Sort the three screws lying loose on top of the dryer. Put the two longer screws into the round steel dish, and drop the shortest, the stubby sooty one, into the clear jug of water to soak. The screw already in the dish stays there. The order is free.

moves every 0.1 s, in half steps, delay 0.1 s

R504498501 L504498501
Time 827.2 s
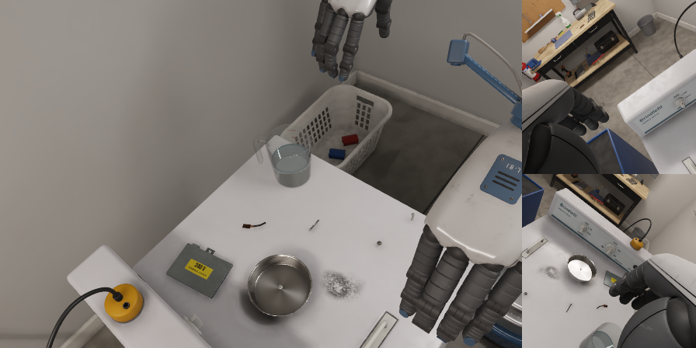C550 R533642449499600500433499426137t521485675i530648677m506649678r482650673l460647646e609569568 L542630320500600499567501574136t521516675i530351677m506351678r482350673l460353646e663613310

Ri499500500m500497500
Ri497500500m500473498r500485502l500497502
Ri494500500m501438479r501441491l502469509
Ri493500499m502424446r502417458l509424494
Rm503446440r503431425l510415454
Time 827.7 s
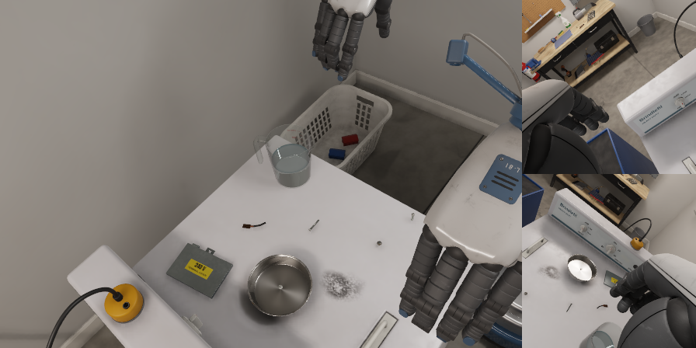C550 R533642449500600500433499426126t521485675i527648677m506615673r482625674l461637651e609569568 L542630320500600499567500574136t521516675i530351677m506351678r482350673l460353646e663613310

Rm502478458r502470436l506447436
Rr501495467l501486452
Rm500499491r501500492l500500482
Ri500501500m500500494r501500497l501502492
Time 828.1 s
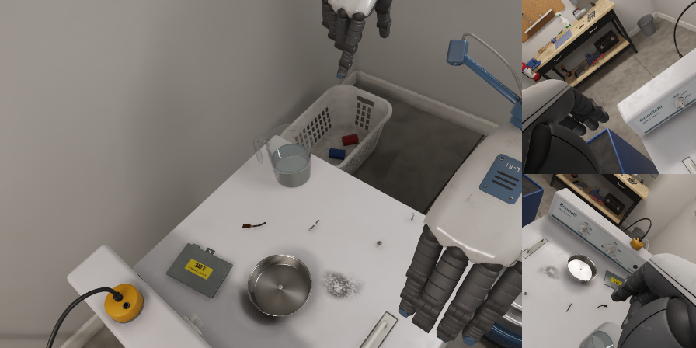C550 R533642449500600500433499426097t521484675i522643678m509562612r485557597l469554593e609569568 L542630320500600499567500574136t521516675i530351677m506351678r482350673l460353646e663613310

R501502496500504500500t500503501i500498500
R496510491500508500500t500507501i500494500
R494522484500512500500t500510501i500491500
R491532479500518502500t500510501i500491500e472470462
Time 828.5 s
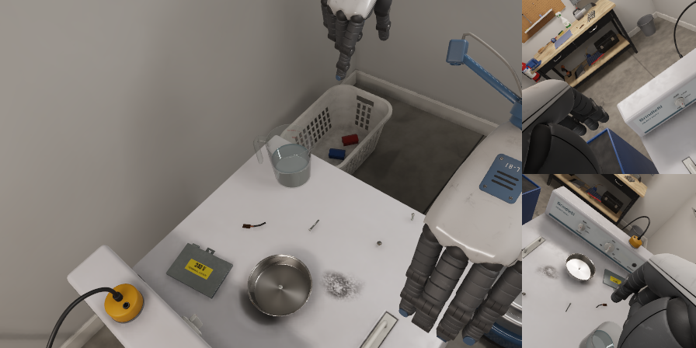C550 R533643448500600500431500428092t522488676i522640678m509562606r486557594l470556585e608567566 L542630320500600499567500574136t521516675i530351677m506351678r482350673l460353646e663613310

R485538476500520502500t500510500i500491500e455486464
R482544473500522502500t500510500i500490500e444492459
R479548470500522502500t499511500i499490500e442484450
R479550470500522502500t499510500i499490500e442478442 L504496501
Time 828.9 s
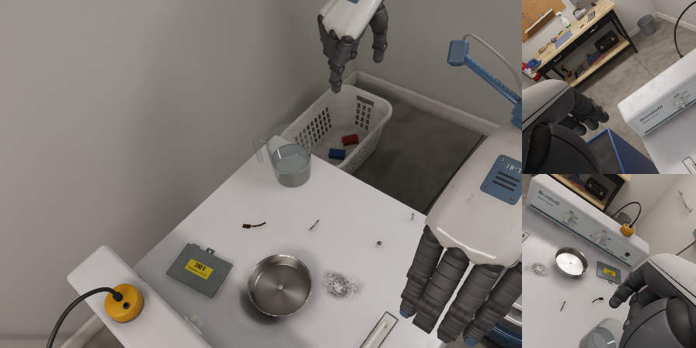C550 R529652443500600500422500438072t522502677i522627678m509562606r486557594l470556585e601563559 L542630320500600499567501574136t521516675i530351677m506351678r482350673l460353646e663613310

R479548468500520502500t500511500i500490500e440484442
R481548468500520502500t500510500i500489494
R481548470500522502500t500509499i500489487
R479550470497522503500t500509494i501490482
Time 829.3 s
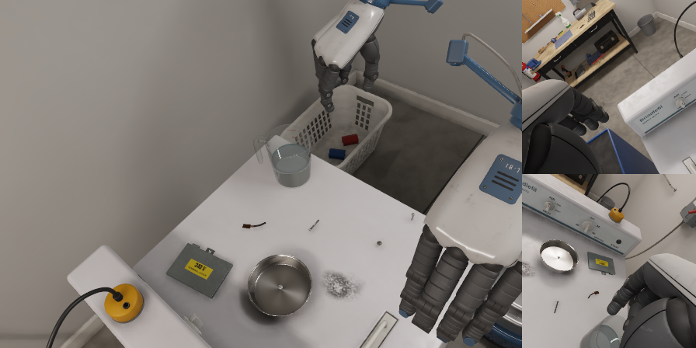C550 R524663436500600501413501451051t521515677i521613677m509562606r486557594l470556585e590559548 L542630320500600499567501574136t521516675i530351677m506351678r482350673l460353646e663613310

R479550470497522503500t501510487i502491485
R479550470500520502500t501509484i502491492
R479548470500520502500t500503491i502491497e431524439
R479548468500522502500t501503491i501494499
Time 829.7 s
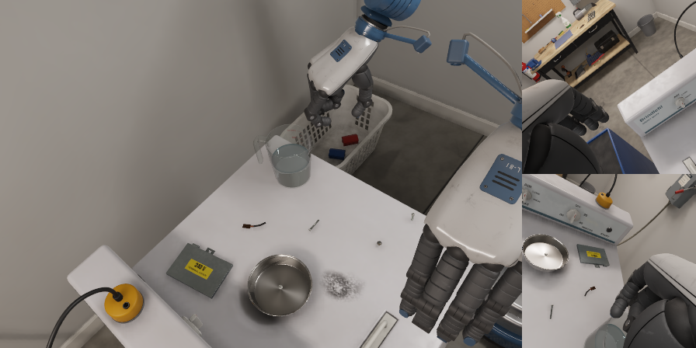C550 R518674430500600500406500465031t522528664i523599657m509562606r486557594l470556585e576563538 L542630320500600499567501574136t521516675i530351677m506351678r482350673l460353646e663613310

R479548468500522502500t501506494i500495500
R479548470500520502500t502509495i500496500
R481550470500520502500t501510498
R478550472498522501500t501508499e449520425
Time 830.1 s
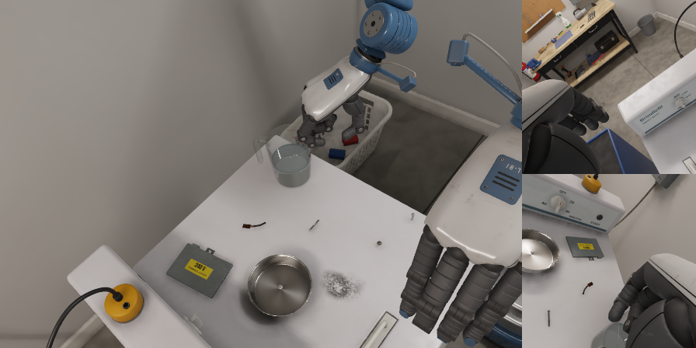C550 R513685423500600501402500480021t523535655i524592657m509562606r486557594l470556585e564567525 L542630320500600499567501574136t521516675i530351677m506351678r482350673l460353646e663613310

R479548470498522501500t500503500
R479548470500520502500t500501500
R481548470500520502500t500502500
R481548470500520502500t500500499i500497499m500500499r500500499l500500499
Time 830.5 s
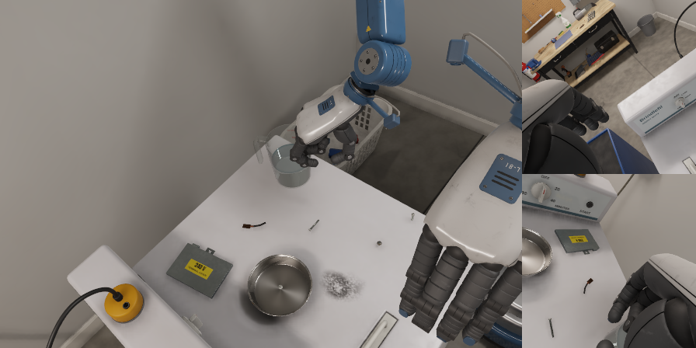C550 R508696416500600501400500496014t524542655i524591657m509562606r486557594l470556585e555570510 L542630320500600499567501574136t521516675i530351677m506351678r482350673l460353646e663613310

R481548470500520502500t501504498i501493497m500500496r500500496l500500496
R482550473500520502500t501500500i500499500m500501500r499500500l500500499
R485546478498522501500t501504499i501497499m500500499r500500499l501500499
R489540485498522501500t500500501i500503501m500500503r500500502l501500502
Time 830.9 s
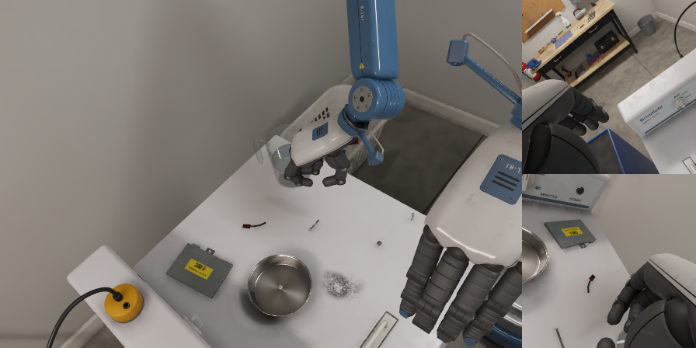C550 R503707410500600501401500511009t525544653i525587655m509561603r486557592l470556583e548575494 L542630320500600499567501574136t521516675i530351677m506351678r482350673l460353646e663613310

R494530490500518502500e476538463
R499522496500514500500i499502501l500500501e478542482
R502512500500510500500e484532488
hold
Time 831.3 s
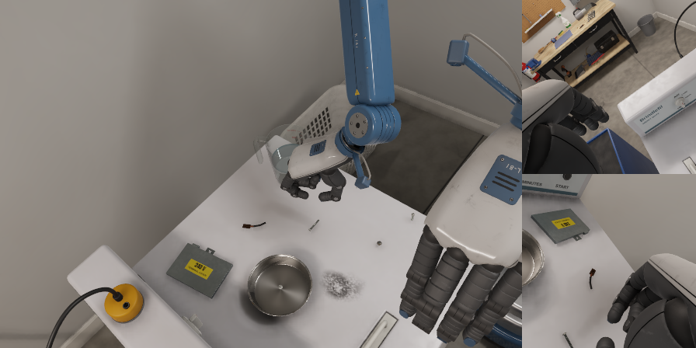C550 R501715407500600501403500525010t525544654i525590656m509561606r486557594l470556584e544582487 L542630320500600499567500574136t521516675i530351677m506351678r482350673l460353646e663613310

hold
hold
hold
hold
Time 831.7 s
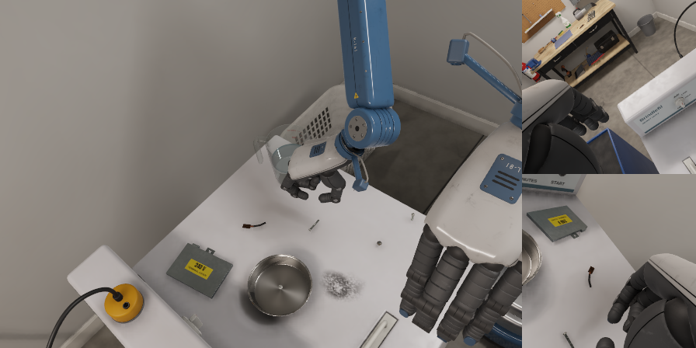C550 R501716408500600500404500527010t525544654i525590657m509561606r486557594l470556584e543583486 L542630320500600499567500574136t521516675i530351677m506351678r482350673l460353646e663613310

R506494501
hold
hold
hold
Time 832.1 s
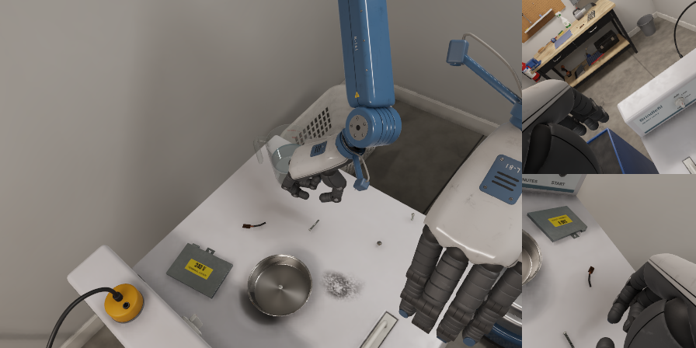C550 R501716408500600500404500527010t525544654i525590657m509561606r486557594l470556584e543583487 L542630320500600499567500574136t521516675i530351677m506351678r482350673l460353646e663613310

hold
R500514498t500502500i500499500
R499532496
R498550493t500506498i501495498m500500497r500500498l500500498
R498556491t499501500i500497500m500501500r500500501l501500500
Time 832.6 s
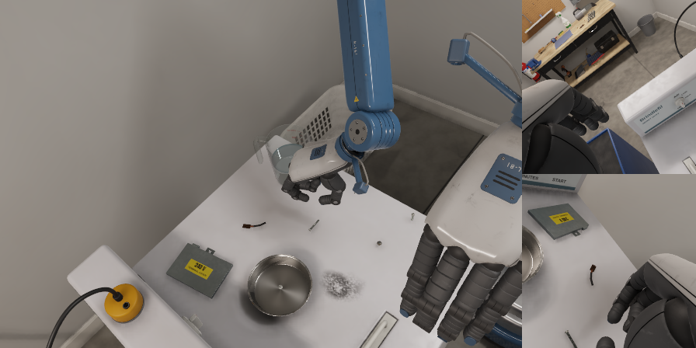C550 R501719407500600501404500527009t525546654i525589657m509561606r486557594l470556584e542585485 L542630320500600499567501574136t521516675i530351677m506351678r482350673l460353646e663613310

R498560493t500503499i501496499m500500499r500500499l500500499
R500558498498500501500t500498501i500500501m500500502r500500501l500500501
R502548500m500500501
R504536501
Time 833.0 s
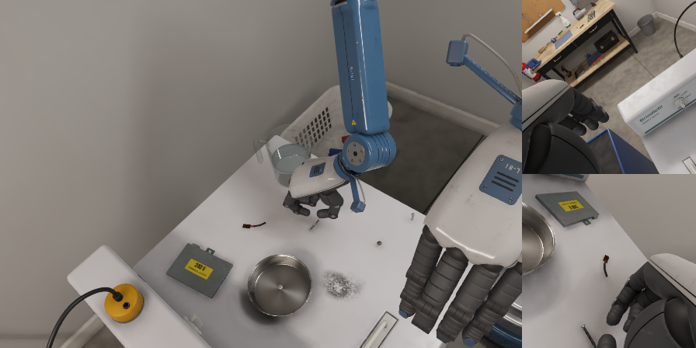C550 R500732406500600501404500527004t524549654i526586656m509561604r486557593l470556584e539592478 L542630320500600499567500574136t521516675i530351677m506351678r482350673l460353646e663613310

R504522501
R504512501
R502502499
L504498501
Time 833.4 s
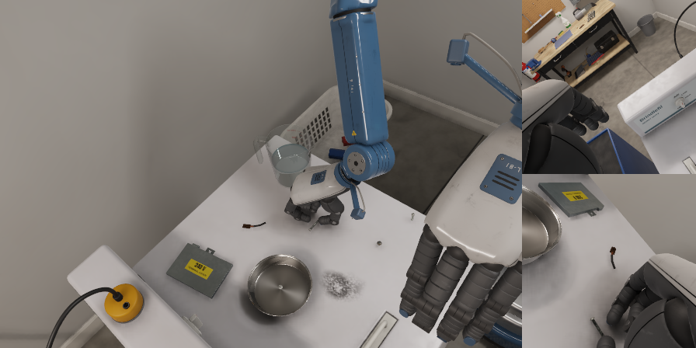C550 R500739406500600500404500527006t524547654i525587657m509561605r486557594l470556584e538596476 L542630320500600499567500574136t521516675i530351677m506351678r482350673l460353646e663613310

hold
hold
R504498501
R504500501
R502502500
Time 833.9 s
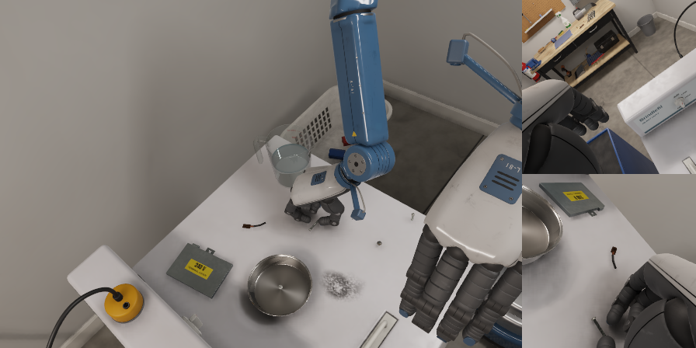C550 R500739406500600500404500527006t524547654i525587657m509561605r486557594l470556584e538596476 L542630320500600499567500574136t521516675i530351677m506351678r482350673l460353646e663613310

R502502500
R502502500
R504502501
hold
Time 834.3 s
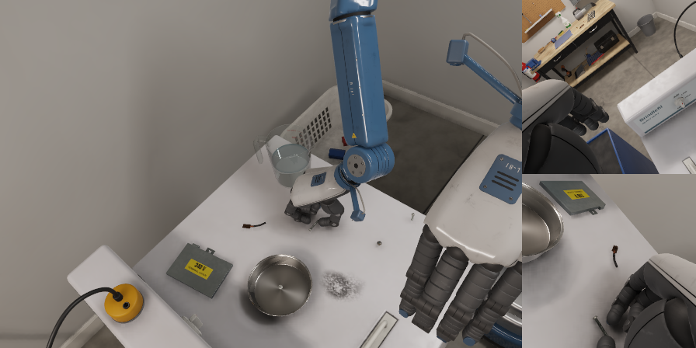C550 R500740405500600500404500527006t524547654i525587657m509561605r486557594l470556584e537597475 L542630320500600499567500574136t521516675i530351677m506351678r482350673l460353646e663613310

R504498501
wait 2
Rt500504500i500497500
Rt500505500i500495500
Rt500505500
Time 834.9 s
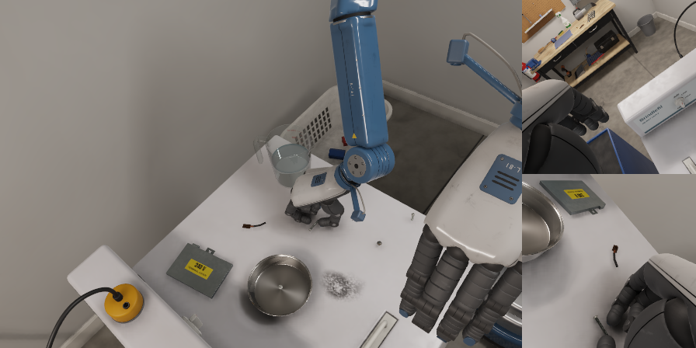C550 R500740406500600500404500527004t524549654i525585656m509561605r486557594l470556584e537597475 L542630320500600499567500574136t521516675i530351677m506351678r482350673l460353646e663613310

Rt500503500i500495500
Rt500503500i501495500
hold
Rt500503500i501495500
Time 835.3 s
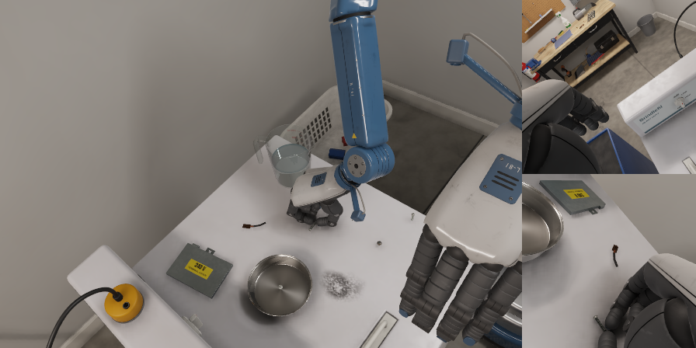C550 R500740406500600500404500527000t524553655i526579656m509561605r486557594l470556584e537597475 L542630320500600499567500574136t521516675i530351677m506351678r482350673l460353646e663613310

Rt500504500i500496500
R502498500i500496500
Rt500504500
Rt500501499
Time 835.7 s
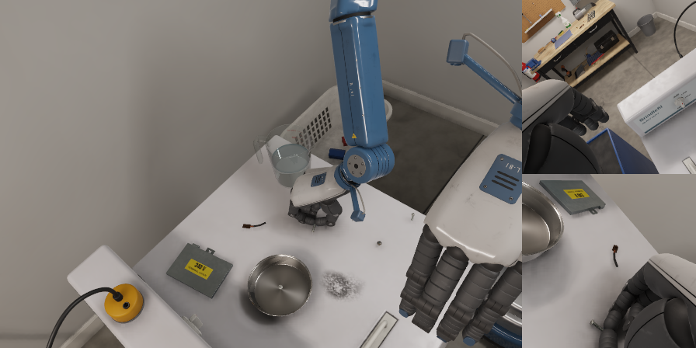C550 R500740406500600500404500527000t524556655i527575656m509561605r486557594l470556584e537597475 L542630320500600499567500574136t521516675i530351677m506351678r482350673l460353646e663613310

R504500501t500503498i500497498m500500496r500501496l501501497
Rm500499495r500500496l501501496
Ri501496498m500500495r500500496
Ri501496499m500500495r500500496l501501497
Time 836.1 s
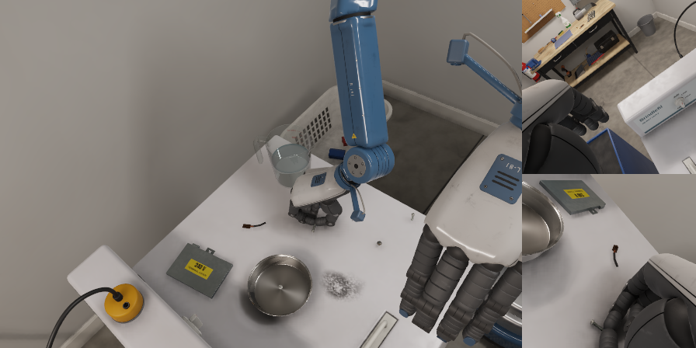C550 R500740406500600500404500527000t524557654i527575656m509561601r486557590l470557581e537597475 L542630320500600499567500574136t521516675i530351677m506351678r482350673l460353646e663613310

Rm500500495r500500496l500501497
Rm500500496r500501496l500501497
R504496501m500500496r499501496l500501497
R504490501
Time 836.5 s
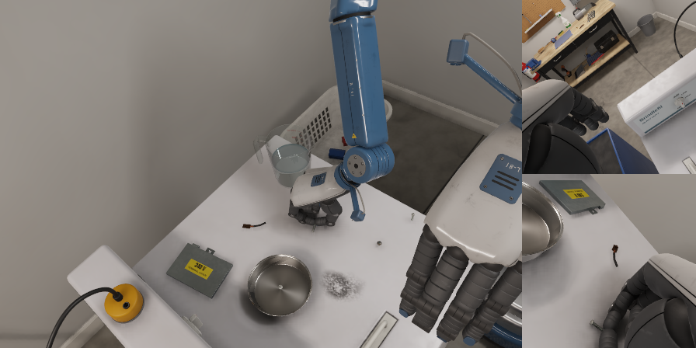C550 R500740406500600500404500527000t525556655i527574656m509561595r486558585l470558577e537597475 L542630320500600499567500574136t521516675i530351677m506351678r482350673l460353646e663613310

R502478499500496500500m500501497r499501497l500501497
R502466499500486500500
R502454499500476500500
R501444496500470500500t501504498m500501499r500502499
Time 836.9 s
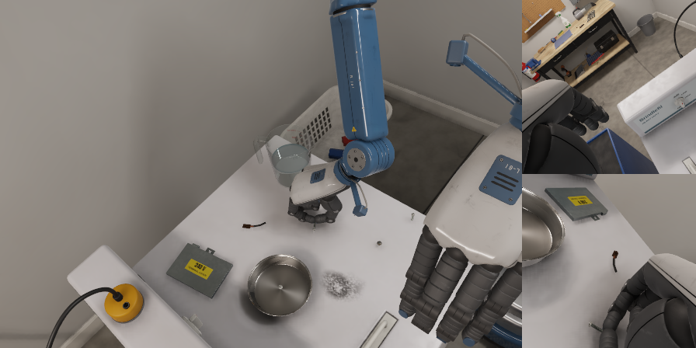C550 R500736405500600500402500520000t524556655i527574657m509562592r486559582l469559574e538595478 L542630320500600499567500574136t521516675i530351677m506351678r482350673l460353646e663613310

R494440482500466500500
R487440462500464500500
R481452446500464500500
R475470434500464500500
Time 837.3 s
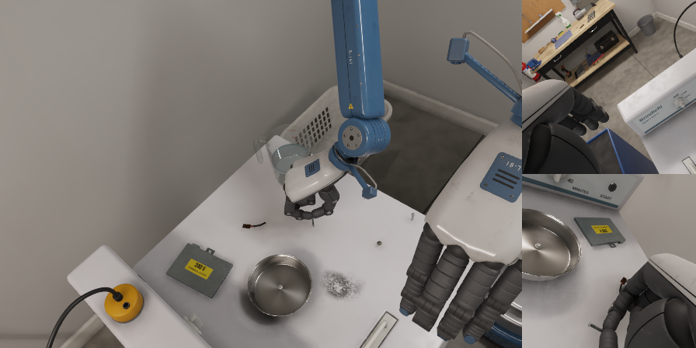C550 R497724400500600500400500495000t524557655i527574657m509563591r486560581l469559574e541589486 L542629320500600499567501574136t521516675i530351677m506351678r482350673l460353646e663613310

R472486429500464500500e499500456
R471494425498464500500e496506450
R473496425498464501500e494512449
R473496427496464501500e495514447 L506496501
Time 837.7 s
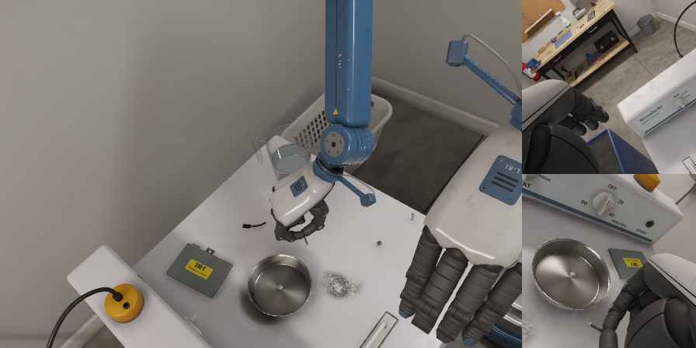C550 R491722385501600501405501468000t524557655i527574657m509563591r486560581l469559574e541587479 L542630320500600499567500574136t521516675i530351677m506351678r482350673l460353646e663613310

R473498427496464501500e491526452
R471498427498464501500e487540462
R474498432498464501500e490538458
R478498439496464499500e492534459
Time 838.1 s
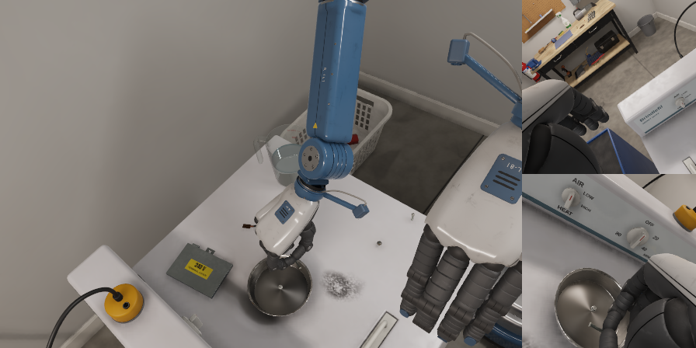C550 R484722369501600502417502444000t524557655i527574657m509563591r486560581l469559574e540590470 L542630320500600499567501574136t521516675i530351677m506351678r482350673l460353646e663613310

R482496448496468501500e488542474
R487496460496474501500e484548488
R493498478496482501500e488538491
R498498491e494522490
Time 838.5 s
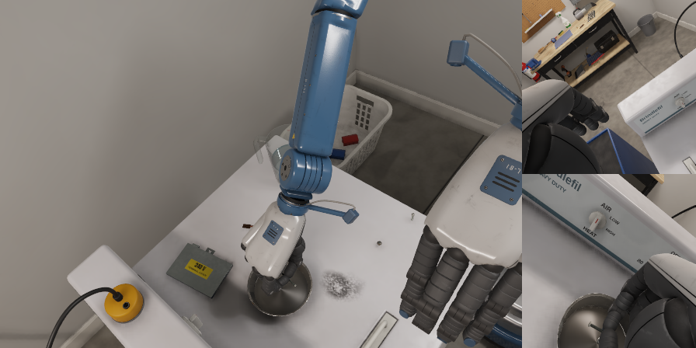C550 R480721359501600501432501427000t524557655i527574657m509563591r486560581l469559574e539596465 L542630320500600499567500574136t521516675i530351677m506351678r482350673l460353646e663613310

R502498499498498501500e496516491
hold
hold
R507512496
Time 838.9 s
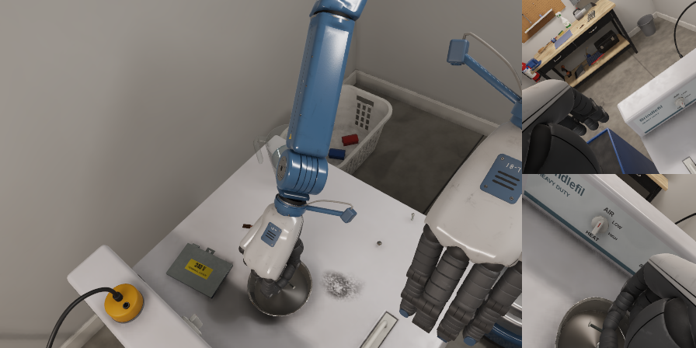C550 R480721358500600500434500425000t524557655i527574657m509563591r486560581l469559574e538597465 L542630320500600499567500574136t521516675i530351677m506351678r482350673l460353646e663613310

R509526490
R510542486
R509548490e498532452
R507546496e505518446
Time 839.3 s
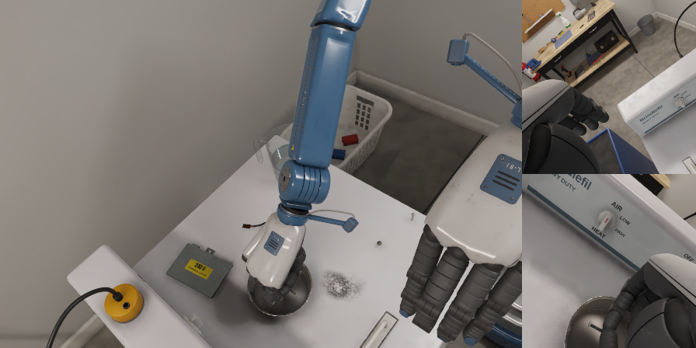C550 R481728356500600500434500425000t524557655i527574657m509563591r486560581l469559574e538600461 L542630320500600499567500574136t521516675i530351677m506351678r482350673l460353646e663613310

R506536500500502502500e511506441
R506522501e510504451
R506510501t501503499e507506465
R505504503t500501500i500499500e503508478
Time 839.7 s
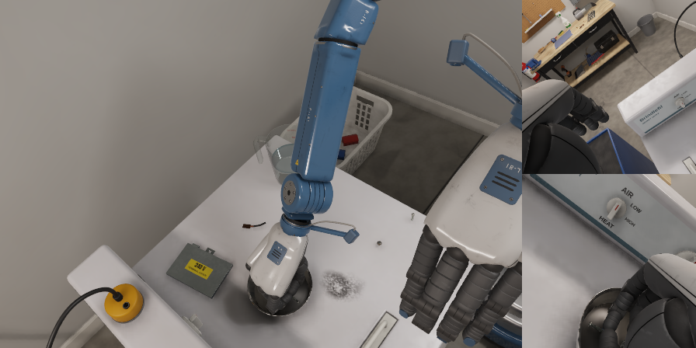C550 R481736355500600500433500426000t525556655i527574657m509563591r486560581l469559574e540600451 L542630320500600499567500574136t521516675i530351677m506351678r482350673l460353646e663613310

Rt500499500i500501500
R505500503500500500500
Rt500499500i500501500
Rt500496500i499505500m500499506r500499502l501498503
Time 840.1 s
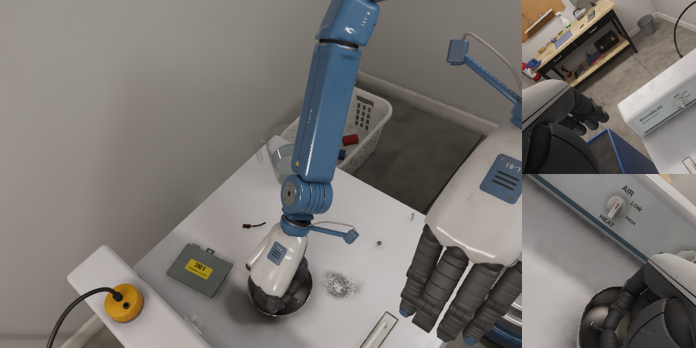C550 R481736355500600500433500426000t524555655i527575657m509563591r486560581l469559574e540600451 L542630320500600499567500574136t521516675i530351677m506351678r482350673l460353646e663613310

Ri499506500m500500508r500496505l500499505
Rt500498500m499501506r500498509
Rm500500503l500500504
Rt500501500m500500503r500500503
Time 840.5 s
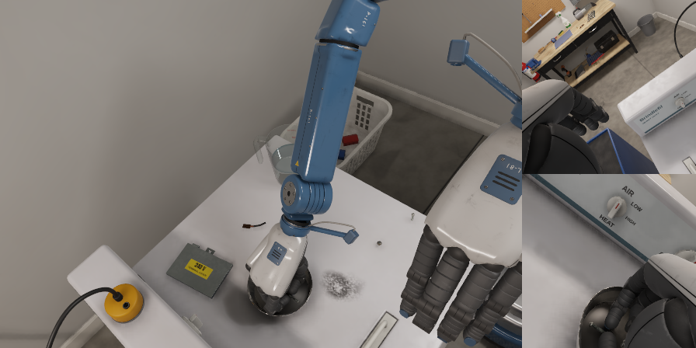C550 R481736355500600500433500426000t524552655i526581657m509563599r486557588l469558579e540600451 L542630320500600499567500574136t521516675i530351677m506351678r482350673l460353646e663613310

Rr500500501
Rm500499502l501499501
hold
Rl501499501
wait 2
Rm500500502r500500501l500499502
R507498504r500500502
R509500504
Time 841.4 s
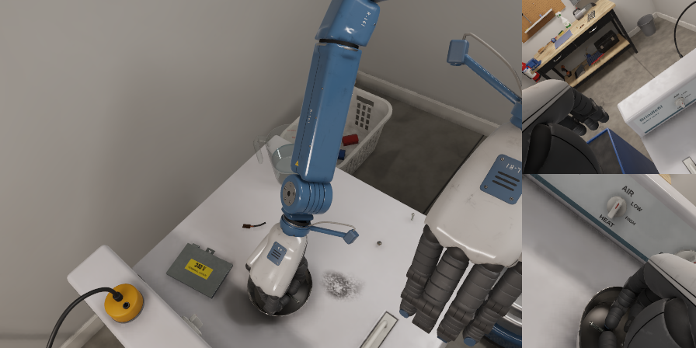C550 R481736355500600500433500426000t524553655i526581657m509562602r486557591l470556582e540600451 L542630320500600499567500574136t521516675i530351677m506351678r482350673l460353646e663613310

hold
Rl501500500
hold
hold
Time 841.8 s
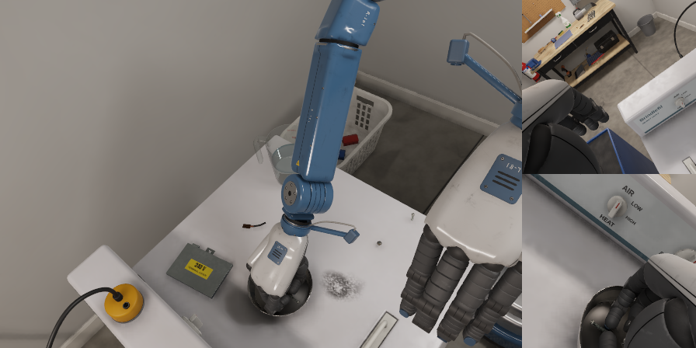C550 R481736356500600500433500426000t524553655i526581657m509562603r486557593l470555583e540600451 L542630320500600499567500574136t521516675i530351677m506351678r482350673l460353646e663613310

R506484501i499500500e497508503
R508468502e492508523
R510446502m499500501e489506543
R515434506t500498500i500502500m499500502r500500501l500500501e494494542
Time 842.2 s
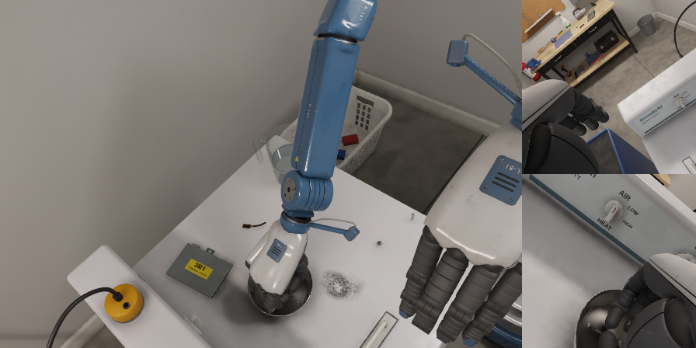C550 R481732356500600500433500426000t524553655i526581657m509562603r486557593l470555583e539599455 L542630320500600499567500574136t521516675i530351677m506351678r482350673l460353646e663613310

R536428519500504500500t500495500i499505500e503470546
R561434536500508500500t500493500i499506500
R582462550500514500500
R593490558502516499500
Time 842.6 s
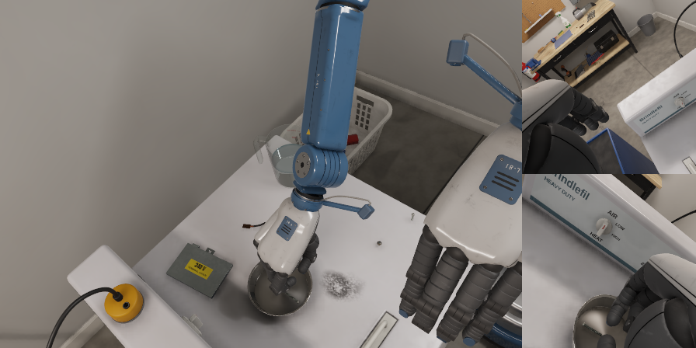C550 R489719361499600499430499429005t524547655i525586657m509562605r486557593l469555584e539592467 L542630320500600499567500574136t521516675i530351677m506351678r482350673l460353646e663613310

R598506562502516499500
R596508559502516499500
R598508560503516497500i500501500
R598506560503516497500
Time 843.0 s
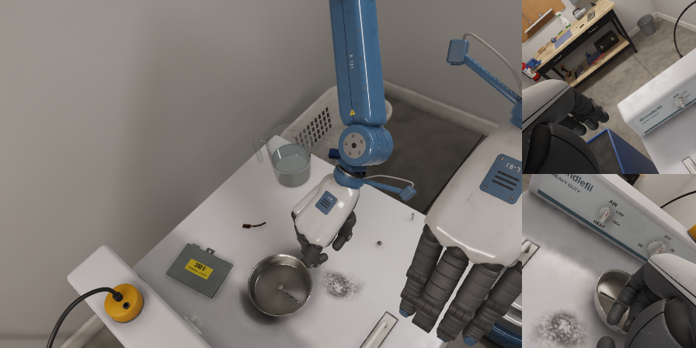C550 R509719373498600499421498438008t524546655i525587657m509562605r486557594l469555584e539592483 L542630320500600499567500574136t521516675i530351677m506351678r482350673l460353646e663613310

R598508560503518497500
R598508560503518497500
R598508560502516499500
R596506559502516499500
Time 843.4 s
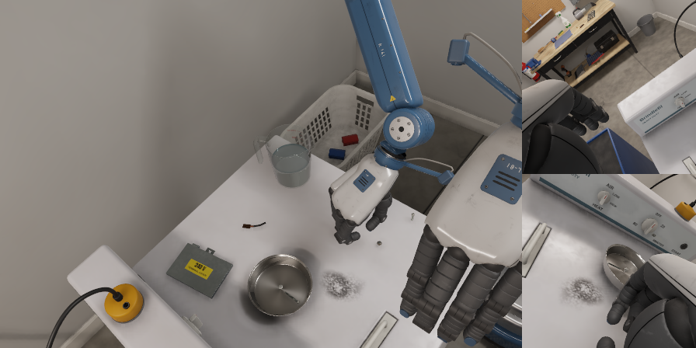C550 R528721386499600499414498449008t524546655i525588657m509562605r486557594l469555584e539595493 L542630320500600499567500574136t521516675i530351677m506351678r482350673l460353646e663613310

R596508561503516497500
R596508559503516497500
R587508555505518497500
R577506548504518499500
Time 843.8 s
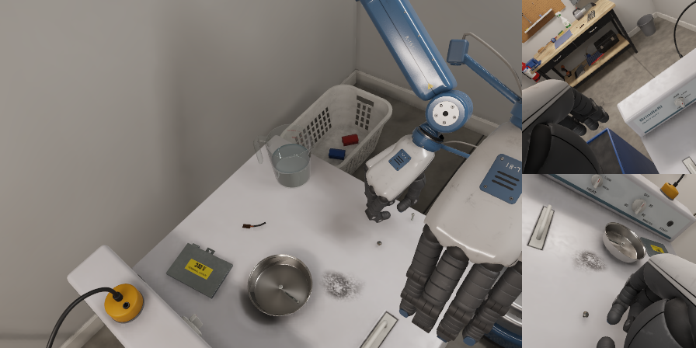C550 R548722398499600498408498460008t524546655i525588657m509562605r486557594l469555584e539598497 L542630320500600499567500574136t521516675i530351677m506351678r482350673l460353646e663613310

R561504536504514499500e498486460
R547504528502510499500e504470451
R527502515e505474464
hold
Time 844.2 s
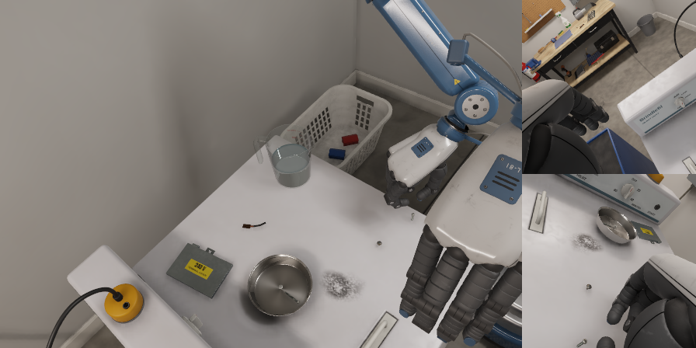C550 R559723405499600499405498469008t524546655i525588657m509562605r486557594l469555584e539595490 L542630320500600499567500574136t521516675i530351677m506351678r482350673l460353646e663613310

hold
R502498500502500499500
hold
R504498501
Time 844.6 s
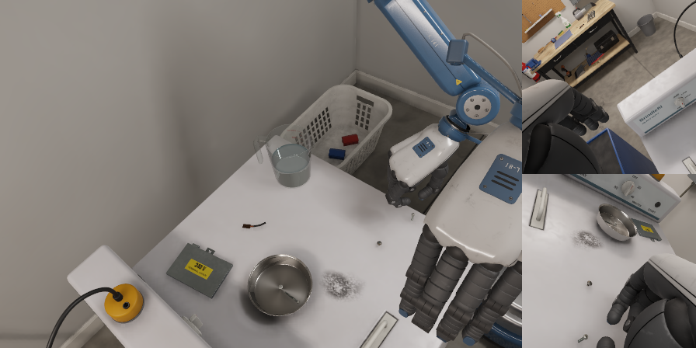C550 R559723405500600500405500469008t524546655i525588657m509562605r486557594l469555584e539594490 L542630320500600499567500574136t521516675i530351677m506351678r482350673l460353646e663613310

hold
hold
R502498500
R500498498
hold
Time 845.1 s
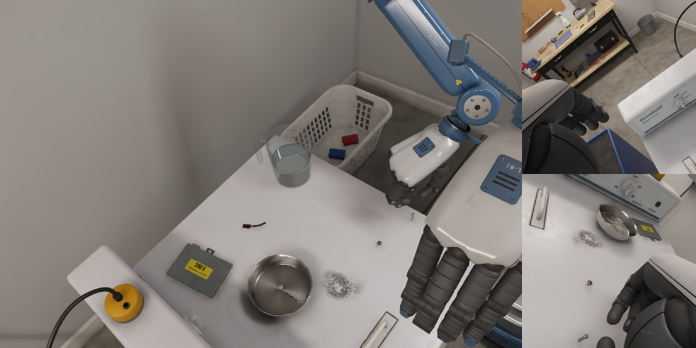C550 R559723405500600500405500469008t524546655i525588657m509562605r486557594l469555584e539594490 L542630320500600499567500574136t521516675i530351677m506351678r482350673l460353646e663613310

hold
hold
R503512495
R505528489
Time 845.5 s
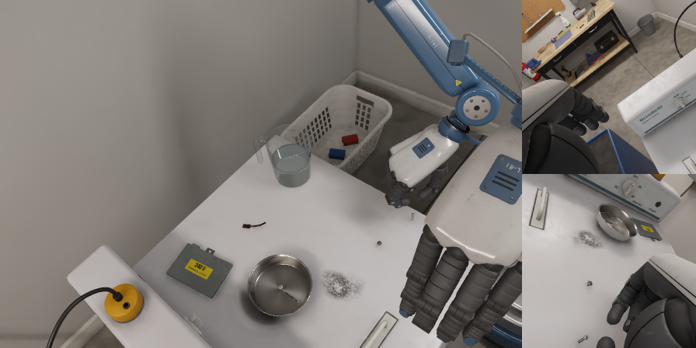C550 R559723405500600500405500469008t524546655i525588657m509562605r486557594l469555584e539594489 L542630320500600499567500574136t521516675i530351677m506351678r482350673l460353646e663613310

R505544489
R504550493
R503546497
R504534499
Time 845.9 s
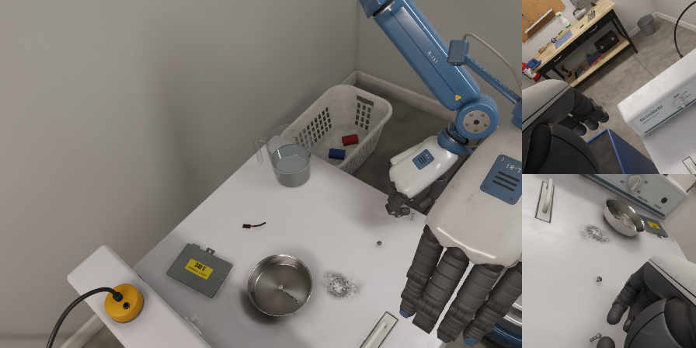C550 R559732403500600501405500469008t524546655i525588657m509562605r486557594l469555584e537600482 L542630320500600499567500574136t521516675i530351677m506351678r482350673l460353646e663613310

R506522501
R504512501
hold
R502498500
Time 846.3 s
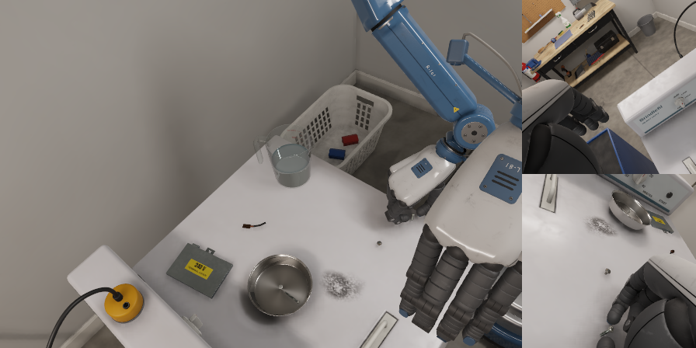C550 R560738403500600500405500469008t524546655i525588657m509562605r486557594l469555584e535604479 L542630320500600499567500574136t521516675i530351677m506351678r482350673l460353646e663613310

Rt500502500i500498500
Rt500506500i500495500
hold
Ri501495500
Rt500503500i501494500
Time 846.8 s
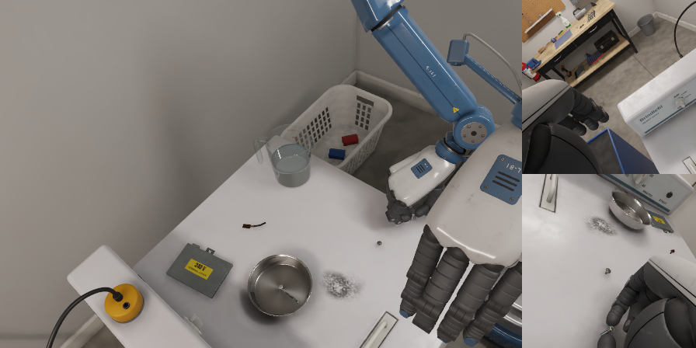C550 R560738403500600500405500469002t524550655i525585657m509561605r486557594l469555584e535604479 L542630320500600499567500574136t521516675i530351677m506351678r482350673l460353646e663613310

hold
Rt500503500i500494500
Rt500504500i500494500
hold
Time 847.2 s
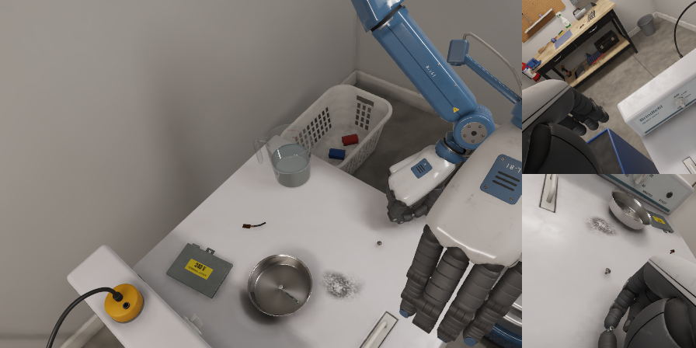C550 R560738403500600500405500469000t524553655i526579657m509561605r486557594l469555584e535604479 L542630320500600499567500574136t521516675i530351677m506351678r482350673l460353646e663613310

Rt500500499i500498498
Rt501502498i501496497m500501499r500500498l501500499
Rm500500495r500500496l501501496
Rt501503498i501496498r500500496
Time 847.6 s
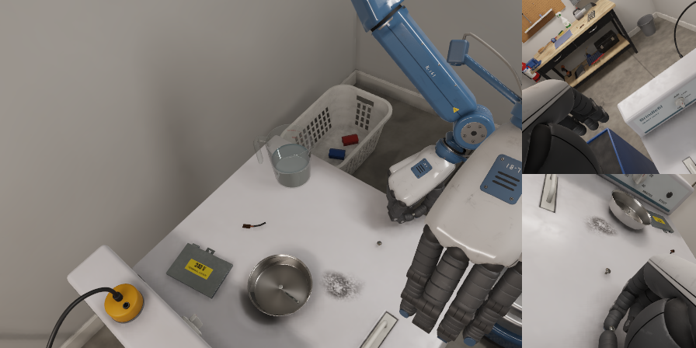C550 R559738403500600500405500469000t524554655i526576657m509561605r486557593l470555584e535604479 L542630320500600499567500574136t521516675i530351677m506351678r482350673l460353646e663613310

Rm500500495r500500496l501501496
Rt500503499m500500496r500500496l501501497
Rm500500496r500501496l500501497
Rm500500496r500501496l500501497
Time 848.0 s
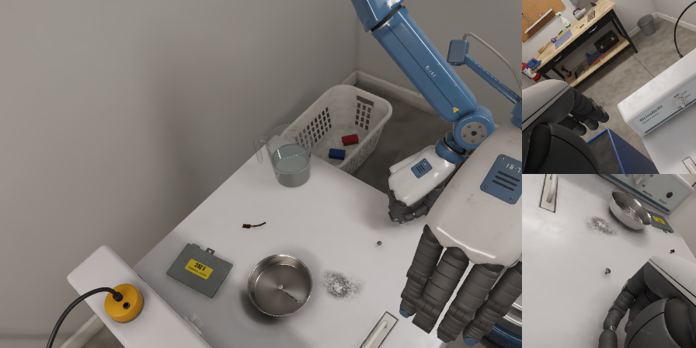C550 R559738403500600500405500469000t525555654i527575656m509562598r486557588l470557579e535604479 L542630320500600499567500574136t521516675i530351677m506351678r482350673l460353646e663613310

Rm500500496r500501496l500501497
R502490500
R502480500m500501497r499502498l500501498
R502466500498500500500
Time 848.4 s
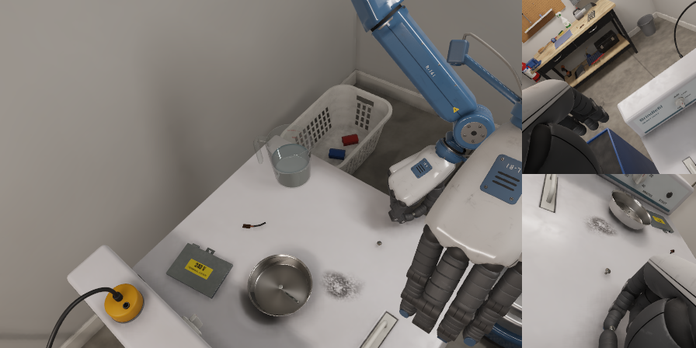C550 R559738403500600500405500469000t524555654i527575657m509562593r486558583l470558575e536604479 L542630320500600499567500574136t521516675i530351677m506351678r482350673l460353646e663613310

R500454500
R487442495498500500500
R468438486496500499500e516460545
R443450473496500499500
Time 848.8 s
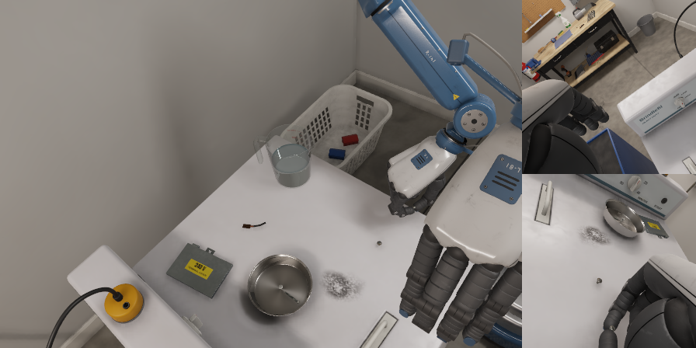C550 R558729402500600499405500469000t524555654i527575657m509563591r486560582l469559574e537598486 L542630320500600499567500574136t521516675i530351677m506351678r482350673l460353646e663613310

R422468466497500497500
R409486461497500497500
R405494460494500499500
R407496460494500500500
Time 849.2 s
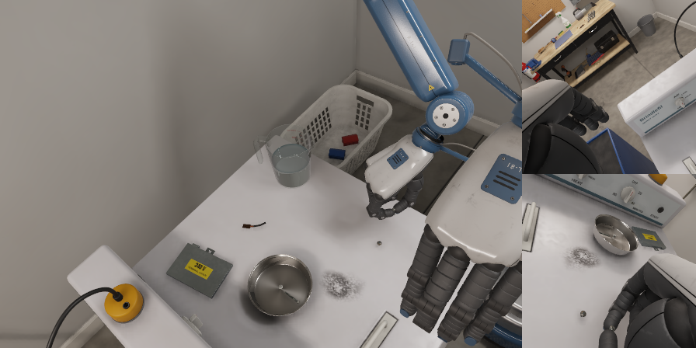C550 R543722396503600496405501469000t524555654i527575657m509563591r486560582l469559574e540594494 L542630320500600499567500574136t521516675i530351677m506351678r482350673l460353646e663613310

R409496459494500500500
R409496459493502502500
R407498460493502502500
R407498460
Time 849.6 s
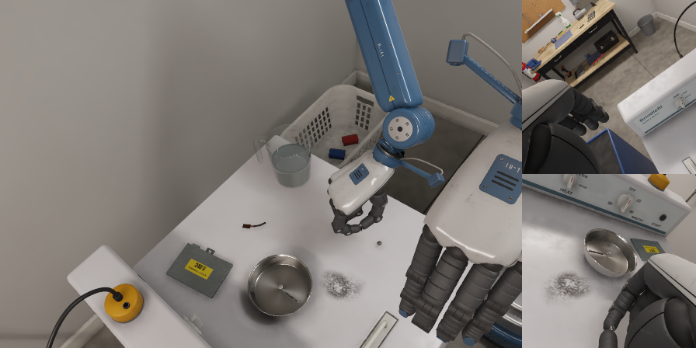C550 R522721387504600493405501469000t524555654i527575657m509563591r486560582l469559574e539594492 L542630320500600499567501574136t521516675i530351677m506351678r482350673l460353646e663613310

R407498460494500500500
R407498460494500500500
R407498460494500500500
R409498459
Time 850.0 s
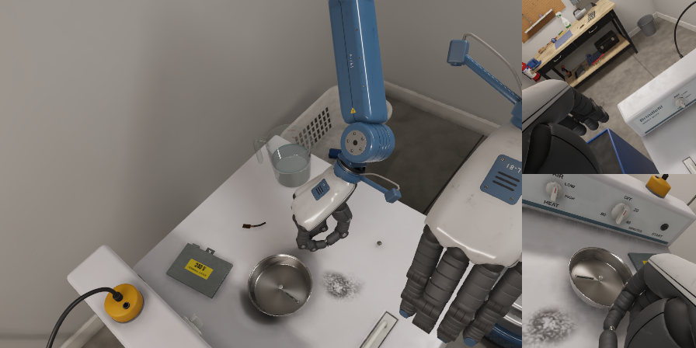C550 R502722378505599490405502469000t524555654i527575657m509563591r486560582l469559574e538595486 L542630320500600499567501574136t521516675i530351677m506351678r482350673l460353646e663613310

R411498461493502502500
R420498466493502502500
R431498470493502502500
R446498476
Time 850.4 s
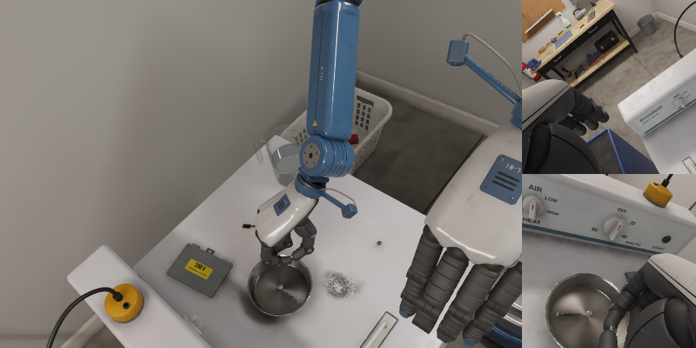C550 R483721369506599486405502469000t524555654i527575657m509563591r486560582l469559574e537597477 L542630320500600499567501574136t521516675i530351677m506351678r482350673l460353646e663613310

R461498484496500501500
R482500491498500501500
hold
hold
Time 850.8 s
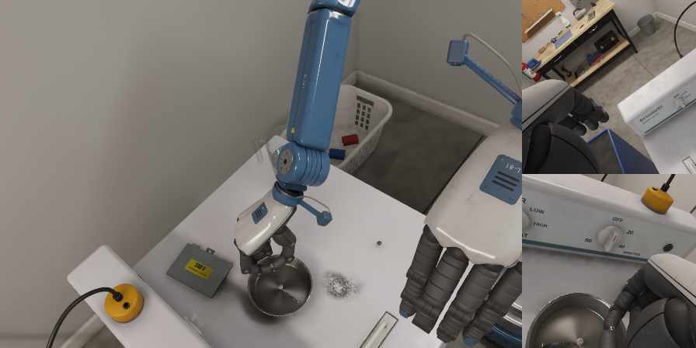C550 R473721365507598484405501469000t524555654i527575657m509563591r486560582l469559574e537600473 L542630320500600499567500574136t521516675i530351677m506351678r482350673l460353646e663613310

hold
hold
R504510501t501504498i500497499r500501499
R504524501
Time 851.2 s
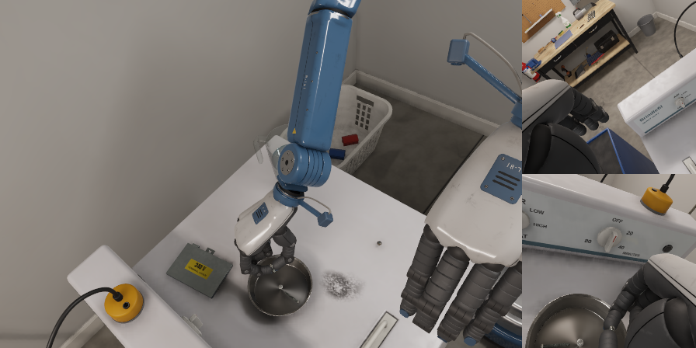C550 R473721365506598483405500469000t524555654i527575657m509563591r486560582l469559574e537600473 L542630320500600499567500574136t521516675i530351677m506351678r482350673l460353646e663613310

R505538503
R506542501e495528472
R504538501e499518465
R504530501e503506455
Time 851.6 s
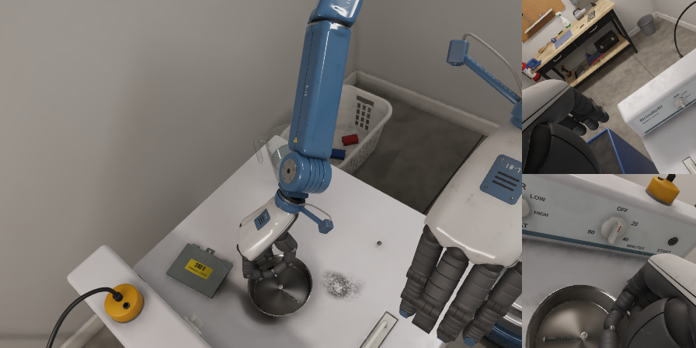C550 R473729366506598484405501469000t525555654i526576657m509563591r486560581l469559574e536604470 L542630320500600499567500574136t521516675i530351677m506351678r482350673l460353646e663613310

R504518501500500502500e504502460
R504508501t501502499i501498499e503502470
Rt500501500i500499500e501506480
R503498503t500499500i500501500
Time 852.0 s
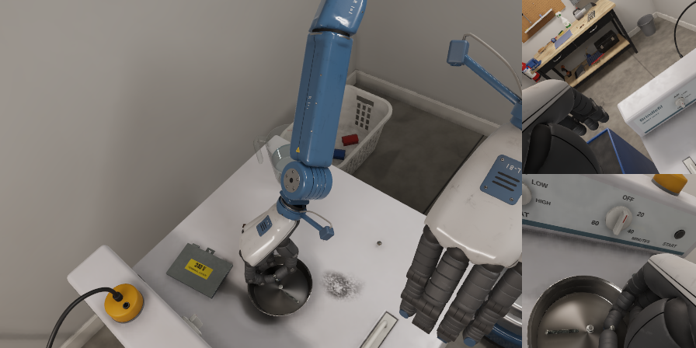C550 R473734365506598483405500469000t525555654i526576657m509563591r486560581l469559574e536603465 L542630320500600499567500574136t521516675i530351677m506351678r482350673l460353646e663613310

hold
Rt500499500
Rt500499500i500501500
Rt500497500i499503500
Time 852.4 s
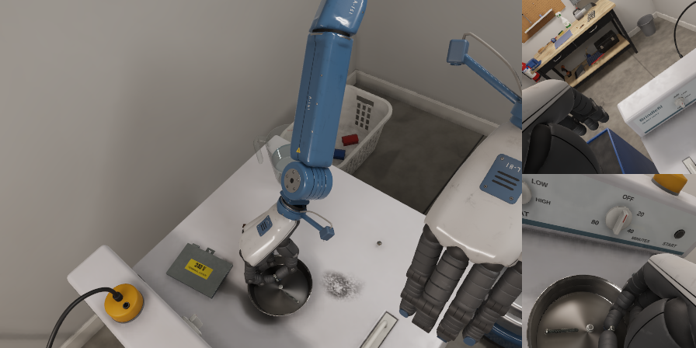C550 R473734366505598483405500469000t525554654i526577657m509563591r486560581l469559574e536603465 L542630320500600499567500574136t521516675i530351677m506351678r482350673l460353646e663613310

Rt500495500i499507500m500500503r500499502l500499502
Rm500499507r500497505
Rt500499500m500499506r500496506l501497505
Ri500500499m500500503r500496505l500499504
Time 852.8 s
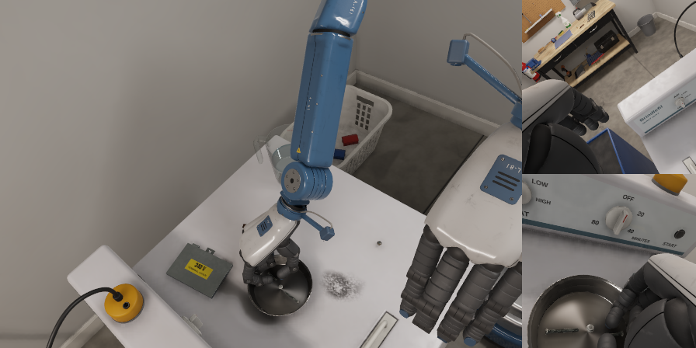C550 R473734366505598483405500469003t525549654i525583657m509562595r486559584l469558576e536603465 L542630320500600499567500574136t521516675i530351677m506351678r482350673l460353646e663613310

Rm500500503r500498504
Rm500500503r500500503l501500502
Rm500500503l501500502
Rm500500503r500501502l501500502
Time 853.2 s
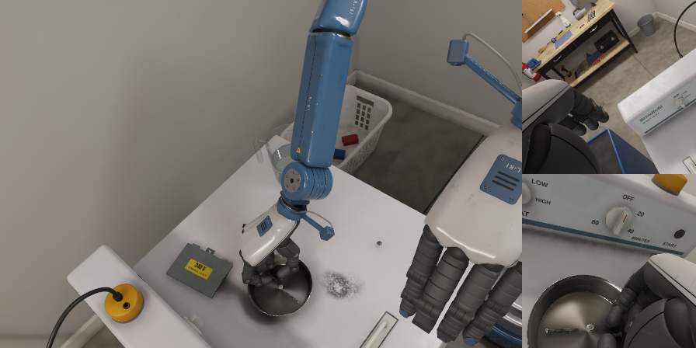C550 R473734366505598483405500469002t525550654i525584656m509561600r486556590l470556581e536603465 L542630320500600499567500574136t521516675i530351677m506351678r482350673l460353646e663613310

Rm500500503r500501502l500500502
Rm500500503r500501502l500500502
R504490501m500500503r500501502
R504476501m500501503l500499502
R506458501
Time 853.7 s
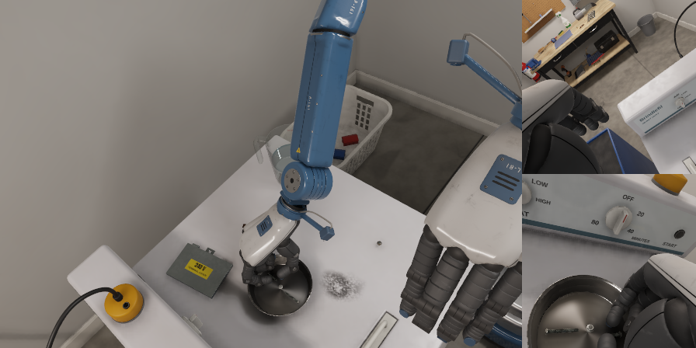C550 R473734366505598483405500469002t525550654i525584656m509561604r486557593l469557583e536603465 L542630320500600499567500574136t521516675i530351677m506351678r482350673l460353646e663613310

R510442502502500500500l501499501
R529438507506500501500t500496500i500504500
R556440516508500502500t500493500i499507500e516450510
R582458527508500502500t500492500i499508500e514458520
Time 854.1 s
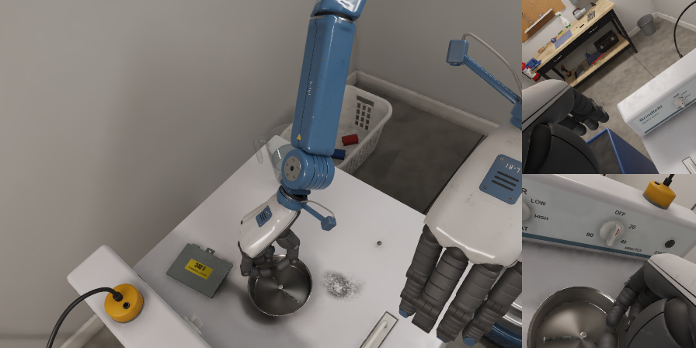C550 R475724366505599484405500469003t524549654i526584656m509562606r486557594l470555584e538596468 L542630320500600499567500574136t521516675i530351677m506351678r482350673l460353646e663613310

R597482534508500502500e509472521
R604502536508498502500e506484518
R604510536508498500500
R602510536509500498500
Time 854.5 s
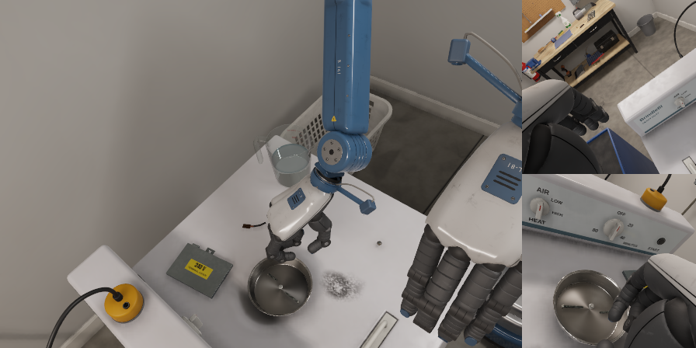C550 R493719373502599489405498469015t524541654i525592656m509562606r486557594l470555584e541588476 L543630320500600499567500574136t521516675i530351677m506351678r482350673l460353646e663613310

R602508536508500500500
R604508536508500500500
R606510537508498500500
R599508533509498498500e504490483
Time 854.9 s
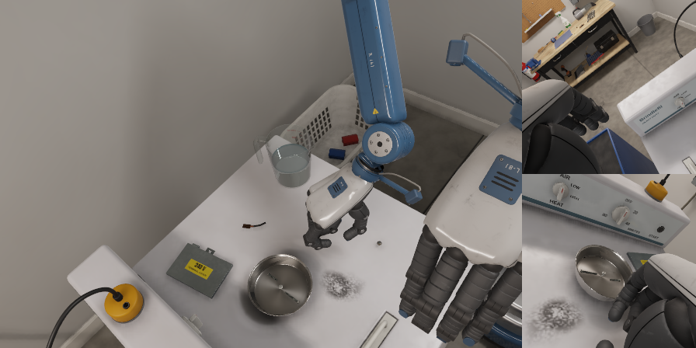C550 R514721381500600493405498470015t524541654i525592656m509562606r486557594l470555584e541587480 L542630320501600499567500574136t521516675i530351677m506351678r482350673l460353646e663613310

R589506531509500498500
R574504525508500500500
R559506519
R538504512504498499500
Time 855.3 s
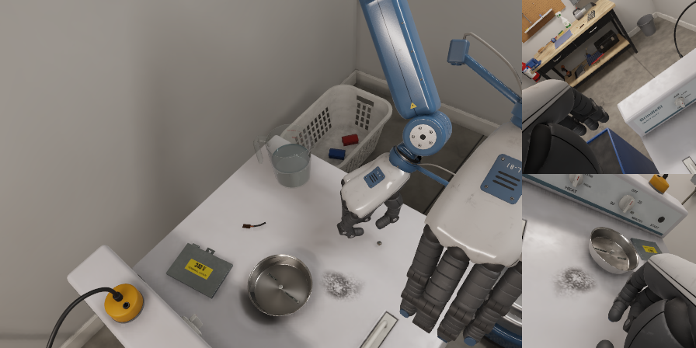C550 R532722387499600498405498470015t524541654i525592656m509562606r486557594l470555584e542585478 L542630320500600499567500574136t521516675i530351677m506351678r482350673l460353646e663613310

R519500507
R508498502502500499500
hold
hold
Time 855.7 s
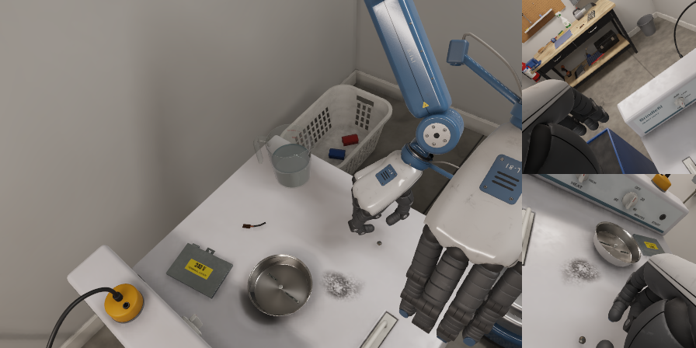C550 R537723389499600499405499469015t524541654i525592656m509562606r486557594l470555584e542585477 L542630320500600499567500574136t521516675i530351677m506351678r482350673l460353646e663613310

R500514494
R497532489
R497552487
R499558489500500500500
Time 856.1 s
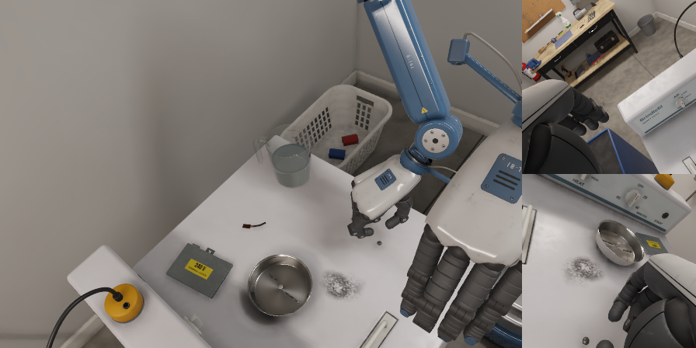C550 R536727388500600500405500469015t524541654i525592656m509562606r486557594l470555584e541587474 L542630320500600499567501574136t521516675i530351677m506351678r482350673l460353646e663613310

R501554496e489536460
R502540499500500500500e491530471
R504524501e492526484
R504514501e494520490
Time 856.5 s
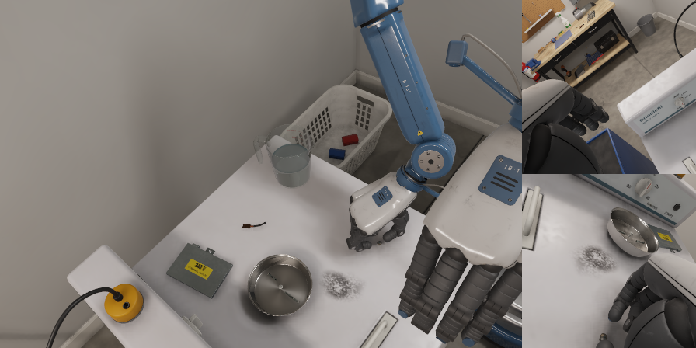C550 R535738386500600501405501469015t524541654i525592656m509562606r486557594l470555584e539594467 L542630320500600499567500574136t521516675i530351677m506351678r482350673l460353646e663613310

R502504500e498510491
R504500501
hold
hold
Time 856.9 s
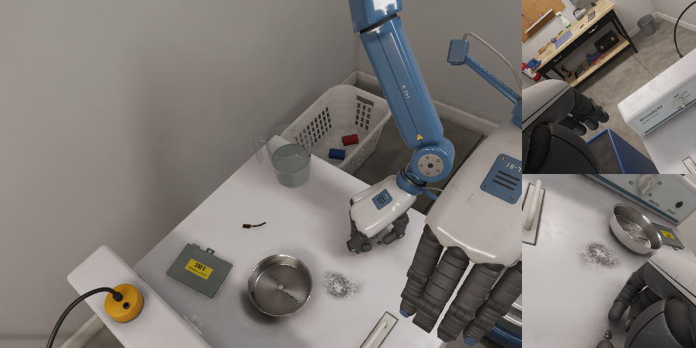C550 R536740386500600501405500469015t524541654i525592656m509562606r486557594l470555584e538596467 L542630320500600499567500574136t521516675i530351677m506351678r482350673l460353646e663613310

R502498500
R500498498
R499498498t500505500i500499500
Rt500508500i500496500
Ri500496500
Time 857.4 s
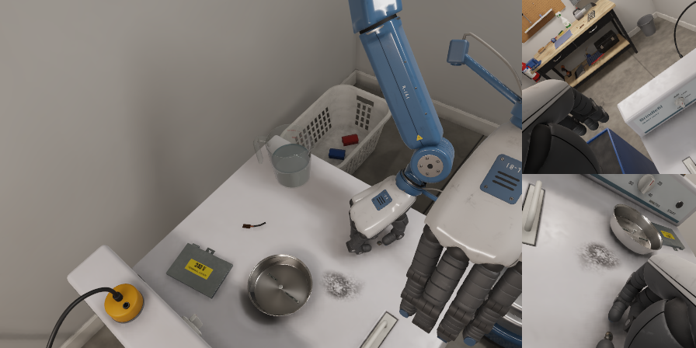C550 R535740386500600501405500469012t524544654i525592656m509562606r486557594l470555584e538596466 L542630320500600499567500574136t521516675i530351677m506351678r482350673l460353646e663613310

Rt500503500i500496500
Ri501496500
Ri501496500
Rt500502500i501496500
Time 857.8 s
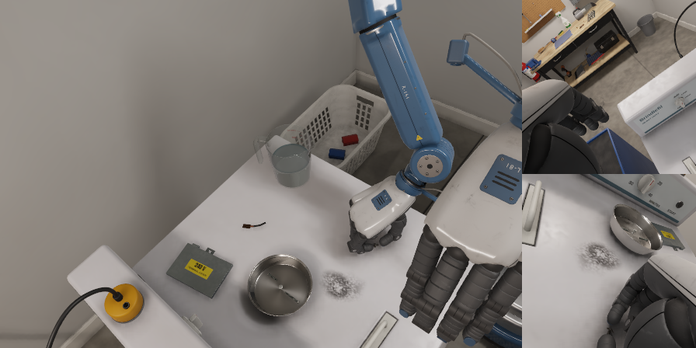C550 R535740386500600501405500469005t525548654i526586656m509562606r486557594l470555584e538596466 L542630320500600499567500574136t521516675i530351677m506351678r482350673l460353646e663613310

Rt500503500i500496500
Rt500503500i500496500
Rt500503500i500496500
Rt500503500i500496500
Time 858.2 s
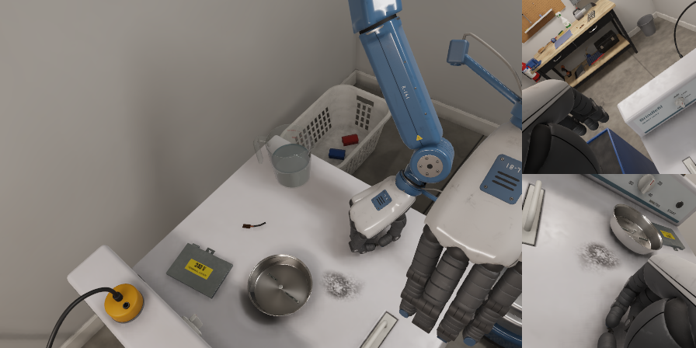C550 R535740386500600501405500469000t525551655i526582656m509562606r486557594l470555584e538596466 L542630320500600499567500574136t521516675i530351677m506351678r482350673l460353646e663613310

Rt500504500i500496500
Rt500499499i499500500
R504500501t500501498i500499499m500500497r500500498l500500498
Rm500499495r500500496l500500497
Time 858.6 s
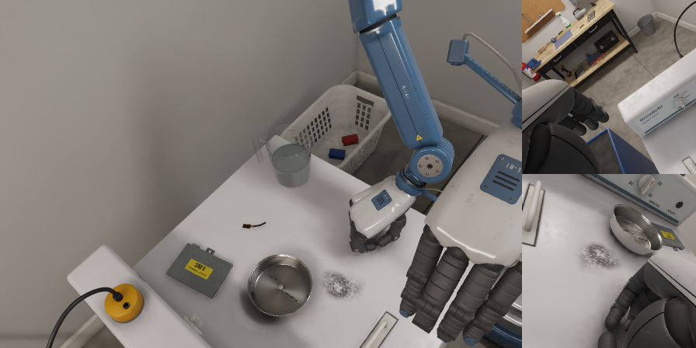C550 R535740386500600501405500469000t524552655i526580657m509562606r486557594l470555584e538596466 L542630320500600499567500574136t521516675i530351677m506351678r482350673l460353646e663613310

Rt500503499i500498499r500500496l501500496
Ri500498500m500500496r500500496l501501497
Rm500501496r500501497l500501497
Rt501503499r500501497l500501498
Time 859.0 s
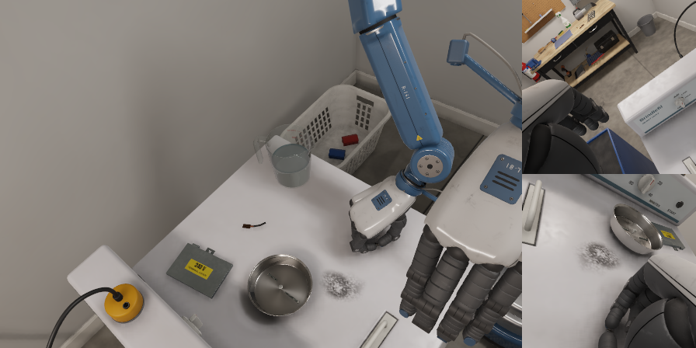C550 R535741386500600501405500469000t524552654i526580656m509562600r486557589l470556580e538596466 L542630320500600499567500574136t521516675i530351677m506351678r482350673l460353646e663613310

R502500500
hold
hold
R502492500
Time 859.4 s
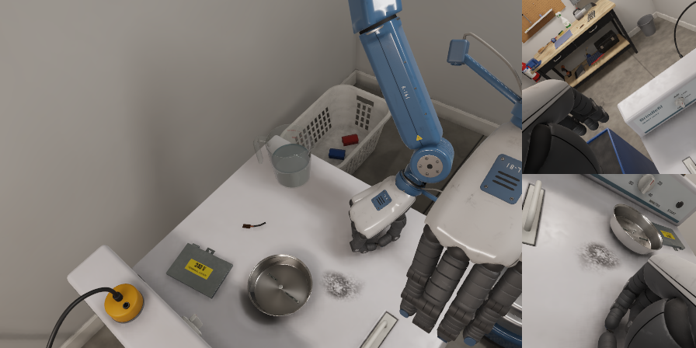C550 R535741386500600500405500469000t524552655i526579656m509562597r486558587l470557578e538596466 L542630320500600499567500574136t521516675i530351677m506351678r482350673l460353646e663613310

R502482500
R504466499
R504450501
R499434506
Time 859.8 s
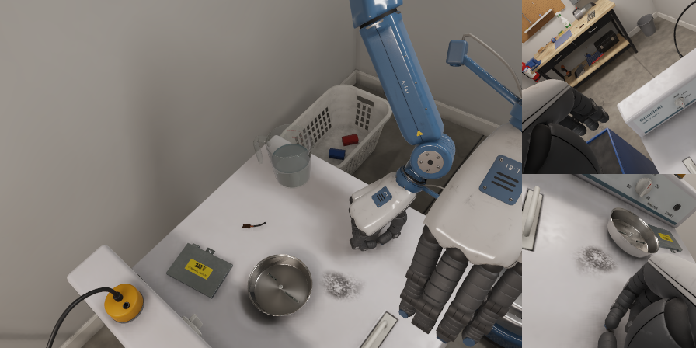C550 R535736386500600500405500469000t524552655i526580657m509562597r486558587l470557578e539594468 L542630320500600499567500574136t521516675i530351677m506351678r482350673l460353646e663613310

R490426514
R476422529e520450559
R464426547e522456578
R451438562e520468592
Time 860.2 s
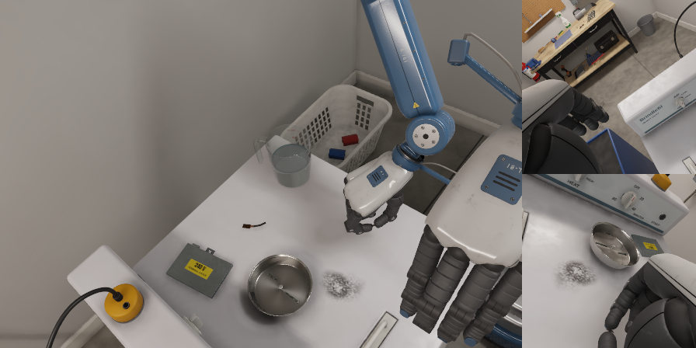C550 R531721390500600500405500469000t524552655i526580657m509562597r486558587l470557578e542584479 L542630320500600499567500574136t521516675i530351677m506351678r482350673l460353646e663613310

R443452570e517484595
R440464576e518492593
R438470575e519500587
R438472575e521502582
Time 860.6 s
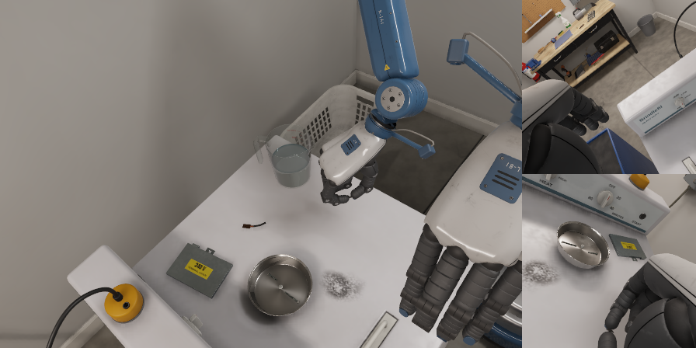C550 R517711407501600500405501469000t524552655i526580657m509562597r486558587l470557578e548580506 L542630320500600499567500574136t521516675i530351677m506351678r482350673l460353646e663613310

R440472576e525500574
R439472578e527496565
R437472577e528490554
R437470577e529484542
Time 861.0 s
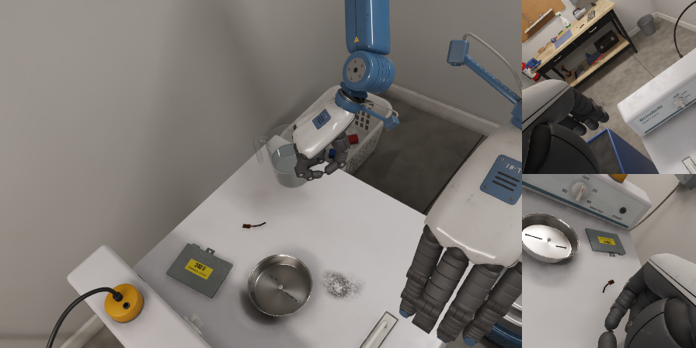C550 R505707421501600500405501469000t524552655i526580657m509562597r486558587l470557578e553580520 L542630320500600499567500574136t521516675i530351677m506351678r482350673l460353646e663613310

R438470575e527480532
R443472572e526478521
R446476569e522476512
R451482562e514482503
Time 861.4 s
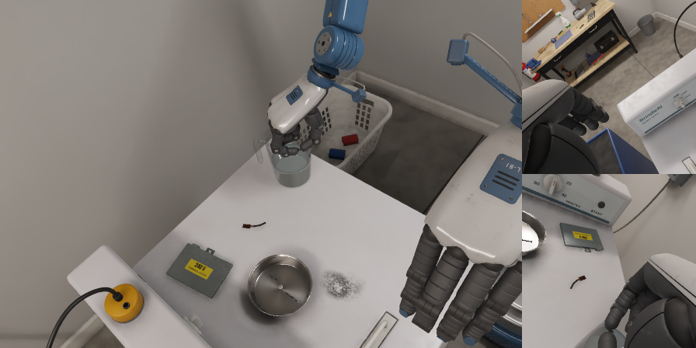C550 R492701437501600500405500469000t524552655i526580657m509562597r486558587l470557578e560576530 L542630320500600499567500574136t521516675i530351677m506351678r482350673l460353646e663613310

R461488550e506490501
R475500533e496504499
R487510519e488514497
R498508510e488514497
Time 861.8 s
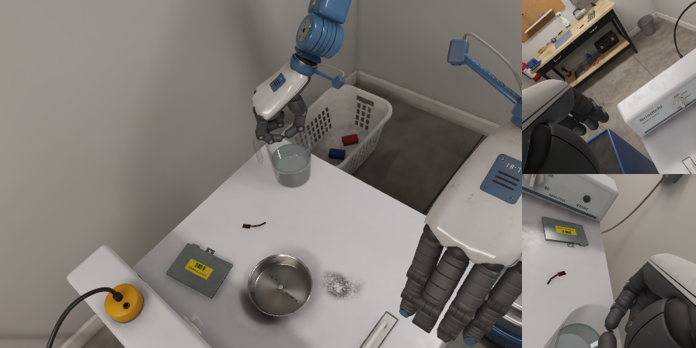C550 R484700447501600500405501469000t524552655i526580657m509562597r486558587l470557578e564573532 L542630320500600499567500574136t521516675i530351677m506351678r482350673l460353646e663613310

Re491510496
hold
hold
hold
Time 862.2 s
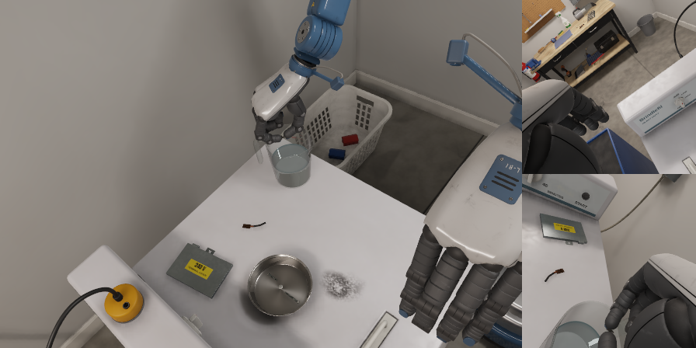C550 R484701447500600500405500469000t524552655i526580657m509562597r486558587l470557578e563574533 L542630320500600499567500574136t521516675i530351677m506351678r482350673l460353646e663613310

R502498500
Rt500501500i500499500
Rt500501500i500499500
Rt500499500i500501500
hold
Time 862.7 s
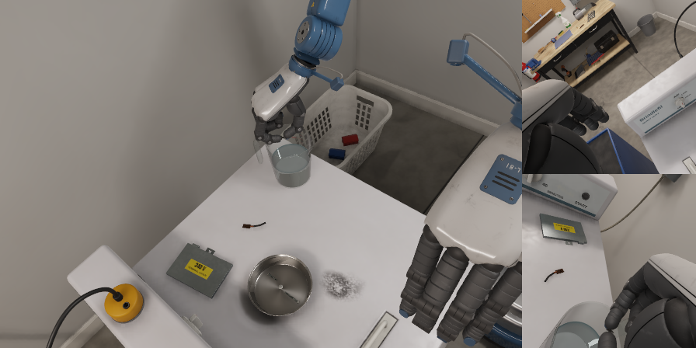C550 R483702447500600500405500469000t524552655i526579657m509562597r486558587l470557578e563574533 L542630320500600499567500574136t521516675i530351677m506351678r482350673l460353646e663613310

Rt500498500i500502500
Rt500497500i499504500m500500502r500500502l500500501
Rt500496500i499505500m500500503r500500503l500500502
Rm500499505
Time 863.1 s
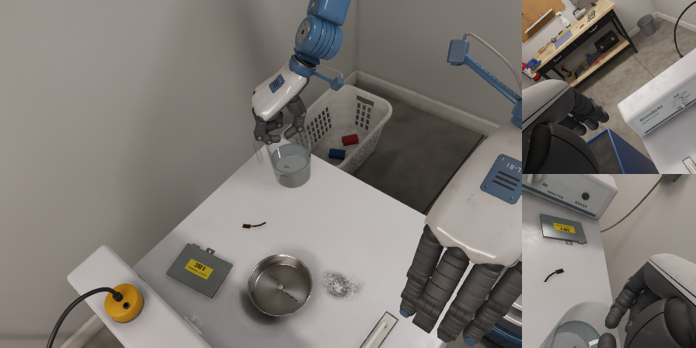C550 R483701447500600500405500469001t524550655i526582657m509562598r486558587l470557578e563574533 L542630320500600499567500574136t521516675i530351677m506351678r482350673l460353646e663613310

Ri500502500m499499505r500500503l500500502
Rm499500503r499500503l500500502
R504490501t500498500i500502500m500501503r499500503l500500502
R504478501t500495500i499505500r500500503l500500502
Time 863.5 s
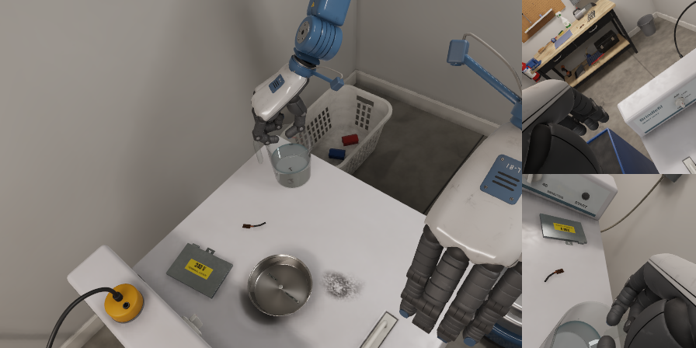C550 R483701447500600500405500469006t524547655i525586657m509561603r486558591l469557581e563574533 L542630320500600499567500574136t521516675i530351677m506351678r482350673l460353646e663613310

R506464501t500492500i499508500e510474486
R512450503t500491500i499508499l501499501e518462484
R527442509t500494500l501499501e529456493
R551444519e542452506
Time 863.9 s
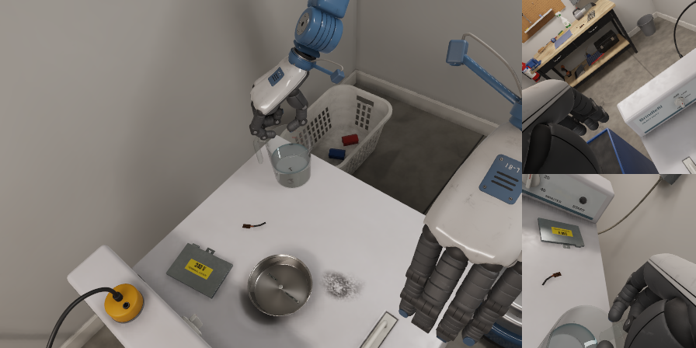C550 R484694448500600500405500469019t524538655i524595656m509562605r486558594l470556584e569566532 L542630320501600499567500574136t521516675i530351677m506351678r482350673l460353646e663613310

R569456528e549458517
R581470533e552466523
R578480534e546474522
R569486530e537478516
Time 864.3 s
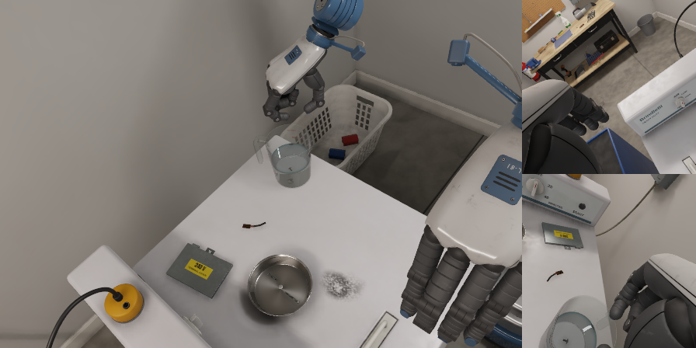C550 R496686453499600500405499469022t524536655i524596656m509562605r486557594l470556584e579560537 L543630320500600499567500574136t521516675i530351677m506351678r482350673l460353646e663613310

R554492522e527482509
R540494514e516486500
R525496508e507490496
R514496503e498494491
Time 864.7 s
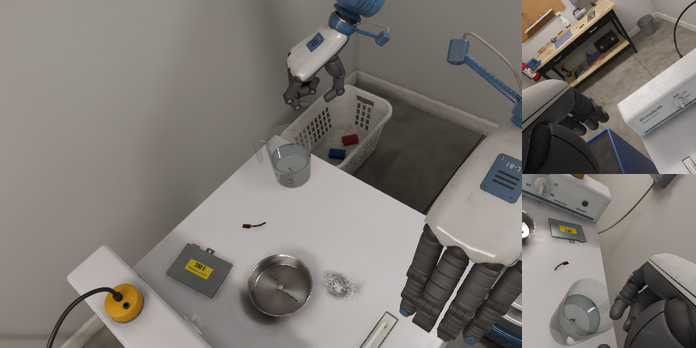C550 R508684458499600500405499469022t524536655i524596656m509562605r486557594l470556584e588556542 L542630320500600499567500574136t521516675i530351677m506351678r482350673l460353646e663613310

Re492498490
hold
hold
hold
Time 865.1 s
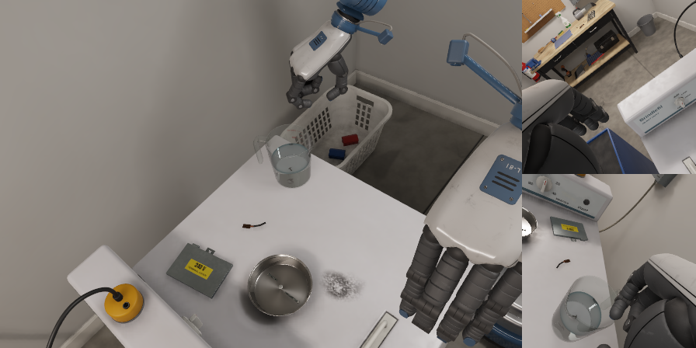C550 R509684458500600500405500469022t524536655i524596656m509562605r486557594l470556584e589555542 L542630320500600499567500574136t521516675i530351677m506351678r482350673l460353646e663613310

hold
hold
hold
hold
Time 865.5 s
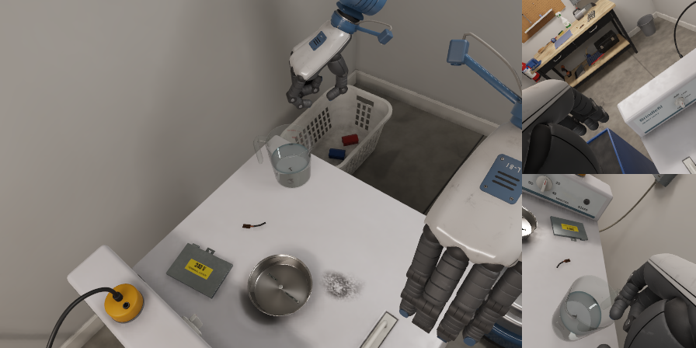C550 R509684458500600500405500469022t524536655i524596656m509562605r486557594l470556584e589555541 L542630320500600499567500574136t521516675i530351677m506351678r482350673l460353646e663613310

hold
hold
hold
hold
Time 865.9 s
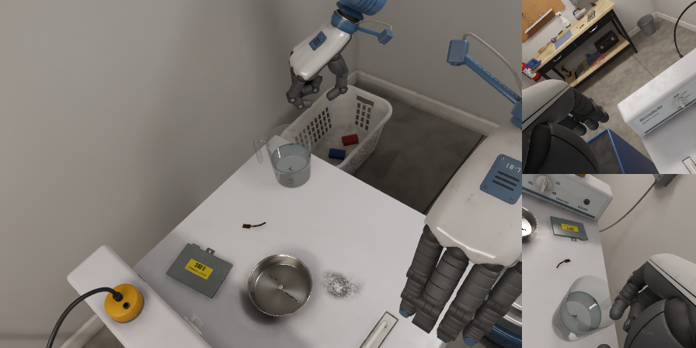C550 R509684458500600500405500469022t524536655i524596656m509562605r486557594l470556584e589555541 L542630320500600499567500574136t521516675i530351677m506351678r482350673l460353646e663613310

hold
hold
hold
hold
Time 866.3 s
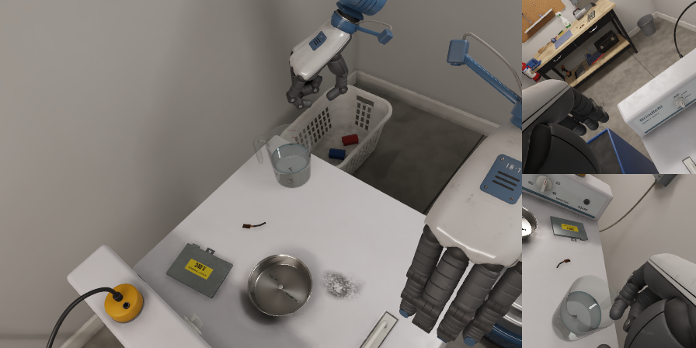C550 R509684458500600500405500469022t524536655i524596656m509562605r486557594l470556584e589555541 L542630320500600499567500574136t521516675i530351677m506351678r482350673l460353646e663613310

done
